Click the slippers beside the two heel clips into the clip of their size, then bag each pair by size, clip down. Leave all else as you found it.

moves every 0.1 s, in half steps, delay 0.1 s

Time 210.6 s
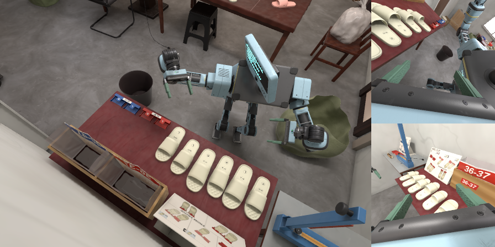C560 R509693400529536411410479462110e492744481 L633733375418547533516463592110e719770372

hold
R500498500 L500498500
R499492502e499492502 L500492500e504488501
R501482503e501484503 L499482502e507478505
R501474503e501474504 L501474503e508470507
R501470503e502468507 L501470503e507464511
R500464500e501462509 L500464500e507456511
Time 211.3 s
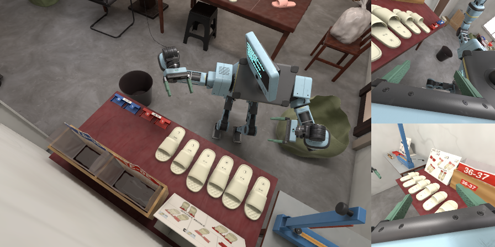C560 R509689401529536411410479462110e492738482 L633728376418547533516463592110e720764374

R500456500e501454509 L500458500e507450511
R500452500e502448511 L500452500e505446508
R499450502e502448511 L500450500e504446508
R500454500498500499500e501454509 L500454500498500499500e502450507
R500458500e501458509 L500460500e501456509
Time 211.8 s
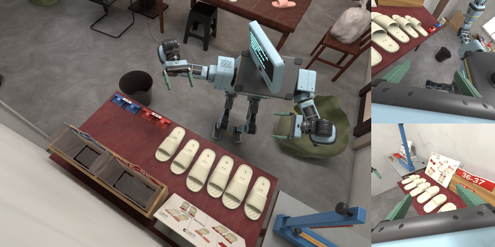C560 R509676401529536411410479462110e492725484 L633716376418547533516463592110e721750376

R500462500e501458509 L500460500e503456510
R500460500e501456509 L500460500e503456510
R500458500e502454507 L500460500e504456508
R500460500e502456507 L500462500e504458508
R500460500e502454507 L500458500e502456507
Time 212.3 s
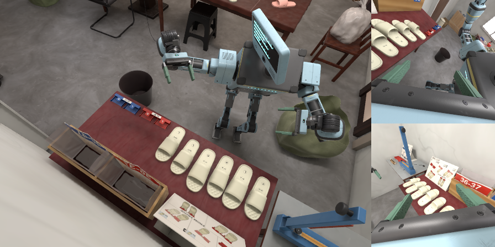C560 R509665401529535411410479462110e493713487 L633705376418547533516464592110e722738378

R500458500e502452507 L500456500e502454507
R500454500e502450507 L500454500e502452505
R500456500e502452507 L501458498e502456505
R500460500e502456505 L500460500e502458505
R500462500e501458504 L498462499e502458505
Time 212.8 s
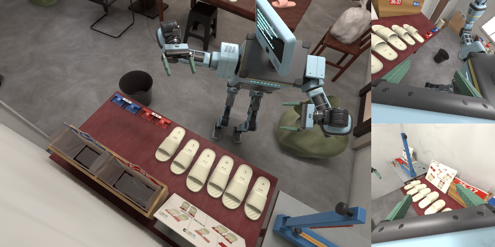C560 R509654401529535411410479462110e493700489 L633693376418547533516464592110e722725379

R500460500e502456505 L498460499e502458505
R500460500e502456507 L500460500e502458505
R500460500e502456507 L502460501e502460505
R500462500e502456507 L500460500e502460505
R500464500e502462507 L500464500e502462505
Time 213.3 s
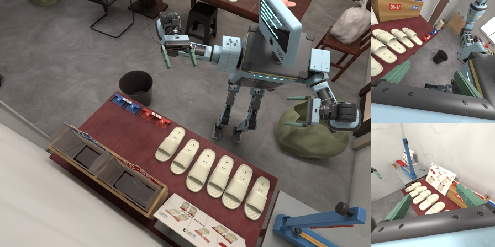C560 R509642401529535411410479462110e494688490 L633681376418547533516464592110e723714381

R499462502e502460507 L500464500e502462507
R500458500e502454507 L500458500e502456507
R500454500499500502500e501450509 L500452500499500502500e502450507
R500456500e503450510 L500454500e504450508
R501458503e503454510 L500460500e503454510
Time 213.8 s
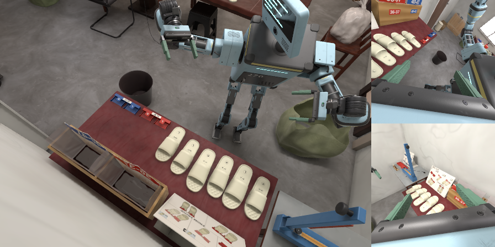C560 R509632401529535411410478463110e494676492 L633671376418547533516464592110e723702382

R501456503e502452511 L499458502e503450510
R499456502e502450513 L501454503498500499500e502448511
R499456502e503448514 L502454501e502446513
R501454503e504444518 L500454500e503446514
R500456500e504444518 L500458500e503448516
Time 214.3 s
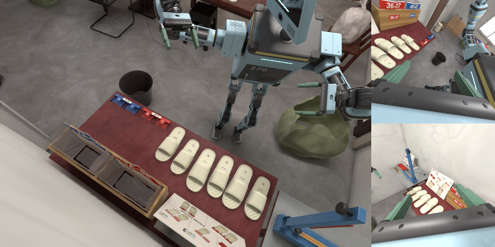C560 R509620402529535411410478462110e495662496 L633659376418547532516465592110e724688386

R500456500498500499500e505444521 L500458500e502448518
R500460500e506442525 L499458502e501446520
R500462500e507438528 L500462500e503448522
R501468498e507438528 L500470500e501452526
R499476497502500501500e508440531 L501478498e502456529
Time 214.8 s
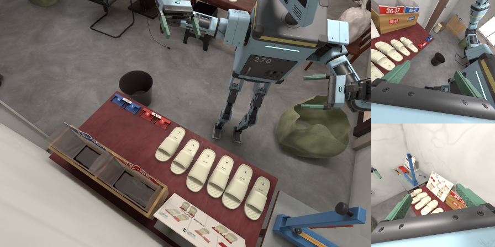C560 R509609401529534411410478463110e497646503 L633648376418547532516465592110e724674391

R498486495e508450526 L499486496503500499500e501468522
R498496493e507466515 Le500482513
R498504493503500499500 L498504495503500499500
R499498497 L499498497
hold
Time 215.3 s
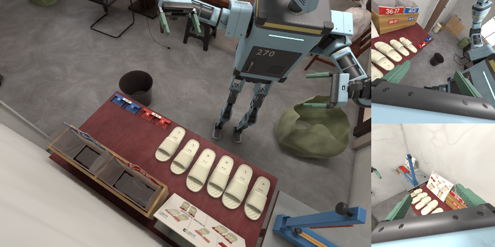C560 R509607399529536411410479462110e498638507 L633647375418547534516463591110e724670394

hold
hold
hold
B501499499
B503496497
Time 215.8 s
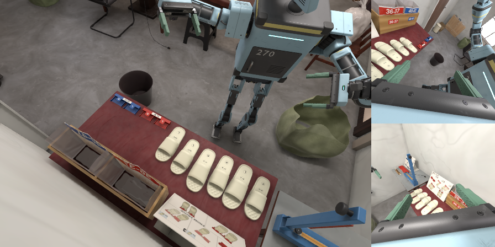C560 R509607400529536411410479462110e498638507 L633646375418547533516463592110e724670394

B505492495
B508489493
B510486491
B513483489
B515480488
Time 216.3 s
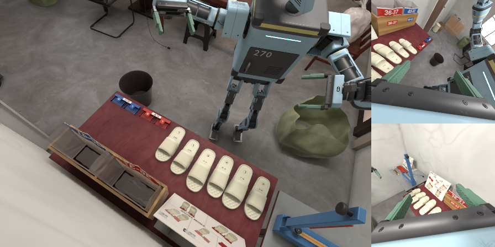C560 R501607400527536411409479464110e491638507 L624646373419547535518463591110e714670388

B516478486
B518475484
B520472482
B522470481
B523468479
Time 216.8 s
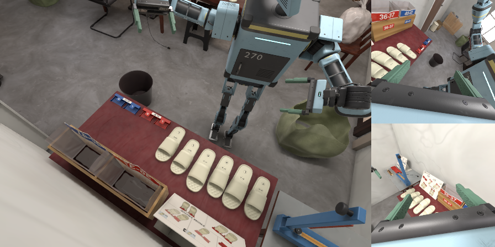C560 R482606402521536409407479470110e477638509 L603646367421547540524463590110e692670377

B524466478
B525464477
B527463476
B528461476
B528460475
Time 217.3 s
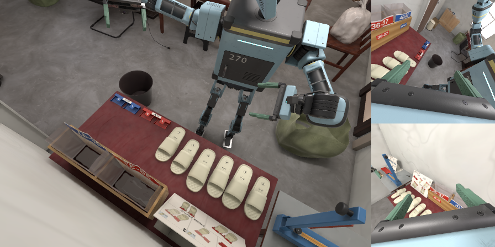C560 R454606406514536408405479478110e458638513 L572646361425547546531463588110e661670363

B528460475
B528460474
B529459474
B529459474
B529460474
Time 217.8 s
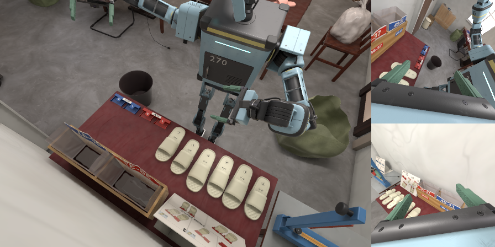C560 R419606414504536407403479488110e437638520 L532646357430547554540463584110e624670351

B528461475
B527461475
B526462476
B526464477
B525466478
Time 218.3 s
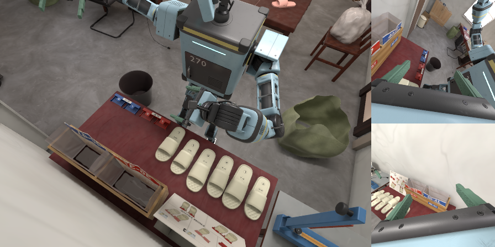C560 R390607425495536407402479497110e418638528 L497646357436547560548463580110e589670342

B523468479
B522470481
B520472482
B518474484
B516477485
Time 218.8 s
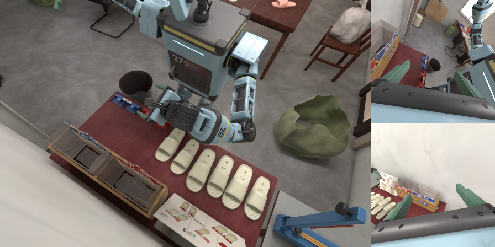C560 R371607433489536407402479503110e404638536 L473646359440547564553463577110e561670338

L502500501 B515480487
B513483489
B510486491
B508489493
B506492495
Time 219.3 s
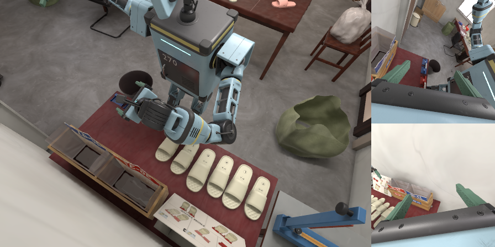C560 R358607440485536408403479507110e396638540 L457646361442547567556463574110e546670337

B504495497
hold
hold
hold
hold
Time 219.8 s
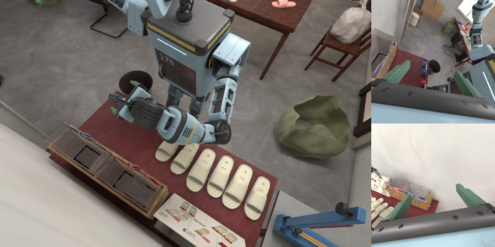C560 R356606441485536408403479508110e395638541 L454646362443547567557463574110e544670336

hold
R511520498503494499500 L513512488499496497489
R527542495506488500500 L532528471498490495500
R543566492508480501500 L551544455496484494500
R557582491511474500500 L563554444496480494500
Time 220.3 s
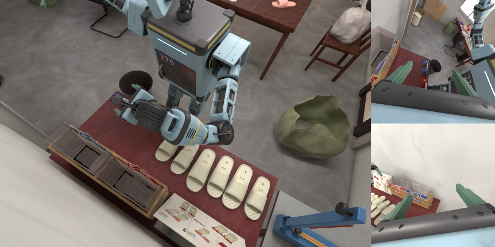C560 R360613440490539408402478502110e393646539 L458650358441549564552463577099e552672336

R562592488513470498500 L567560437496476492500
R563594491515470501500 L570560436495476490500
R562594493515470501500 L572560437495478490500
R562594493513472498500 L573560439495478492500
R562594493513472498500 L572562441495478492500
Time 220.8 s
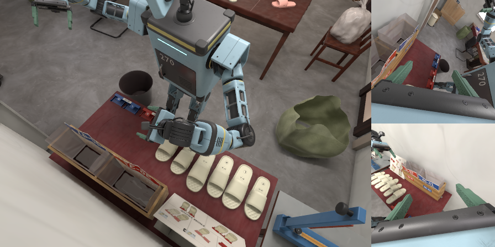C560 R376637438514549414406479473110e389670532 L477666341433556548532463587099e577678338

R564594493513472500500 L574562442495476490500
R563592495513474500500 L576562443495476490500
R563592495513474500500 L577562445495478490500
R562592495513474500500e519544500 L579562448495478492500
R561592497511476498500e521542501 L580562450495476492500
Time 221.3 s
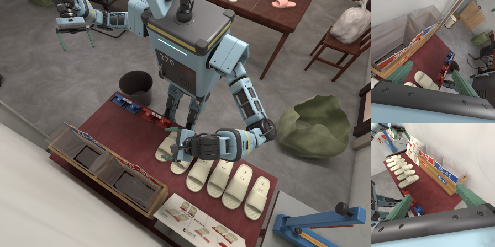C560 R393662436533558426415484449110e393686529 L497682326429564530509466593099e600677346

R563590497511476498500 L584560452495476492500
R565592498511478500500 L585564454495476490500
R565588498510478502500 L586560457495478490500
R564588500509480499500 L586562461495478490500
R562588499509480499500 L588560462495476492500
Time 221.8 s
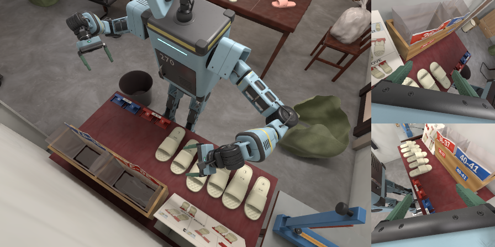C560 R410687435548564440428490431110e400697530 L520699314430571512486470594099e619665357

R564588500508482501500 L591558467495476492500
R564588500508484501500 L592558470495478490500
R565588502506486500500 L593560472495478490500
R565586502506486500500 L594560475495478492500
R567584503506488500500 L597558480495478492500
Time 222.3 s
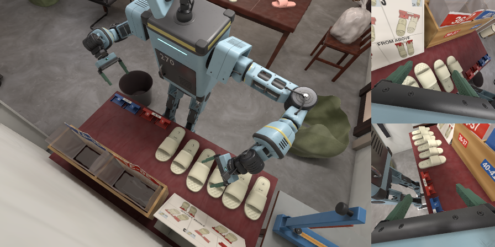C560 R427711435556568453439495421110e408705531 L544715305436576494464477590099e626645364

R567582503504492499500 L597556484495478492500
R569582504504494499500 L597556486495478492500
R569582504502494501500 L597554491495478490500
R569582504502494501500e551534506 L598554495497480490500
R568582506504494501500 L599554498496480492500
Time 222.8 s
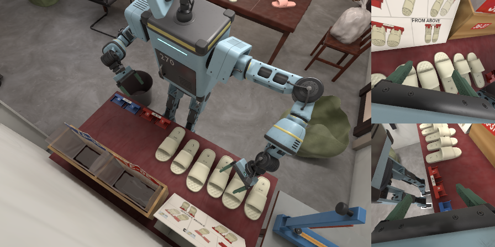C560 R447735436560569460446498416110e419714534 L573731301446581477443485581099e628639368

R569582504504494501500 L598554499495480492500
R569580504502494501500 L599552498495480492500
R564578504503494499500 L599552498496478492500
R552562504 L599554498496478492500
R535542502502498501500 L599554498495480492500
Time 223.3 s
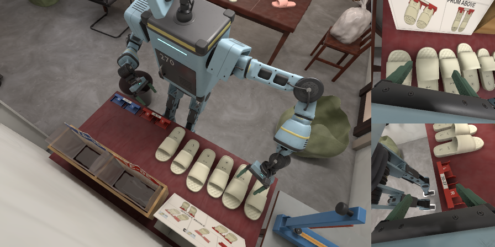C560 R463754437562570465450500413110e431721534 L597744301456583465429491570099e631643372

R518522502 L598552499495480492500
R508510501 L594550500495480492500
L577540500496484492500
L556528499498490493500
L530516500499494496500
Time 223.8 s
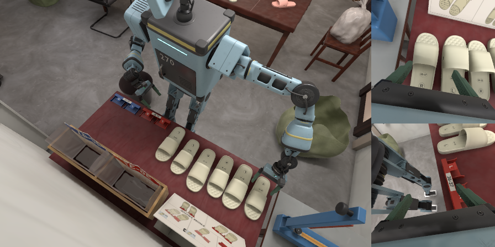C560 R467759437562571465451500413110e433721534 L620757301468584456418499557099e633651372

L511506500
L502502501500498500500
hold
L500500500
hold
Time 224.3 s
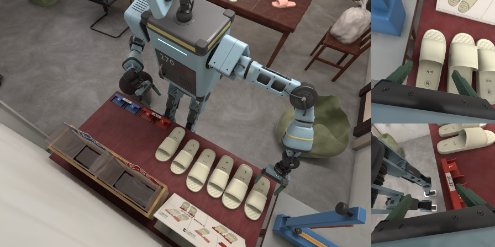C560 R467759437561571465451500413110e433721534 L623758300470584455417500555099e632651372

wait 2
R505516510e512498509 L504510501508500495500
R508532520e519496518 L505522504517500489500
R511540521 L504530506523498485500
R510540520 L505532504528498482500
R507540515 L506532502530498481500
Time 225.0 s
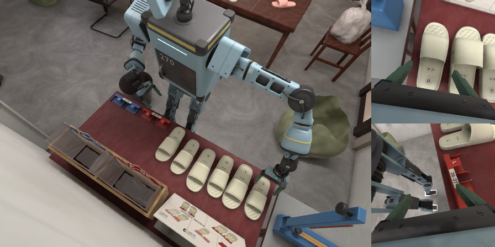C560 R469765441561571465451500413110e437720538 L623763301477591466416500555099e629653367

R504538508 L504534501531498479500
R503536503 L502534501531498479500
R502532501 L503532499532498477500
R500522500 L501530496529500479500
L501528496526500480500
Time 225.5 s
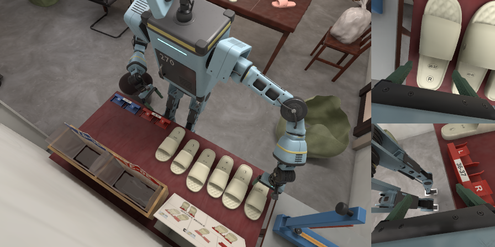C560 R469775443562571465451500413110e438721538 L624771301495600494416499554099e623666361

R500502500 L501526498517500487500
L498526499508500495500
L499518502
L499508502
hold
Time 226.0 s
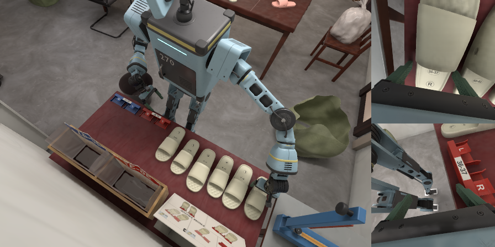C560 R469775443561571465451500413110e439721538 L624778301502600505416499554099e618674358

L501500498500500500460
L501500498500500500460
L500502500500500500460
L500502500500500500490
L500502500500500500490
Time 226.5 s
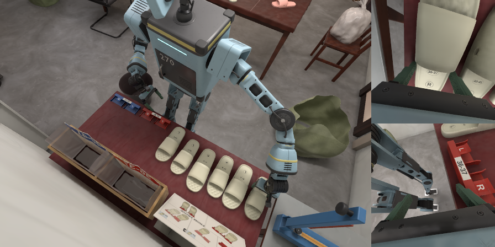C560 R469775443561571465451500413110e439721538 L624778301502600505416499554074e618675358

L500500500500500500490
L500500500500500500490
L500500500501500498490
L500500500501500498490
L500500500500500500490
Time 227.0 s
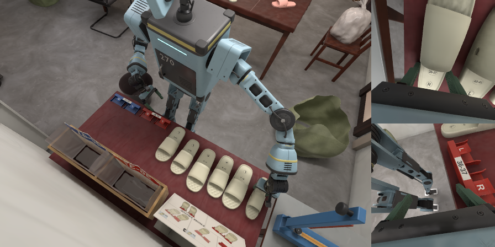C560 R469775443561571465451500413110e439721538 L624778301503600505416500554060e618675358

L500500500500500500490
L500500500500500500490
L500500500500500500490
L500500500500500500490
L500500500500500500490
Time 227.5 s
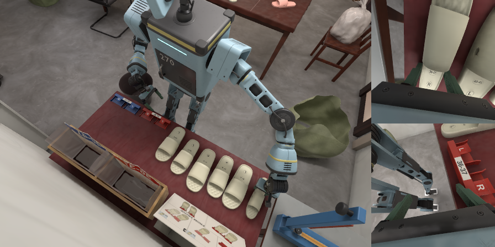C560 R469775443561571465451500413110e439721538 L624778301503600505416500554053e618675358

L498484495497500501490
L493462489494500504500
L486432484488500509500
L476410483483500511500
L460406494480500514500
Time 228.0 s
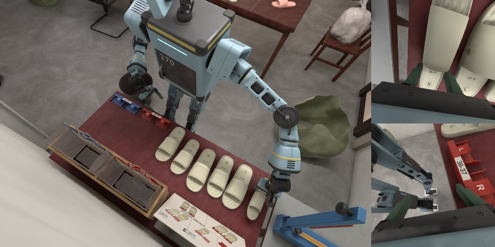C560 R469775443561571465451500413110e439721538 L622767298499600499416500554053e623663361

L438418514476498519500
L421442537474498520500
L413462553475498521500
L405478561482500521500
L404484561486500521500
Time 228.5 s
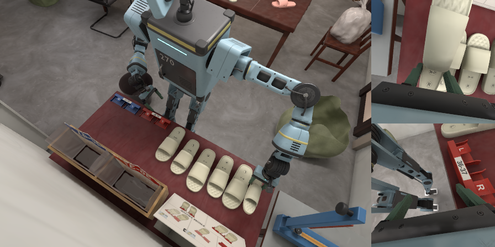C560 R469775443561571465451500413110e439721538 L600750308482595475415497553053e630641370

L400488559493500519500
L398490559498498516500e499490502
L396494558503498514500
L397496556508500513500
L397498554512500513500
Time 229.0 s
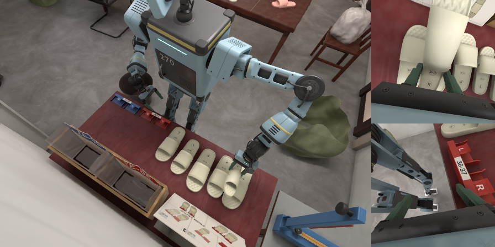C560 R469775443561571465451500413110e439721538 L576748322469592474416487553053e629640370

L397498554513500511500
L397500554513500511500
L397500554514500509500
L397500554514502509500
L397500554512502509500
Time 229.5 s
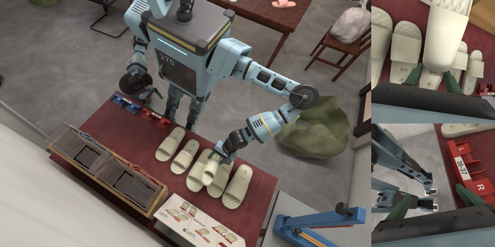C560 R469775443561571465451500413110e439721538 L546748338460591487419471550053e627653364

L399500555510500508500
L399498555509500505500
L399498555507500505500
L399500555
L399500555501500503500
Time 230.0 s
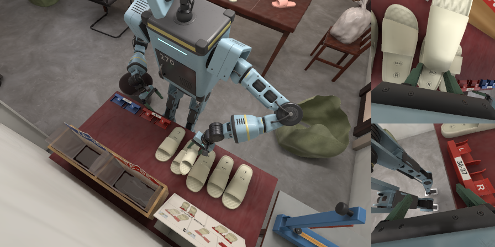C560 R469775443561571465451500413110e439721538 L521747351456589493420464548053e616675357

L399498555501500503500e420592475
L401498556e410588478
L401500556500498500500e399586485
L403502556501498498500
L402502554501500496500
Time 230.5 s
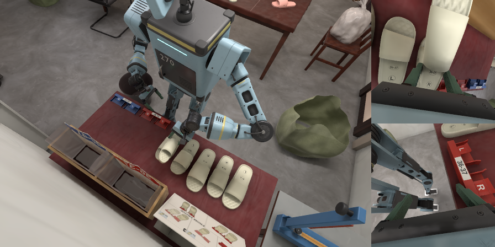C560 R469775443561571465451500413110e438721538 L495747366455589493420463547053e591698352

L404506554501502492500
L404506554502502490500
L404508554502502488500e365534515
L404510553503502486500e363520520
L402512552502502482500e362512529
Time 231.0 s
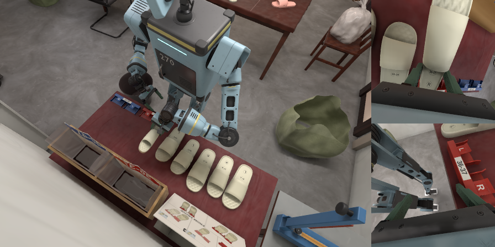C560 R469775443561571465451500413110e439721538 L466750381465594496417471547053e556711355

L405516551504502478500
L409520550504504476500
L415526548504504476500
L429540536504504476500
L451556525504502478500
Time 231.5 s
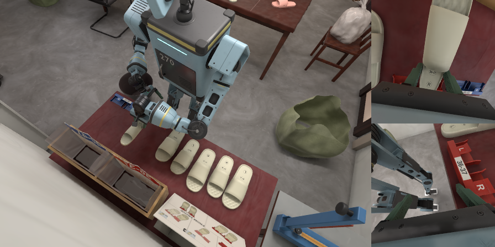C560 R469775443561571465451500413110e439721538 L444756393484599501414486549053e522709368

L472568513502502482500
L489574507502500484500
L499566504502500488500
L502552505501500492500
L504536506
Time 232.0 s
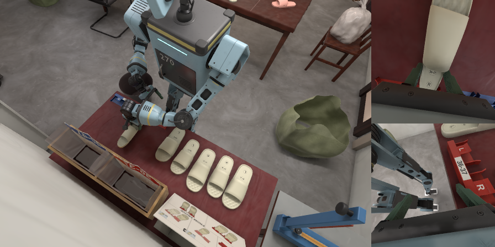C560 R469775443561571465451500413110e439721538 L439773396500600504413499550053e513710377

L504526508
L504516506500500500490
L503508503500500500490
L503506503500500500490
L501504503500500500490
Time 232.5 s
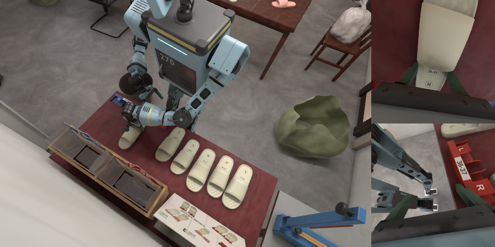C560 R469775443561571465451500413110e439721538 L440778397502600504413500550073e513711379

L501504503498500499490
L502504501498500499490
L502504501500500500490
L502504501500500500490
L500504500498500499490
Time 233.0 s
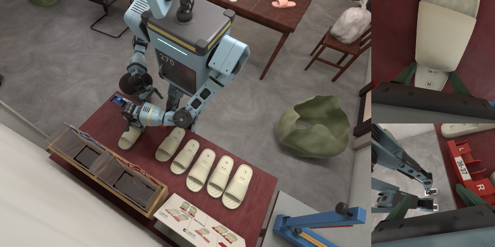C560 R469776443561571465451500413110e439721538 L440778397501600504413499549080e513711379

L500504500498500499490
hold
hold
R498500499 L503498503
L509488505498496499500
R496500499 L512486513497496501500
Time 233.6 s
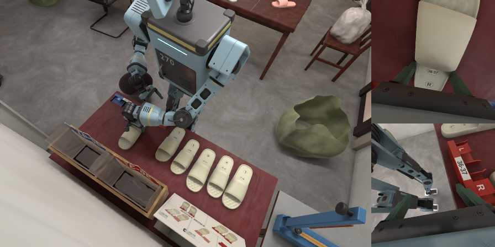C560 R469775443561571465450500413110e438721538 L440778398502600504413500549082e514711378

L515492524
R497502497 L518502532
R498502495 L517504530501500498500
R498500495 L516504525
R498500495 L513502524503500499500
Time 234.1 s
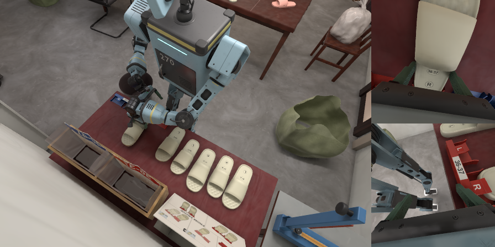C560 R469776442561571465451500413110e438721537 L444777404501600503412500548082e517714379

R495500490 L513500522503500497500
R491500484497502501500 L513500522505500498500
R487500478497504503500 L514500526508500496500
R482500472495506502500 L516500533
R480498472 L515498535510502495500
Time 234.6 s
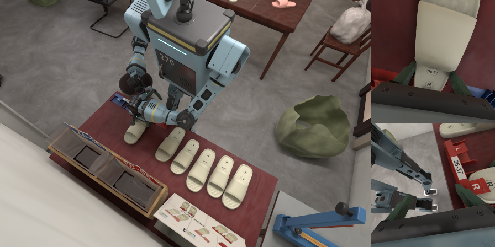C560 R469776441562571466451500413107e438722535 L447777407502600503412500547082e518715379

hold
hold
R489500490497504503500 L501502520508502496500
R498500506499502502500 L495502507503502499511
R500498506e509496510 L495502502
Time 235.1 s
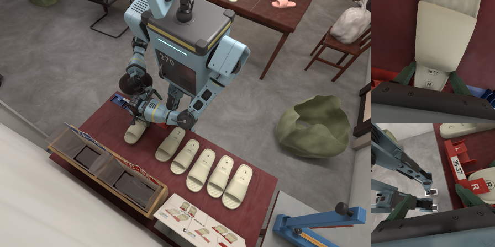C560 R469776441562571466451501413109e437722536 L447777407502600503412500548082e518715379

hold
hold
L500498500
L498478499499500504500
L499456497497500509500
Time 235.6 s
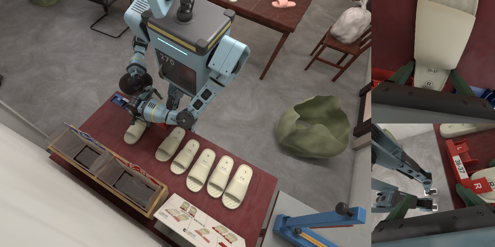C560 R469776442562571465451500413110e439722537 L446777407502600504412500548093e518714379

L500430494496500516500
L504414489494500521507
L524422470492498527500
R503500499 L549446452493498531500
R513500494 L567470439493498531500
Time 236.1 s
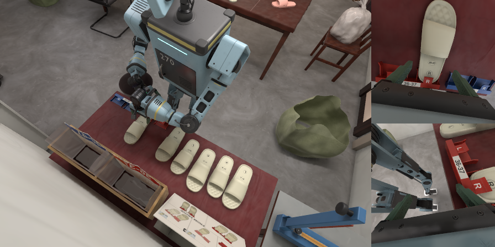C560 R468775442562571465451500413110e439722537 L449758403483598498413486548100e530713367

R526500486 L573488435494498528500
R537500481 L579498435494498523500
R539500480 L582500438495500519500
R541500481 L584498443495500513500
R539500480 L587500447497500509500
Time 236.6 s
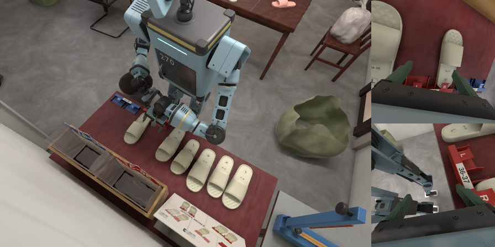C560 R477776438562571465451500413110e444725533 L470755386461592492418469548100e563711356

R539500480 L591502450497500508500
R539500480 L592502451
R541500481 L594500453499500502500
R539500480e534514483 L593500455e606434494
R534500483 L593502455e601424498
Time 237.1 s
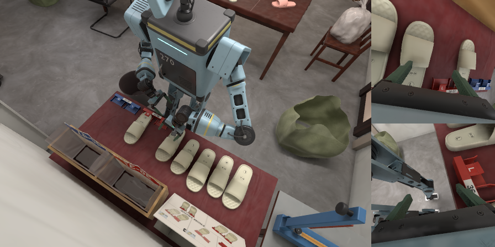C560 R488776432561571465451500413110e451729528 L497755372456589490420466549100e594698353

R528500487 L595502456e595420507
R518500492 L595502456500502500500e589416513
R510500495 L588502457
L569502468
L547500477
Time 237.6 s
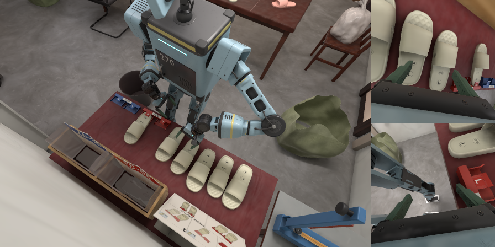C560 R493776430562571465451500413110e455731526 L519755362456589491420466549100e615677357

L526500486
L513500494
hold
hold
hold
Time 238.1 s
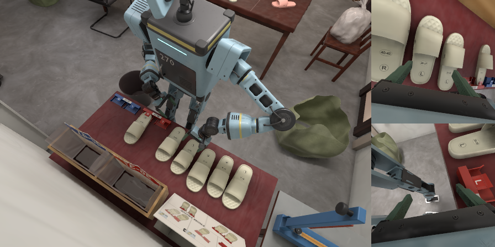C560 R493775430562571465451500413110e455731526 L524755359456589491420466549100e618674358

L500510500503500492500
L502522501505502485500
L503534499506502477500
L503540499506504470500
L501542498507504469500
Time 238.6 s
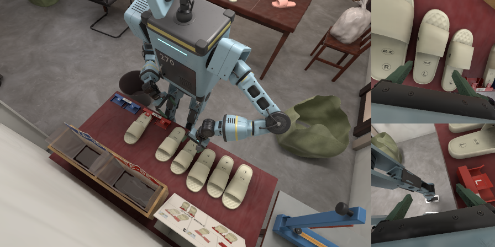C560 R493776430562571465451500413110e454731526 L524762359470595495416476550100e612681355

L501542498507504469500
L501540498509504469500
L499538497509504469500
L497536497508504473500
L497534497505502481500
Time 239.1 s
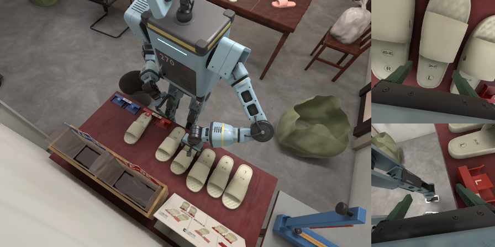C560 R493776430562571465451500413110e454731526 L524772358497600504415496552100e598692351

L500530500502502488500e472514494
L502524501
L500512500
hold
hold
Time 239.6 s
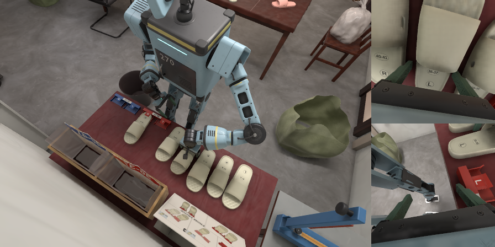C560 R493776430562571465451500413110e454731526 L524777358503600505415500553100e594694351

L501500498500500500460
L501500498500500500460
L500500500500500500460
L500500500500500500460
L500500500500500500490
L500500500500498500490
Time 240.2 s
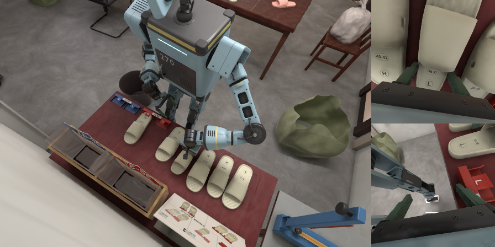C560 R493775430562571465451500413110e454731526 L524777358503600505415500553068e594694351

L500500500500500500490
L500500500500500500490
L498500499500500500490
L500500500500500500490
L500500500500500500490
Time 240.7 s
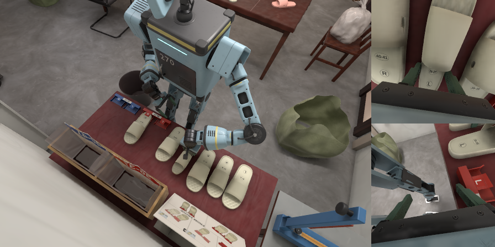C560 R493776430562571465451500413110e454731526 L524777358503600505415500552057e594694351

L500500500500500500490
L500500500500500500490
L500500500500500500490
L498498499500500500490
L496482494499500504500
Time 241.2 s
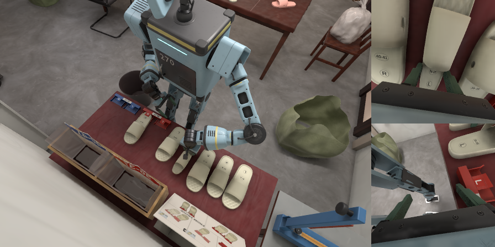C560 R493776430562571465451500413110e454731526 L524777358503600505415500552053e594694351

L493460489497500508500
L490432481498498512500
L480414480498498516500
L460412492496498522500
L439424510495498526500
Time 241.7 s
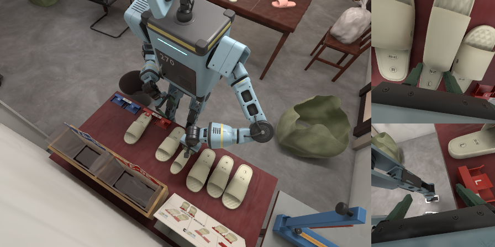C560 R493775430562571465451500413110e454731526 L518758355487599502415488551053e599687349

L421446529494496528500
L412468544494494528500
L408484554497496520500e441542493
L406490553498498512500e420546492
L408498549499498502500e400550495
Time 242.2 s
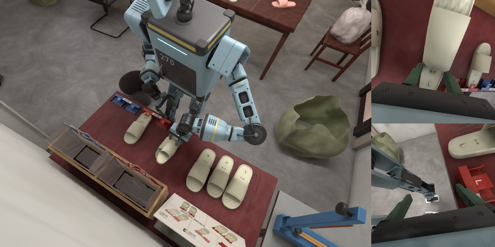C560 R493776430562571465451500413110e455731526 L496751366471596498416475549053e587694348

L410506548500500494500e387548501
L413510547502502488500e375540506
L413514545502502482500
L421526542504502478500
L431536537504500478500
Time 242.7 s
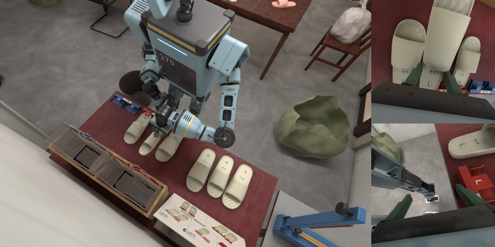C560 R493775430562571465451500413110e455731526 L471756379486599501414487549053e554705350

L454550526503500480500
L474562514502502484500
L490568505503502486500
L497566501502500488500
L503556503501500492500
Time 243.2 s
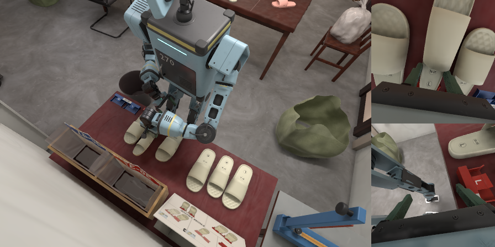C560 R493776430562571465451500413110e455731526 L466771382499600503413498550053e540709358

L504540508499500496500
L504526508501500498500
L502516507500500500490
L502508505500500500490
L502508505500500500490
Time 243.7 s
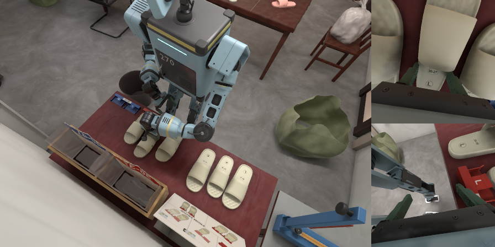C560 R493775430562571465451500413110e454731526 L467777383502600504413500550070e539712360

L501506504500500500490
L501506503498500499490
L501506503498500499490
L501506503500500500490
L501506503500500500490
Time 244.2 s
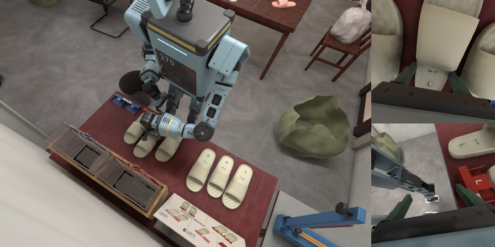C560 R493776430562571465451500413110e455731526 L467777383502600504413499550080e539712360

L501504503498500499490
R501500498 L499496502498500499490
R504498495 L501488504497498501500
L506486513
R499498496 L515494524
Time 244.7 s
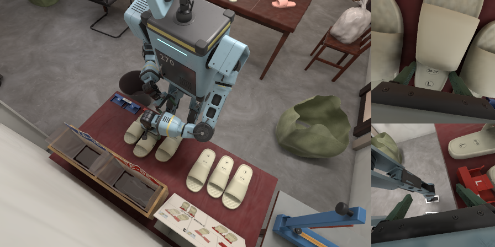C560 R493775429562571465451500413110e455731525 L467776385501600502413500549081e539712360

R497500497 L517502530
R496500494 L515504529501500498500
L516504527
R496500492 L514502526503502499500
R493502489497502501500 L513500522504500499500
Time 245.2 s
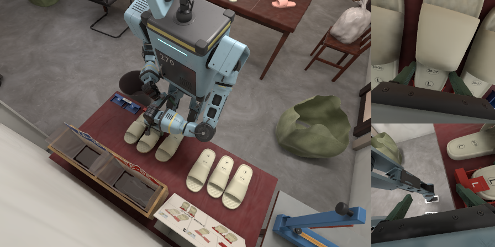C560 R493775428562571465451500413110e454732524 L471777392502600503413500549082e541714361

R490500481497504501500 L512500519505500498500
R485500476497504503500 L514500526508500496500
R482500472495506502500 L516500531508502495500
R482498474 L516502533511502493500
R482498474
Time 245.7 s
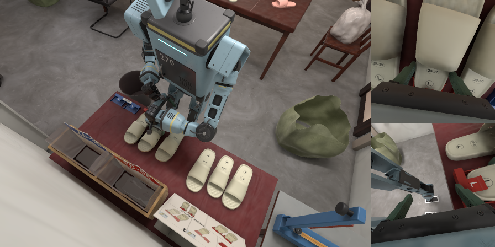C560 R493776427562571466451501413107e454732523 L472776393501600503412500548082e542714362

hold
hold
R491498490497504503500 L505502517506502496500
R497498508497502501500 L499502504503502499500
R488494521498502499500 L497502501501502498500
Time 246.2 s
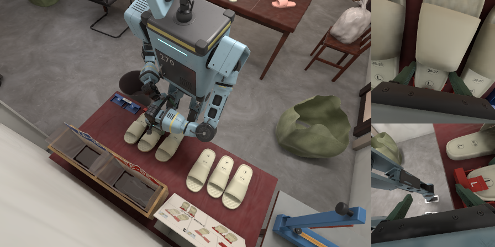C560 R493776428562571466451500413110e454732524 L472777393502600504413500549082e542714362

R471490532 L497498497
R451484548e470472549 L495478492498504499500
R435476555503504497500e459464555 L492454487497506501500
R425466549509508493500e451462546 L489428479499514502500
R420456533513514488500 L489416472499522502500
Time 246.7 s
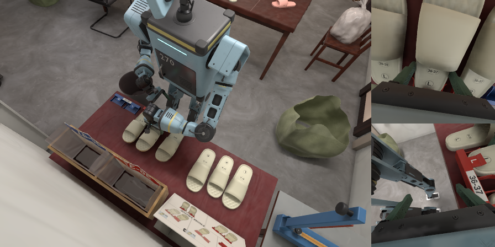C560 R476769440563570465447505415110e444724536 L470765389502600503417500556082e540710359

R418446515516518485500 L493426466498534506500
R420442503521520482460 L503452463497544508500
R421434482521522482460 L510472465497552508500
R427432467522524480464 L513484469497560508500
R437432458522524480500 L510488465497554509500
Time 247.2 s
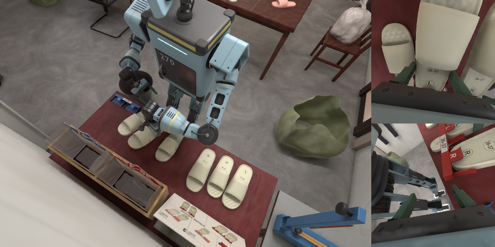C560 R458753438567566465436528429073e431720534 L471756381497600500444498583082e543701350

R444432448522524480500e462518440 L509486465496552511500
R450432439522524480500e465520428 L507482464495550513500
R456434435522522480500 L507480462496548518500
R456432433522522480500 L504470459495544526500
R458434434522524480500 L504470459494538534500
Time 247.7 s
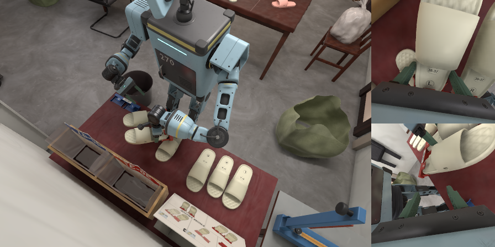C560 R445735423571561464430553452066e420724515 L473750371481598499486498599082e555694343

R456434433521524482500 L499460457495526543500
R456434433521522482500 L497456463498514546500
R459434432522522480500 L496462471500506540500
R461438431522524480500e474486418 L497472480501504528500
R471448421523526478500e484488415 L497484490501502515500
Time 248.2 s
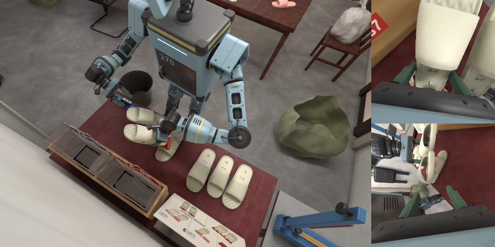C560 R433717404573556461434572479066e411721493 L473741362448586500501500600082e575690342

R485458418522526480500e491488418 L499494496
R500476430519520483500 L500500500501500503500
R510490450512514490500
R510500474506508494500 L502500501
R504502489
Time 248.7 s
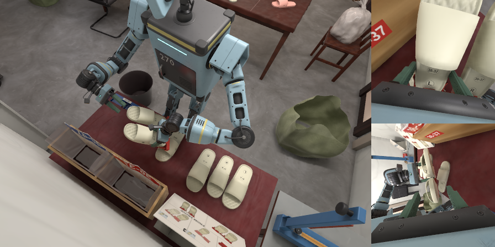C560 R433711389574552457443582501066e410719478 L473740362446584501501500600082e577689342

hold
hold
hold
R498500506 L499498504
R497500514500502500500 L496498511502502501500 B503502503
R496500522 L492500521 B506505506
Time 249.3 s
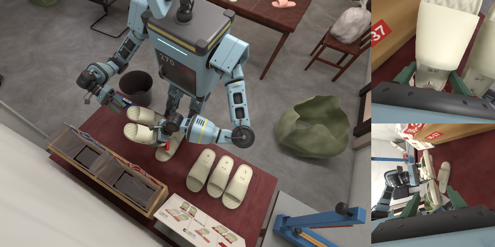C560 R433712389574552457443582501066e410719479 L472740362446584501501500600082e576690342

R493500525500504500500 L489500524500504500500e482502498 B508507508
R494500530500504500500 L489500526 B510507508
R492500533500504500500 L490498528502504501500 B510507509
R493500531 L490500528 B509507508
R494500523500502500500 L492500521500502500500 B506505506
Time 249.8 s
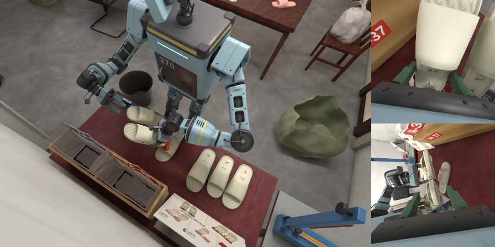C560 R433712388574552456443582501066e409720478 L472740362446584501501499600082e576692338

R497500514 L498498512500502500500 B504503504
hold
hold
hold
hold
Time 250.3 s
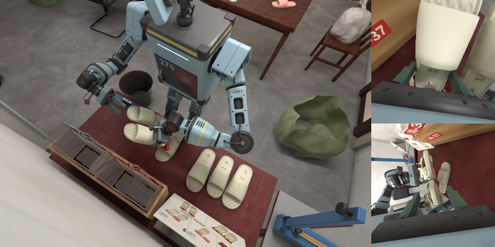C560 R433712388574552457443582501066e409720478 L473740362446584501501500600082e575692337

hold
R520510499500500500487
R539522497
R548530496
R548530498
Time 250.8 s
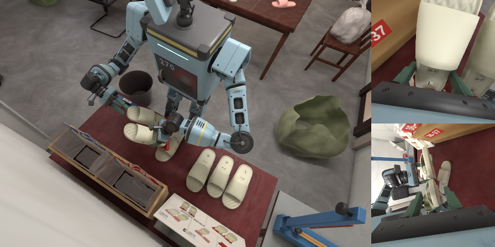C560 R439715388574552457443582501053e412723479 L473740362446584501501500600082e575692337

R543530499
R534524500
R521514501
hold
R500500500
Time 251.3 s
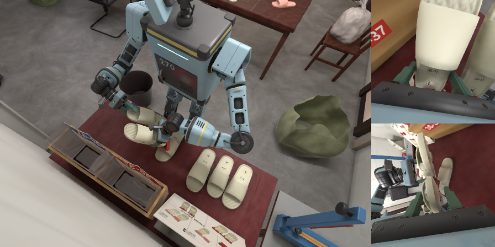C560 R447721388574552457443582501053e416726481 L473740362446584501501500600082e575692337

R498500499500500500460
R500500500500500500460
R502500501500500500460
R502500501500500500467
hold
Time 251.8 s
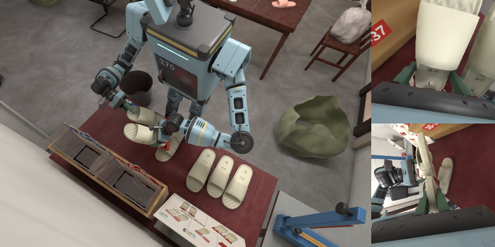C560 R447721388574552456443582501014e416726481 L473740362446584501501500600082e575692337

hold
hold
hold
L500500500500500500511
hold
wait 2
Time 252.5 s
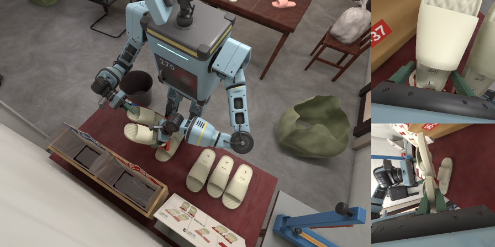C560 R447721388573553457442582501013e416725481 L473740362446584501501500600093e575692337

L506490500
L517474500
L533452497
L551434495502496501500
R504488495497498503500 L570448489504488499513
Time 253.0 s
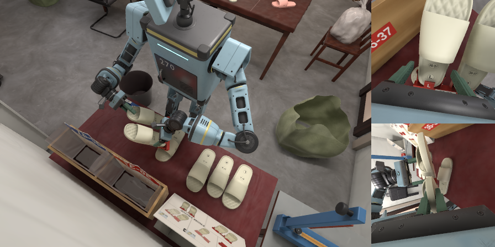C560 R447721388573552457442582501013e416725481 L479731361446584501500499600093e582687336

R509470488494492511500 L583484477511476498500
R515448476489484519500 L591518465516466497500
R520426467484478526500e474470418 L593538461518462498500e600466534
R524412462481476529500e473460403 L592544463518460498500
R527408461478476530500e475448397 L592544470518460498500
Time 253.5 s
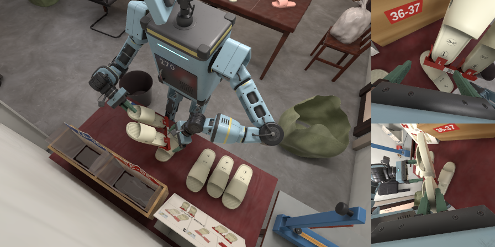C560 R451706381568563461428567483013e410719464 L503734353447585496471486595106e607678343

R525410460478474532500e477438398 L595544473518460498500
R524410462478474532500e471420404 L596544475518458498500
R523412459480474533500e468406412 L597544478518456498500
R521414459480474531500e469394421 L596544482518458498500
R519416458478474530500e479390429 L596542482518458498500
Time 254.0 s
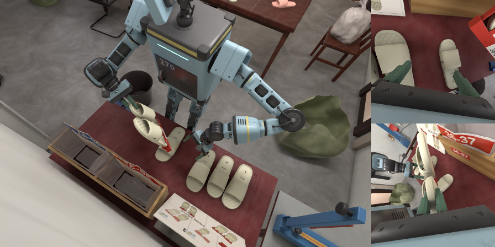C560 R458682371555576464419537454013e402696439 L528746347451587491437472573106e625666355

R518420457478476532500e486388440 L598542482520456499500
R518424457480476533500e494388445 L586536486515462499500
R514428456480474533500 L565528490511472500500
R513434454480474533500 L541518493509482499500
R511438451480474533500e518410462 L517508495
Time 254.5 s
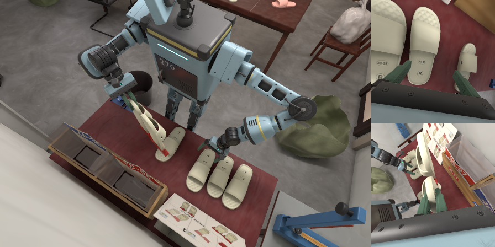C560 R462663359538584461427501432013e403669424 L548754343455588488419465547106e631656361

R506444447480474533500e517408472 L504502499500498500500
R498446442478474532500
R489450430480476531500
R476458415484480526500
R462470405489488517500
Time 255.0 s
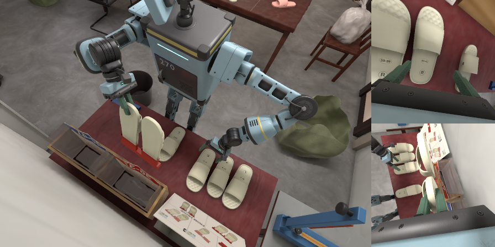C560 R461650341523586453448470420013e410648416 L548754343455588488419465546106e631656361

R450482403493494508500
R450492416
R459496436
R476496460
R489498483
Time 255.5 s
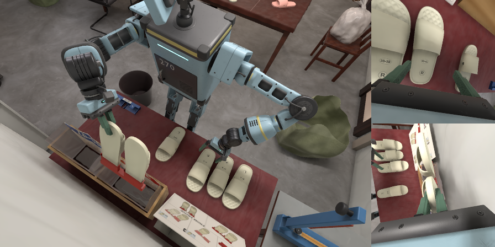C560 R450647322521585452452466419013e419641411 L548754343455588488419465546106e631656361

R497500497
hold
hold
R500500500500500500500
R499510497
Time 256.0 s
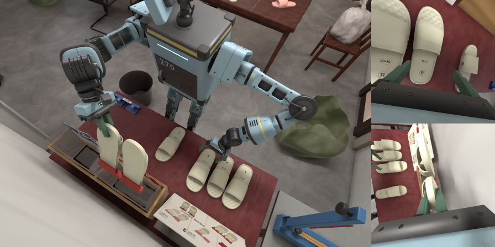C560 R450647321520585452452466419013e420641411 L548754343455588488419465546106e631656361

R496530492501500498500
R491552488503500497500
R487568483505500498500
R485576477505500498500
R484584473506500496500
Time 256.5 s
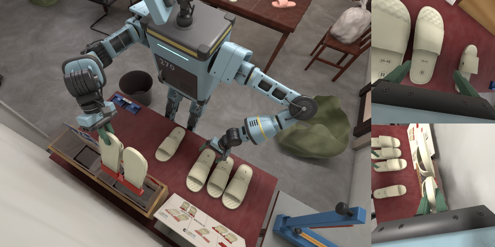C560 R447661317522586455451469418013e420648410 L548754343455588488419465546106e631656361

R481588470508500495500
R480588467508500495500
R481588470506500494500
R485592476506500496500
R491592484505500498500
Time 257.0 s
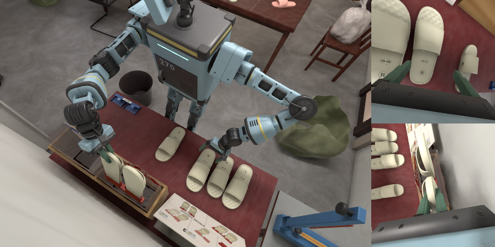C560 R442688309526589462450479416013e427655406 L548754343455588488419465546106e631656361

R498588495
R500588500501500498500
R501590504
R502582505503500499500
R502568505
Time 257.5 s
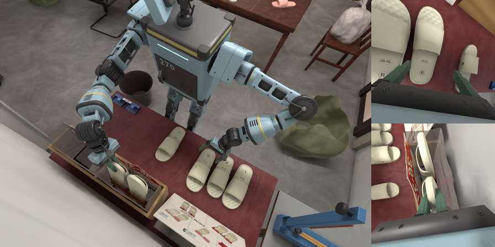C560 R442710309527589463450480416013e429667406 L548754343455588488419465546106e631656361

R505552504
R502540505
R501530504
R501526503
R501520503
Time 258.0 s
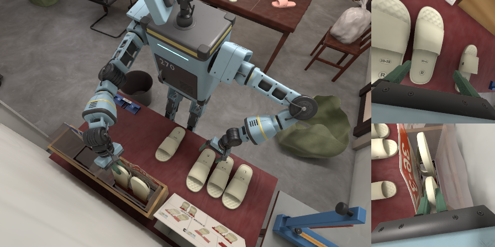C560 R443721310527589464450481416013e429672407 L548754343455588488419465546106e631656361

R502508501
hold
hold
R500502500502500501533
hold
hold
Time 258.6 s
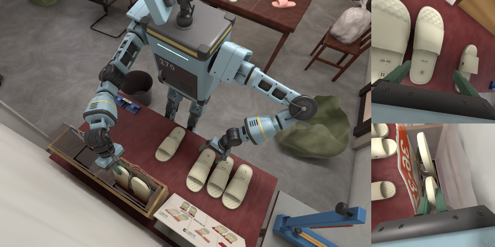C560 R443722310528589464450481416029e429673407 L548755343455588488419465546106e631656361

hold
hold
hold
R500496500
R503478503
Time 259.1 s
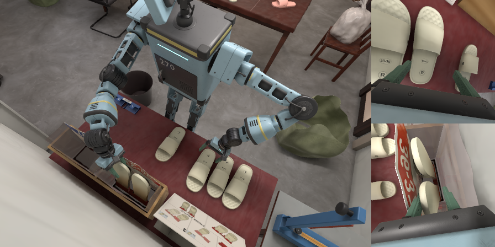C560 R443722310527589464450481416046e429673407 L548754343455588488419465546106e631656361

R505458508e480498508
R513436524e463500519
R524430540
R538446560501500498500
R548476579503500497500
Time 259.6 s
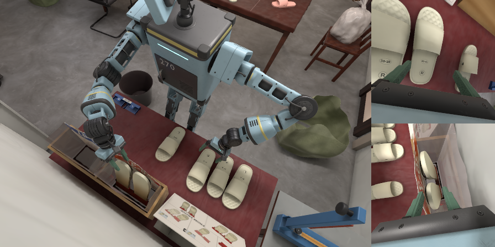C560 R449707321528589464450481416046e419673413 L548755343455588488419464546106e631656361

R548494590505500498500
R544498595505500498525
R532510601
R518522604505500498500
R501532603
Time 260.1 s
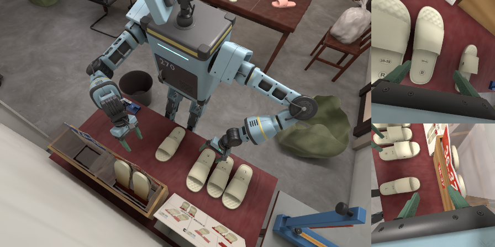C560 R457709347528590466449484415071e405683426 L548754343455588488419464546106e631656361

R492538599506498496500e460544570
R482544596506498496500
R477548594505500498500
R471548592505500498500
R469550591505500498500
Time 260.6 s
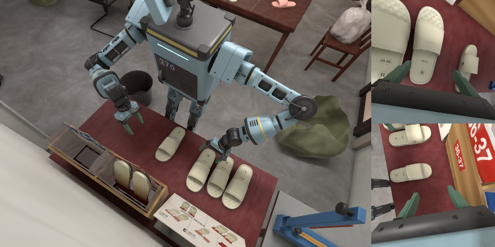C560 R452720369530590469449488415071e394692448 L548754343455588488419464546106e631656361

R468550588505500498500
R468550588505500498500
R468550588505498498500
R468550588505498498500
R466550588505500498500
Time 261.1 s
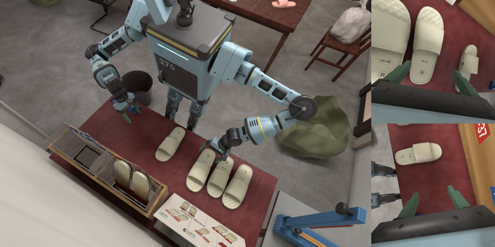C560 R444733393532591473449493414071e387695474 L548754343455588488419464546106e631656361

R466548588
R468548588504500499500
R468548588505500498500
R468550588505500498500
R468550588505500498500
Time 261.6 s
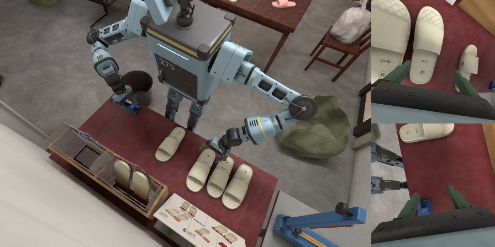C560 R435746417533591476448497414071e386688500 L548754343455588488419464546106e631656361

R468548588
R469546586503500499500
R475538570503500499500
R483526547503500499500
R490514526503500499500
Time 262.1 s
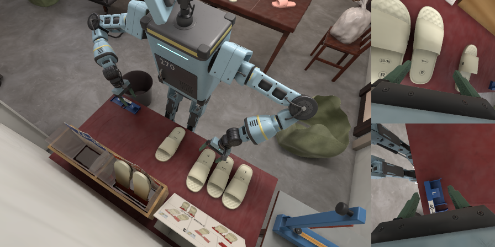C560 R427757437535591479448499414071e387677516 L548754343455588488419465546106e631656361

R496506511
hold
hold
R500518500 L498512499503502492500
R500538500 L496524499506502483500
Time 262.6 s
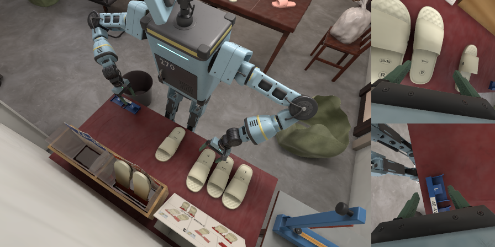C560 R427759438535591479448500414071e387677517 L548755343456589489418466546106e630657361

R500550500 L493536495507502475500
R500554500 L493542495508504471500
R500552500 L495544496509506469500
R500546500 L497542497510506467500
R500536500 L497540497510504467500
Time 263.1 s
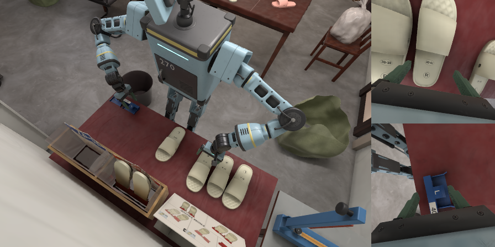C560 R427772438535591479449500414071e389685514 L547766342481598498414484548106e622671353

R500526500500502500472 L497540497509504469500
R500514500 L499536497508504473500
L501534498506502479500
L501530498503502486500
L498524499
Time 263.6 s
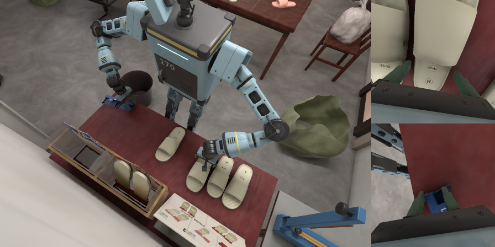C560 R427776437535591479448500415043e390687513 L547776342503600504413500550106e611683349

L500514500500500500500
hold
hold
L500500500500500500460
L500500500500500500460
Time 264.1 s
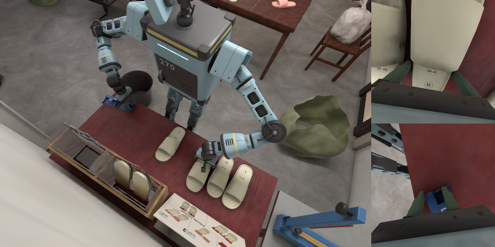C560 R427776438535591479448500415043e389687514 L547778342503600505413500550105e611684349

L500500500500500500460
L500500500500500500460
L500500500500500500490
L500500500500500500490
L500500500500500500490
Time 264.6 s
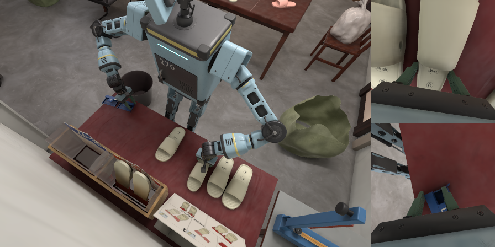C560 R427776438535591479448500415043e390687514 L547778342503600505413500550075e611684349

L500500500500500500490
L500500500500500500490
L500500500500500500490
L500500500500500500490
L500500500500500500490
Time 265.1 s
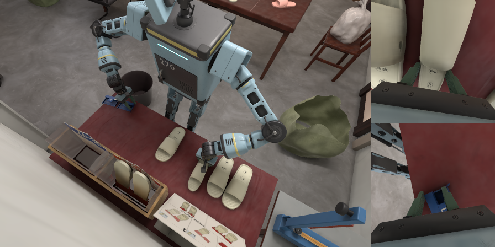C560 R427776438535591479448500415043e389687514 L547778342503600505413500550062e611684349

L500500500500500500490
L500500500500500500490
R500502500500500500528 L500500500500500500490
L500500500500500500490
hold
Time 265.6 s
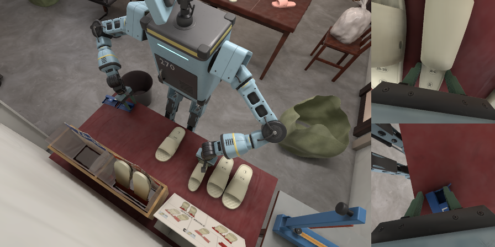C560 R427776438535591479448500415064e390687514 L547778342503600505413500550059e611684349

hold
R500496500
R500482500
R500464500
R500442500
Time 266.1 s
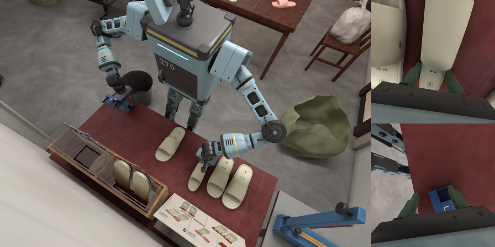C560 R427772438535591479448500415071e389685514 L547778342503600505413500550058e611684349

R498428499
R499436497
R503458499
R500476500
R500488500
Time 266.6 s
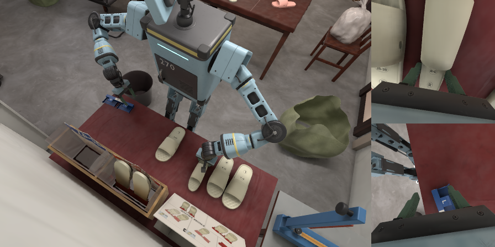C560 R427758438535591479448500415071e387677517 L547778342503600505413500550058e611684349

hold
hold
hold
R484506503500494500500
R466512505500488500500
R451520506500484500500
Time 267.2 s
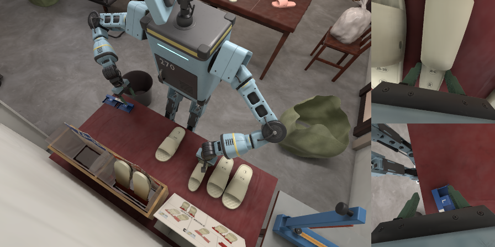C560 R425759438535591480450500413071e387676517 L547778342503600505413500550058e611684349

R449530507500484500500
R462540505500488500500
R482546504e499518485
R496548501
R500544500
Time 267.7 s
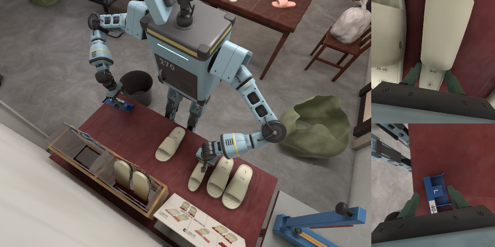C560 R416768439537591483459500409071e387680514 L547778342503600505413500550058e611684349

R502536501
R499526502
R500514500
R500504500
hold
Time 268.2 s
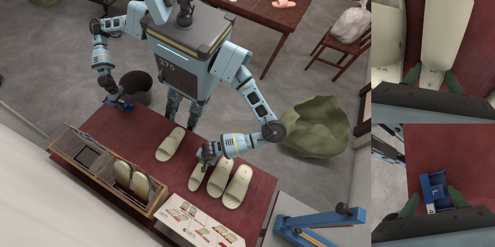C560 R416775439537591483459500409071e388684513 L547778342503600505413500550058e611684349

R500500500500500500472
hold
hold
hold
hold
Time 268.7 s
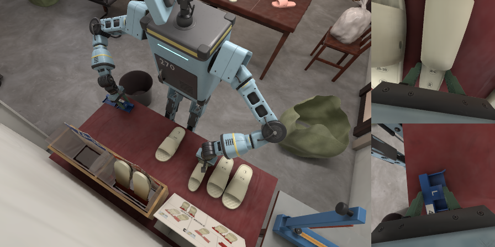C560 R416775439537591483459500409047e388684513 L547778342503600505413500550058e611684349

hold
R505482498
R516468491
R544472478500502500500
R574488465500504500500
R590496458500506500500
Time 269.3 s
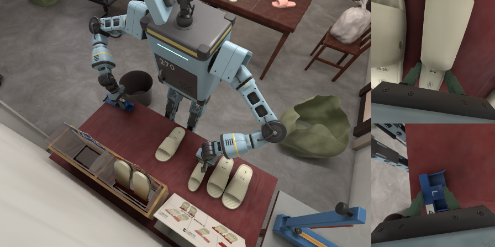C560 R422771436537591483458500409047e388685511 L547778342503600505413500550058e611684349

R593498455
R591500454500504500500
R590500456500506500500
R592500457500506500500
R592500457500504500500 L499498497
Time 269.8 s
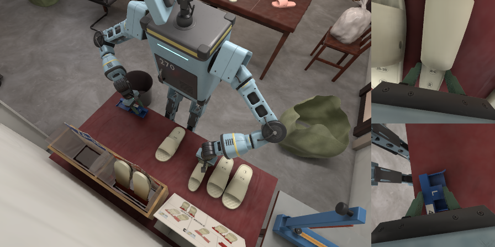C560 R447770424536591481454500411047e394702499 L547778342503600505413500550058e611684349

R593500455500504500500e538562437 L496480494499500504500
R590500456500506500500 L493458489497500508500
R588498456 L488430481498498512500
R586502461500504500500 L480412480498498516500
R568508470 L460408494496498524500
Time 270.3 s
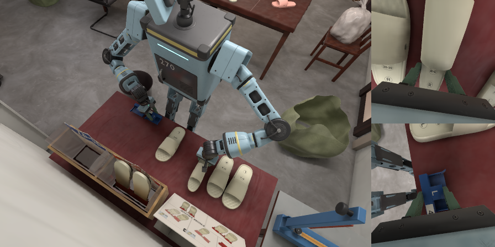C560 R471770413536591480450500413047e406718483 L545767339496600503413495549058e616677349

R545516480500502500500 L440420514494498530500
R523522489 L421442535494496534500
R506526496 L412460549494494534500e493506495
R500518500 L407474556494496530500e477524487
R499506502500500500522 L405480557495496526500
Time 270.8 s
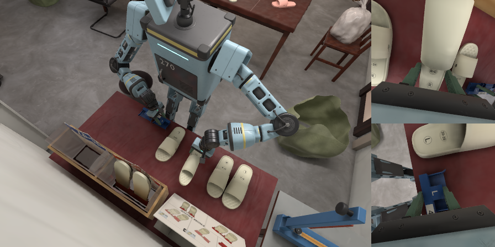C560 R480776409535591479449500414047e411722479 L526750346469595497416474547058e615675349

L406486555497498520500
L407490556497498514500
L407492556497500509500
R500496500 L408496554498500506500e409568486
R500478500 L409498552e398562488
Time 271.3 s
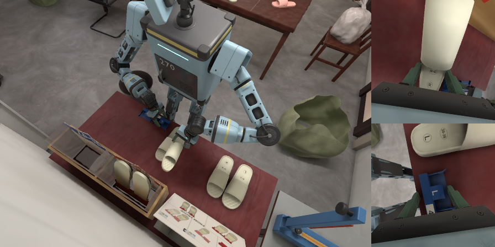C560 R480776409535591480449500414069e411722480 L501747361456590494420464547058e597693345

R498460506498500499540 L409500552e389560494
R490460535495500492540 L408504554499502497500e382556502
R480470567490500481538 L409504552500502494500e376546508
R474484590485500476500 L409504552502502490500e374534514
R473496599484500473500 L411508553500502487500e372524519
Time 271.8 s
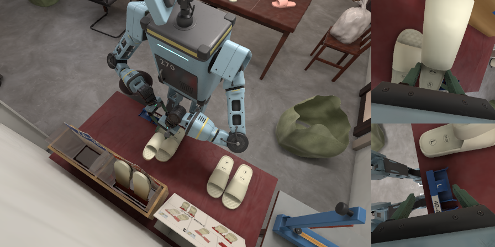C560 R477768418543587475449500414108e403714495 L477748374459591495419466547058e565706345

R473500597484500473500 L411510551502504484500
R475502591485500476500 L413512547502504482500
R480514573490500481500 L413516547504504478500
R486526550492500487500 L413518547504504478500
R493532525 L420526543504504476500
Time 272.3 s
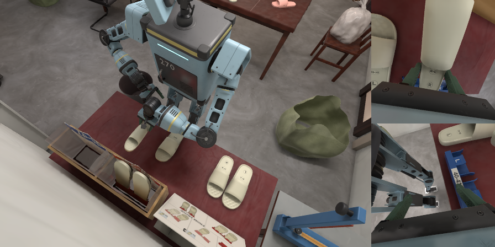C560 R471769441559573465449500414110e396696516 L453752387476597498415480549058e531708355

R497534508499500497500 L431536539503504475500
R502524501 L450550527503504480500
R501512498 L469560514502502484500
L488570504502500484500
L497570501503500486500
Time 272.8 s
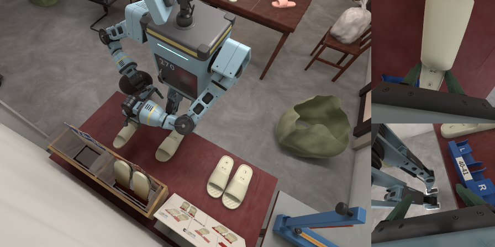C560 R470776443561571464449500414110e396697516 L439764395496600502414495551058e513706370

L502558501501500492500
L504542506499500496500
L504526506
L504518506500500500490
L504510506500500500490
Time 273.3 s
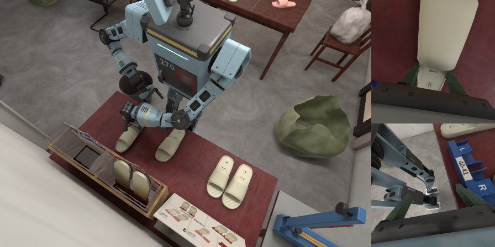C560 R470775443561571464449500414110e396697516 L439777396502600503414500551071e511708375

L502506505500500500490
L501504503500500500490
L502502501500500500490
L500502500499500502490
L500502500497500501490
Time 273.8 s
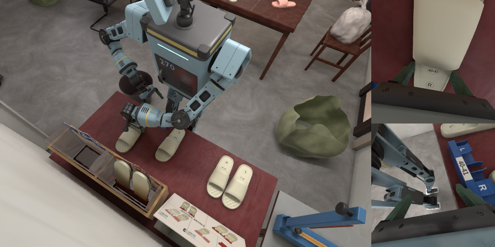C560 R470776443561571464449500414110e396697516 L440778397502600504414500551087e511709375

L500502500498500499490
L500502500498500499490
L500502500497500501490
L500502500497500501490
hold
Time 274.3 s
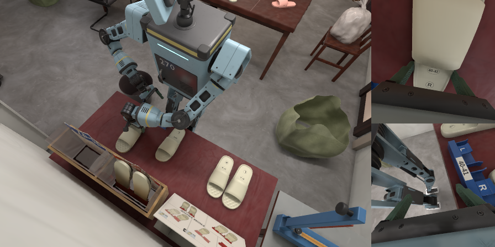C560 R470776443561571464449500414110e396697516 L440778397502600504414500551090e511709375

L500500500
R496500499 L497494501497502501500
R493500495 L499486504
R493500495 L504488512
R497502497 L515496524
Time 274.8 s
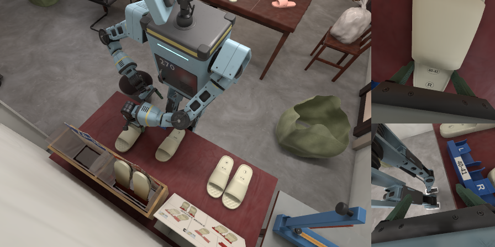C560 R469775442561571464449500414110e396697515 L440776398501600503415500552090e511709374

R499502497 L519502530
R498500495 L518502528
R498500495 L515504524501502498500
R496500492 L515504524503502497500
R493500489498502499500 L513500524
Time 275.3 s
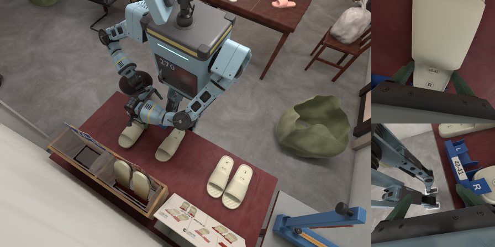C560 R468776441561571464449500414109e396697514 L444777405503600504415500553090e513711375

R489500483497504501500 L514500520505500498500
R485500476497504503500 L515500524508500496500
R480498472494504504500 L515498529508502495500
R479498471 L514498533508502495500
R479500471494506504500
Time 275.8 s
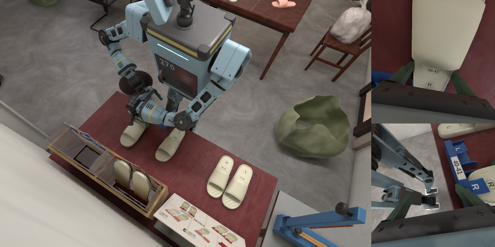C560 R469776441561571464449500414107e396698514 L445777406502600503414500552090e515712375

R479500471
hold
R480498474 L509500527
R489498490497504503500 L503500516506502496500
R497498503497502501500e496494501 L495500502503502499510
R501500504499500502500 L494500500500502500500
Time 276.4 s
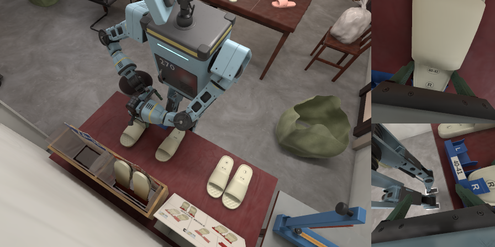C560 R468776441561571464449500414109e395697514 L445777406502600504415500552091e514712375

L497502497
L499500497
R499500502 L501496498
L501478498497500503500
L499454496491500507500
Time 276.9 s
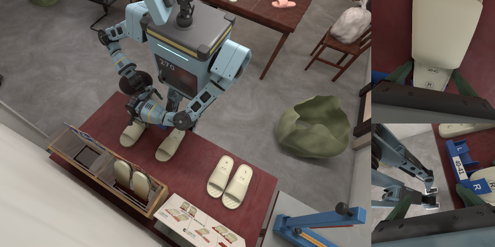C560 R468776442561571464449500414110e395697514 L445776406502600503415500553100e514711374

L501426492485498512500
L508412484481498517507
L530424464486498527500
R503500499 L553450447492496533500
R515500493 L571476434498494535500
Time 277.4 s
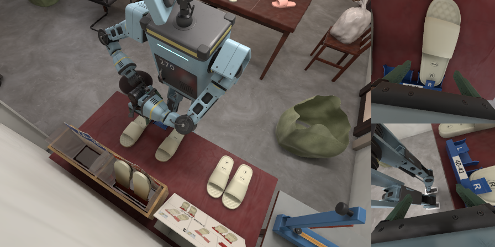C560 R468776442561571464449500414110e395697514 L450757399482598490415489551107e524709361

R527500484 L577490434501496532500
R535500481 L583498436503498527500
R537500479 L584498439503498522500
R539500480 L588500440501498515500
R540498478 L591500442500498511500
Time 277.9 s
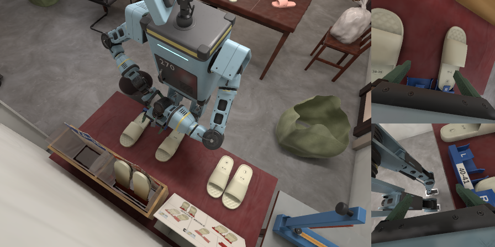C560 R477776437561571464449500414110e400705512 L473755382459591491419469549107e560709347

R540500478 L593500444e625460479
R540500478 L594500447501500504500e620450486
R539500480 L593500449e618444492
R538500482 L597504450e613442500
R533500480 L596500447e605434508
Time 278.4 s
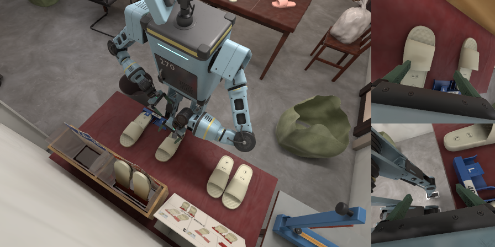C560 R487776432561571464449500414110e408714508 L495755369456589491420465548107e592695344

R527500484 L596502447499500497500e601430515
R518500492 L596502447497498497500e594428521
R510500497 L598502448494498498500e586426527
L598502446494500498500
L596502446494500498500
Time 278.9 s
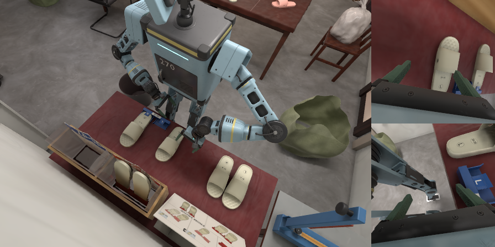C560 R492776429561571464449500414110e411718506 L521755356457589488419468549107e617676350

L596504446493498495500
L598506448491498495500
L598504448491498497500
L598504448491498497500
L598504448489498494500
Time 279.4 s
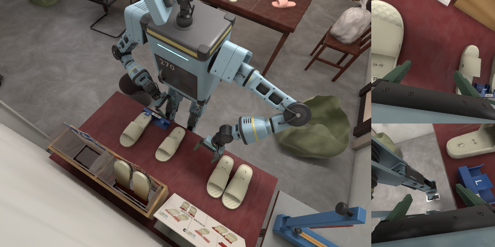C560 R492776429561571464449500414110e411718506 L550756340460589479417475550107e630658361

L599504449489498494500
L601506451488500493500
L600506453486500493500
L601506456486498493500
L603506457484498492500e519486535
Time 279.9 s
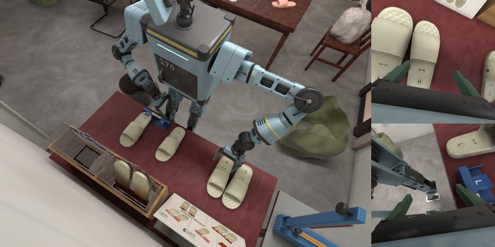C560 R492776429561571464449500414110e411718506 L574757328465589470416485551107e635647368

L604508461484500492500e526500546
L600508464484500492500e524510545
L582508474486500493500e519512537
L556504482489500494500e512512526
L529502489e507508515
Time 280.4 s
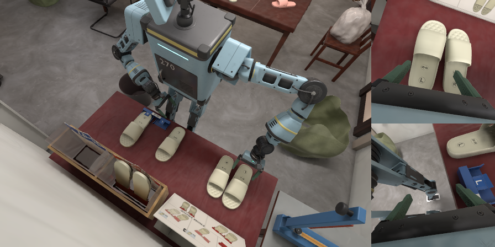C560 R492776429561571464449500414110e411718506 L600759319471586457415498552107e640648378

L512502496499500497500e504506508
Le501502503
hold
hold
hold
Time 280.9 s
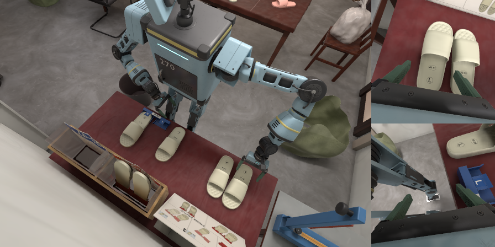C560 R492776429561571464449500414110e411718506 L601759319472586456415499552107e641649379

L499508497506500496500
L499516497514500490500
L496522499519500488500
L496524501522500487500
L496524501522500487500
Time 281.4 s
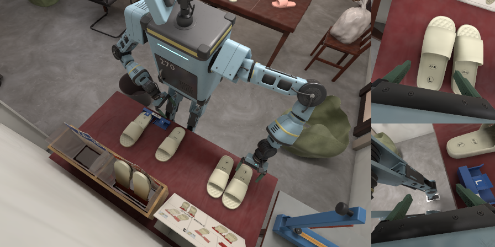C560 R492776429561571464449500414110e411718506 L601763318478591465415500552107e635647368

L497526501525500484500
L496530501530500481500
L496532501532500482500
R501500498 L496530499530500481500
L497528497528500482500
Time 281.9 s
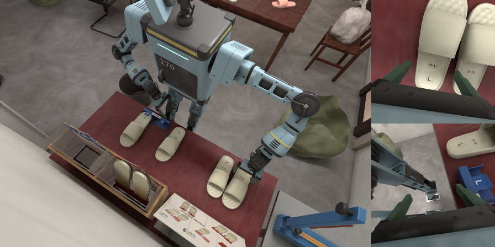C560 R492776429561571464449500414110e411718506 L600770318493599490415499552107e630656361

L499528497523500485500
L501526498514500490500
L500524500
L500514500501500498500
hold
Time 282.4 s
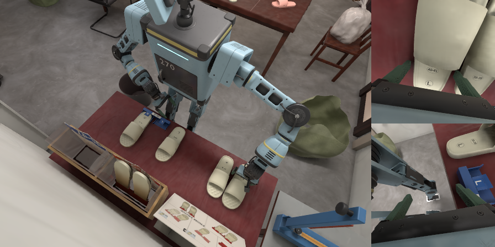C560 R493776429561571464449500414110e411718506 L599777318503600505415500553107e627665358

hold
L500500500500500500460
L500502500500500500460
L500502500500500500460
L500502500500500500490
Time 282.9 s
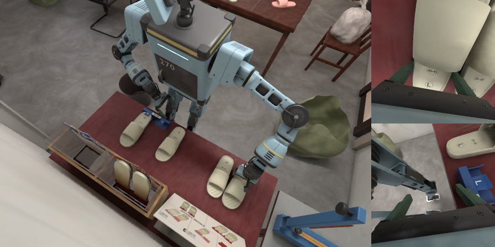C560 R493776429561571464449500414110e411718506 L599777317503600504415500553087e627666357

L500502500500500500490
L500500500500500500460
L500500500500500500490
L501500498500500500490
L501500498500500500490
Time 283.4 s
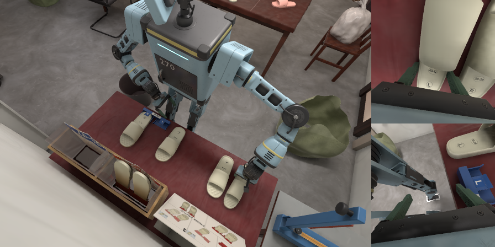C560 R493776429561571464449500414110e411718506 L599778317503600505415500553071e627666357

L500500500500500500490
L500500500500500500490
L500500500500500500490
L500500500500500500490
L500500500500500500490
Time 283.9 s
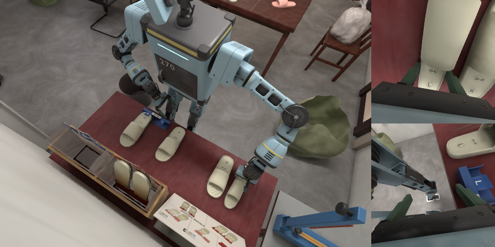C560 R493776429561571464449500414110e411718506 L599778317503600505415500553061e627666357

L500500500500500500490
L497488497497500501490
L495468492495500502490
L489442483491500507500
L482416481488500510500
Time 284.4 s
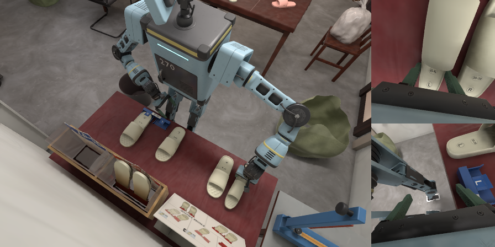C560 R493776429561571464449500414110e411718506 L599773316502600502415500553058e629661359

L468406488484498515500
L447412506482498521500
L428432527483498528500e518444532
L414452543486496533500e518458532
L409468552488496534500
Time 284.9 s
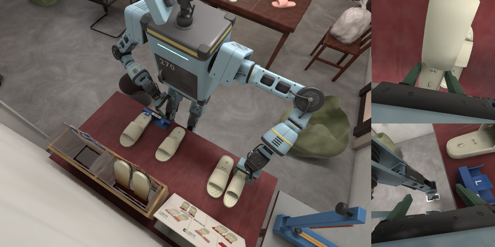C560 R492776429561571464449500414110e411718506 L585752318483598487415492552058e634645366

L406478555491498531500
L403484556497498525500
L400488553501498520500
L400494553505500515500
L399498550509502512500
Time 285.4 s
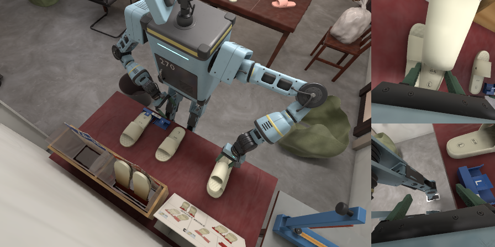C560 R493776429561571464449500414110e411718506 L557747334460590483418473550058e633648365

L401502549512502509500
L402502547511502506500
L401502549509502505500
L401500549507500505500
L403500550506500502500
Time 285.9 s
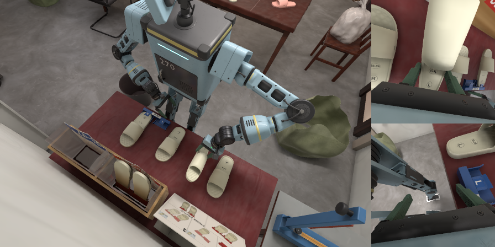C560 R493776429561571464449500414110e411718506 L533747346455589492420465549058e625666355

L403500550e432582458
L403502550e421584461
L403502550501500498500e409586465
L405504551500502494500e394586470
L406506549500502489500e380580473
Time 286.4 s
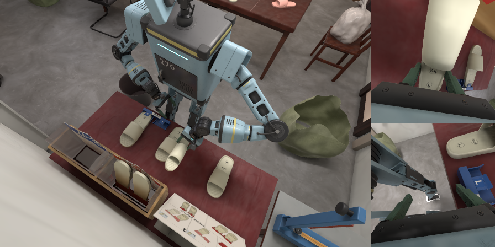C560 R493776429561571464449500414110e411718506 L507748359456590494420464548058e602689345

L406510547501502485500e366570481
L406512547502502482500e359558489
L408512548503504480500e354546498
L408514548504504478500e352534508
L411520546504504476500e355524518
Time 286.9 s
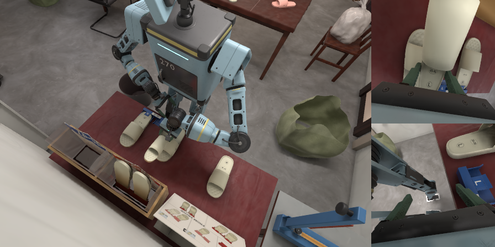C560 R493776429561571464449500414110e411718506 L482751371471596497416476549058e565704343

L415526541505504474500
L432542535504504476500
L454554522503504480500
L476566513502502482500
L492572505502500484500
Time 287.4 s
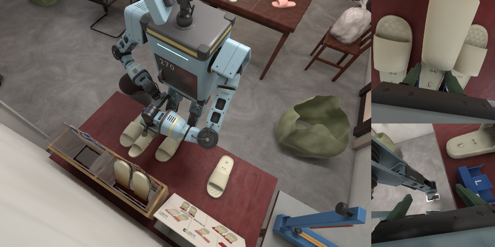C560 R492776429561571464449500414110e411718506 L464762380494600502414494551058e538708351

L499566504502500488500
L501552504500500494500
L502536505
L505524508500500500500
L504512508500500500490
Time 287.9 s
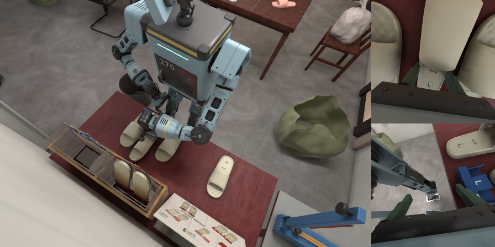C560 R493776429561571464449500414110e411718506 L464777382502600503414500551068e536711356

L501506504500500500490
L501506504500500500490
L501504503500500500490
L501504503497500501490
L502502501497500501490
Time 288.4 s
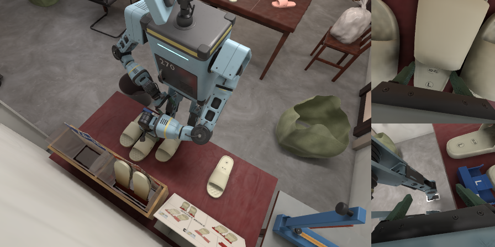C560 R493776429561571464449500414110e411718506 L465778382502600504414500551086e536712356

L500502500498500499490
L500502500498500499490
L500502500500500500490
L500502500500500500490
L500502500498500499490
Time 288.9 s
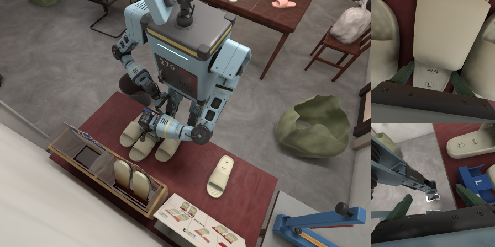C560 R493776429561571464449500414110e411718506 L465778382501600504414499551090e536712356

hold
hold
R501500498 L499494502
R502500494 L501488504497502501500
L506488513
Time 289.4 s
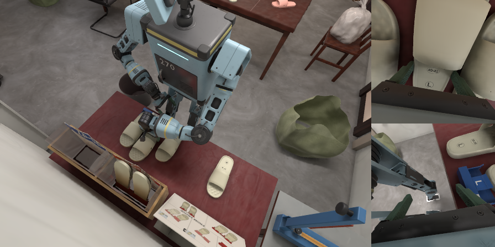C560 R493776429561571464449500414110e411718506 L465777383502600503414500551090e536711356

L515496523
R499500497 L517502530
R498500495 L517504530
R496500494 L516502525501500498500
R496500494498502499500 L515502524
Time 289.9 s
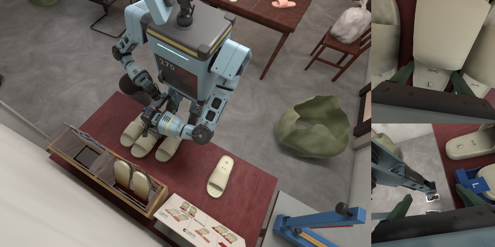C560 R492775427561571464449500414110e411719505 L469777390502600503415500552090e538713357

R491500488 L513500522503500497500
R489500483497502501500 L513500522505500498500
R484500475497504503500 L515500524508500496500
R481500470494506504500 L516500531510502495500
R479500469
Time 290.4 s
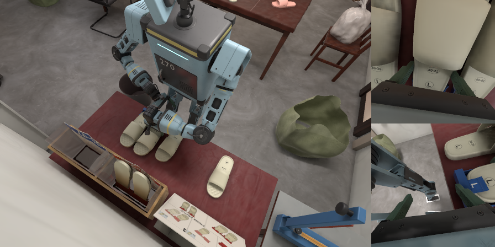C560 R492775427561570464449501414107e411719505 L470777391502600503414500551090e539714358

hold
hold
R484500479497504503500 L506500525508502496500
R488500485 L497500520505502498500
R493500491497502503500 L493500514
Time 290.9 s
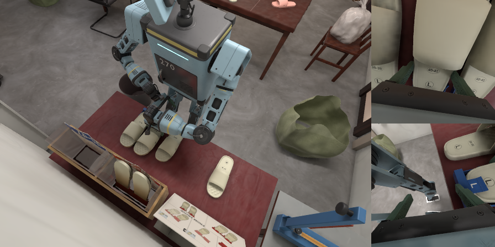C560 R492775427561571464449501414107e411718505 L470777392502600503414500552090e538714358

R497500497497500501500 L494500506503500499500
R502500501 L493500502500498500500
R504500501 L494500500
R503500499 L497500501
R498500495 L503500503
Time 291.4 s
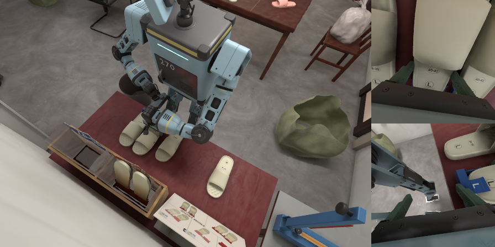C560 R492776427561570463449500414110e411719505 L469777392503600503414501552090e537714359

R493500489499502502500 L507500511502500501500
R489500483 L511500517505500498500
R485500476497504503500 L515500524
R480500472495506502500 L515500529508502496500
R480500472 L514500531510502495500
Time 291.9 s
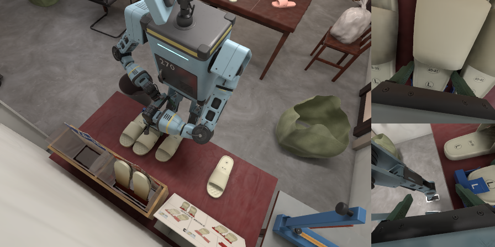C560 R492776427561571464448501414107e412719505 L469777392502600502414500551090e538714358

hold
hold
R491500490497502503500 L505502517505502498500
R495498507497500501500 L497502503503502499500
R484496520 L496502501
R469490533500502500500e471464528 L497496497
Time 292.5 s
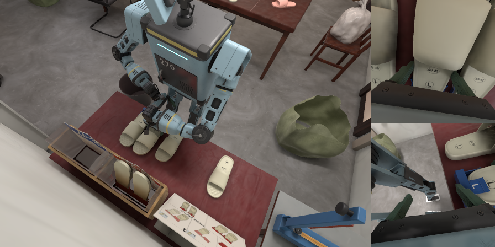C560 R492775428561570464449500414110e410717506 L469777392503600504414500552090e537714359

R447482551503502499500e452440538 L496478492497504501500
R429474560503504497500e441418545 L492454487497506501500
R418464551507508492500 L489428479499512502500
R413454534513514488500 L487412472499522504500
R410446519518518485500 L495426466498534506500
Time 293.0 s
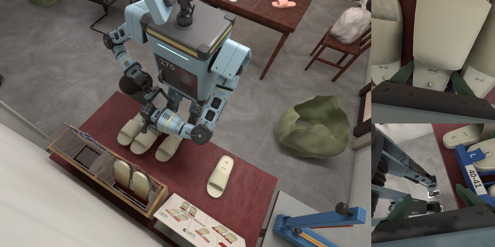C560 R474768440562570464445506417110e396696516 L467766389502600503418500558090e535708353

R412442508519520483460 L502450465498542506500
R414436492519522482460 L512470468498554506500
R420432475520522480465 L513480469497558509500
R431428460523522478500 L511484464496552511500
R440428448523522478500 L511484464496550511500
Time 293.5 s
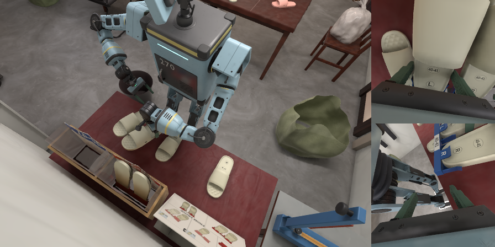C560 R452752439566566464433530432067e388676519 L469755380496600499450498586090e540699344

R448428439522522480500 L509482463495550513500
R452428434522522480500 L509478463495548519500
R455428430520522480500 L506470460494542528500
R455428430520522480500 L504464459494536534500
R455428430521522482500 L500458460496524541500
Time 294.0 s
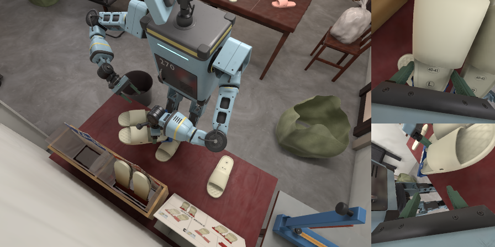C560 R437730420571560463430557457066e385675513 L471748369474597499494500600090e555692337

R454428432521522482500 L497456463498514546500
R455430430522524480500 L498462471501506539500
R458432427522524480500e485504448 L499472480501504528500
R468440418522524480500 L498484489501502515500
R480452414523524478500 L499492496502500507500
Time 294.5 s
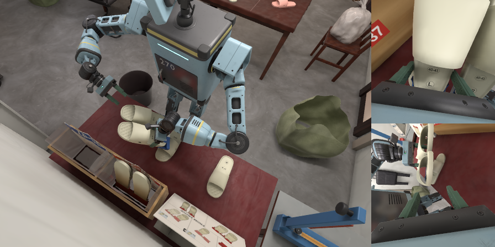C560 R427713403573556460434573482066e382677500 L471740362447585500502501600090e572690336

R497472427519520482500
R509490446513514488500
R511500470506508494500
hold
R501500498500502500500
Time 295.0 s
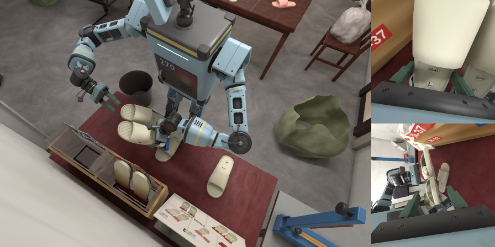C560 R427708388574552457443582501066e381680489 L471739361446584500502501600090e573690336

hold
hold
L500500500
R502502501500500500486
R515514499 L499498502502502501500
R531526496
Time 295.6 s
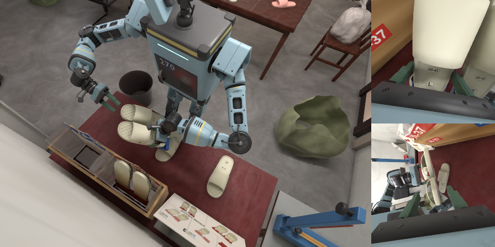C560 R427708388574552457443582501055e381681489 L470739362446584500502501600090e573690336

R543532494498500499500
R544532495
R540530500
R534522500
R521512501
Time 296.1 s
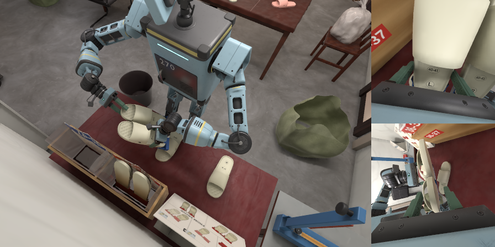C560 R439717387574551456443582500052e383685487 L470739362446584501502500600090e573690336

R506504500 L500500500
hold
R500500500500500500460
R500500500500500500460
R502502501500500500460
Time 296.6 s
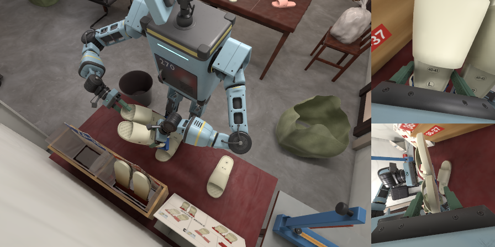C560 R440717387574551456443582500043e383686487 L470739362446584501502500600090e573690336

R500502500500500500465
R500500500
hold
L502498501
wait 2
L500500500500500500510
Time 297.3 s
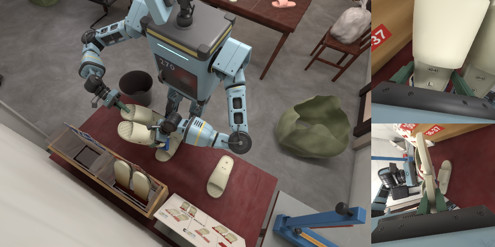C560 R440717387574551456443582501013e383686487 L470739362446584501502500600090e573690336

hold
hold
hold
L502498501
L511484500
L522466499
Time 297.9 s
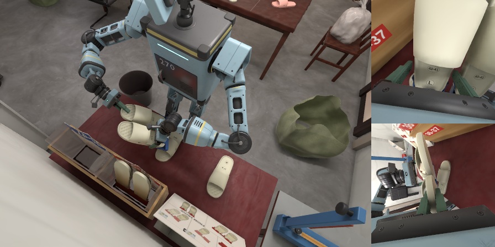C560 R440717387573552457442582501013e383686486 L471738362446584501502500600100e573690336

L539446499500498500500e534462489
R500496500498498499500 L552438498500494500510
R496478501495494507500 L563468495501480498500
R489456500491488514500 L569510493501466496500
R482430498485482522500 L569540491501456496500
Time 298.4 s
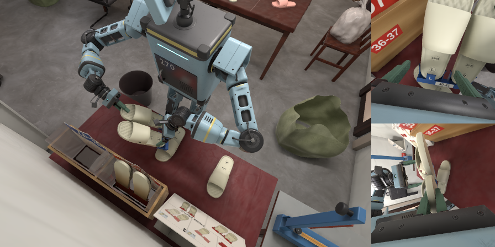C560 R438713387572556459437578496013e382683485 L485729361447585494488500599110e586684336

R475412497481478529500 L565554490501452496500
R474404497480474533500 L563560491501452496500
R473404499480474531500 L560558494501456496500
R474406497478474530500e489450477 L547546494499466497500
R472406496478476530500 L533532497499476497500
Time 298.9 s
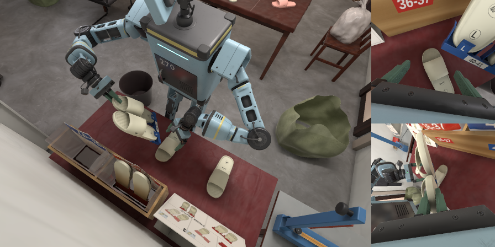C560 R432691387563569464422556471013e378671479 L500743359456586476452500588110e596691343

R469410497480476533500 L518518498501486498500
R467414497480474533500
R465416496478474530500
R463418497478474530500
R458422498480476533500
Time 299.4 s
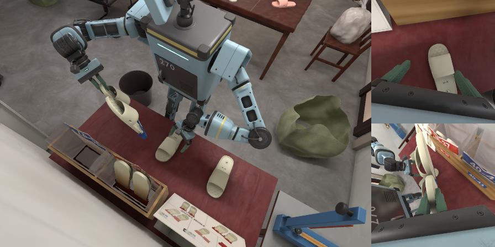C560 R424668387548580463420522444013e377659472 L503746358459587473445500583110e597692344

R456428497480476533500
R452434497480474531500
R448442498480474531500
R441446493480474533500
R436448483480474533500
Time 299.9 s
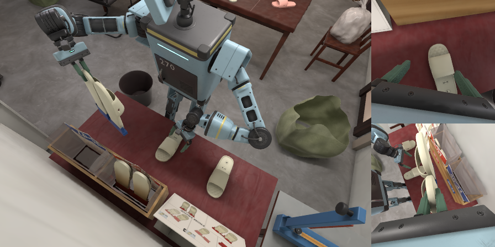C560 R411651386531585458435487425013e378650468 L503746358459587473445500584110e597692344

R429454461483478528500
R426464439485484522500
R431478422491490512500
R441486415
R455494424497500501500
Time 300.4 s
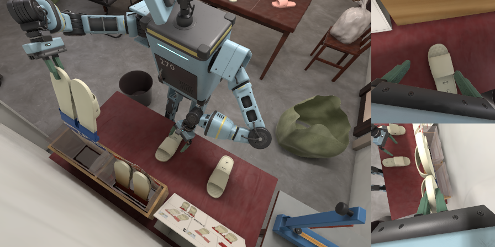C560 R391641370521586453452467419013e382643455 L503746358459587473445500584110e597692344

R469496444
R485498471
hold
hold
hold
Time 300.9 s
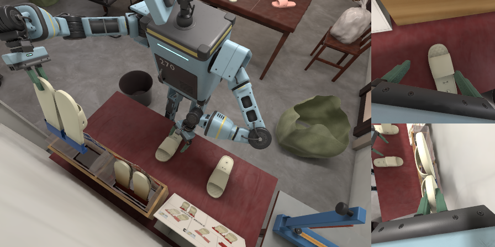C560 R387641362520585452452466419013e385641449 L503746358458587473445500584110e597692344

R500500500
R498502499
R496518494499500497500
R493540489501500496500
R490560481503500497500
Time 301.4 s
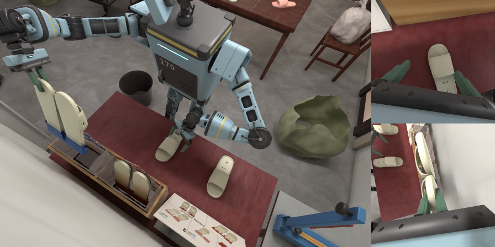C560 R386645361521585452451467419013e384643449 L503746358458587473445500584110e597692344

R487572476503500497500
R485580471506500496500
R482584468508500495500
R481588465508500495500
R481588465506500496500
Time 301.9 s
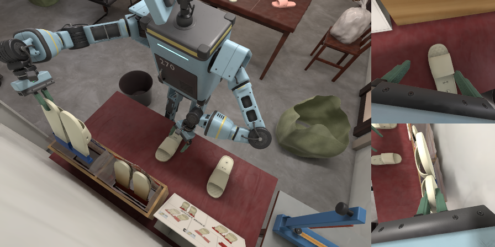C560 R381667353524587458450474417013e386651444 L503746358459587473445500584110e597692344

R483588470506500496500
R487590478506500496500
R493590489505500498500
R499590497503500499500
R501590503501500498500
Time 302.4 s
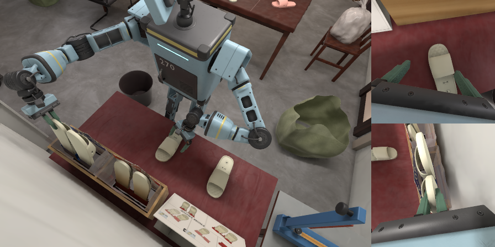C560 R378691348526589462450479416013e389661439 L503746358458587473445500584110e597692344

R502586505
R502574505501500498500
R502562505
R503546503
R503534503
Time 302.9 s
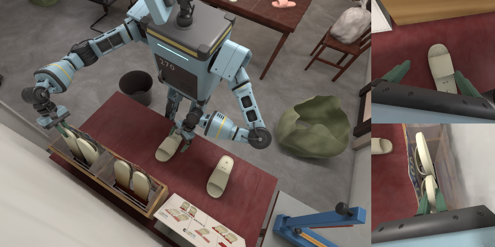C560 R379711349527589463450481416013e389671442 L503746358458587473445500584110e597692344

R503526503
R502524505
R501514503
hold
R500502500502500501500
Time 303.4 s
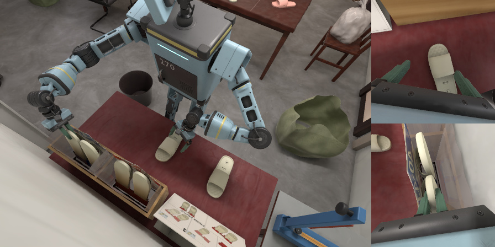C560 R379715350528588462449480416013e389673443 L503746358458587473445500584110e597692344

hold
hold
R500498500500500500500
hold
hold
hold
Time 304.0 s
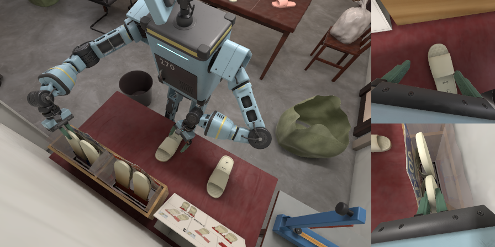C560 R379715349528588463449480416013e389673443 L503746358459587473445500584110e597692344

R500500500500500500533
hold
hold
hold
hold
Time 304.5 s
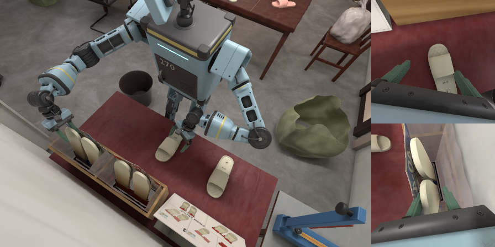C560 R379715349528588463449480416046e389673443 L503746358458587473445500584110e597692344

R501484503502500501500
R504462508502500501540
R510438525500500500540
R520430545500500500540
R530444570500500500526
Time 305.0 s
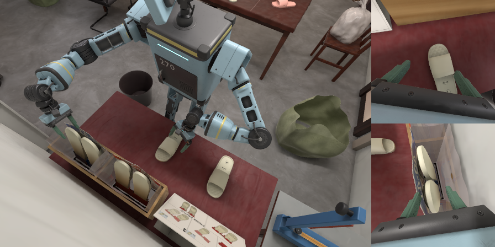C560 R381704355527589463449481416076e385670448 L503746358458587473445500584110e597692344

R537470590
R540490600
R540494602
R540494602
R540494600
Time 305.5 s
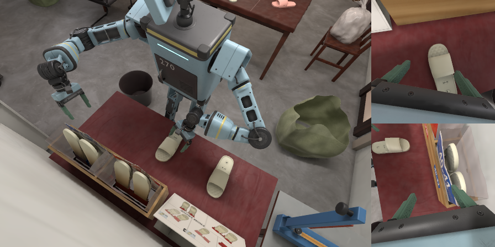C560 R392699380527589463449480416088e378670475 L503746358458587473445500584110e597692344

R535494585
R526496563
R515498535
hold
hold
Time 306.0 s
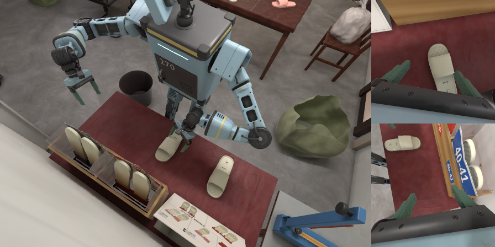C560 R397698394527589463449481416088e378669489 L503746358458587473445500584110e597692344

hold
hold
hold
hold
hold
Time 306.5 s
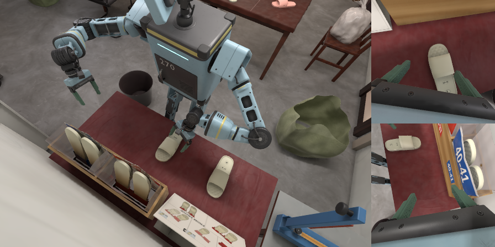C560 R397698394528589463449481416088e378669489 L503746358458587473445500584110e597692344

hold
hold
hold
hold
hold
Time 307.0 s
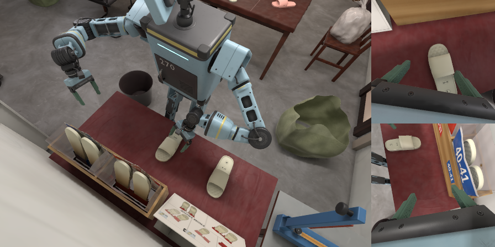C560 R397698394528589463449481416088e378669489 L503746358458587473445500584110e597692344

done
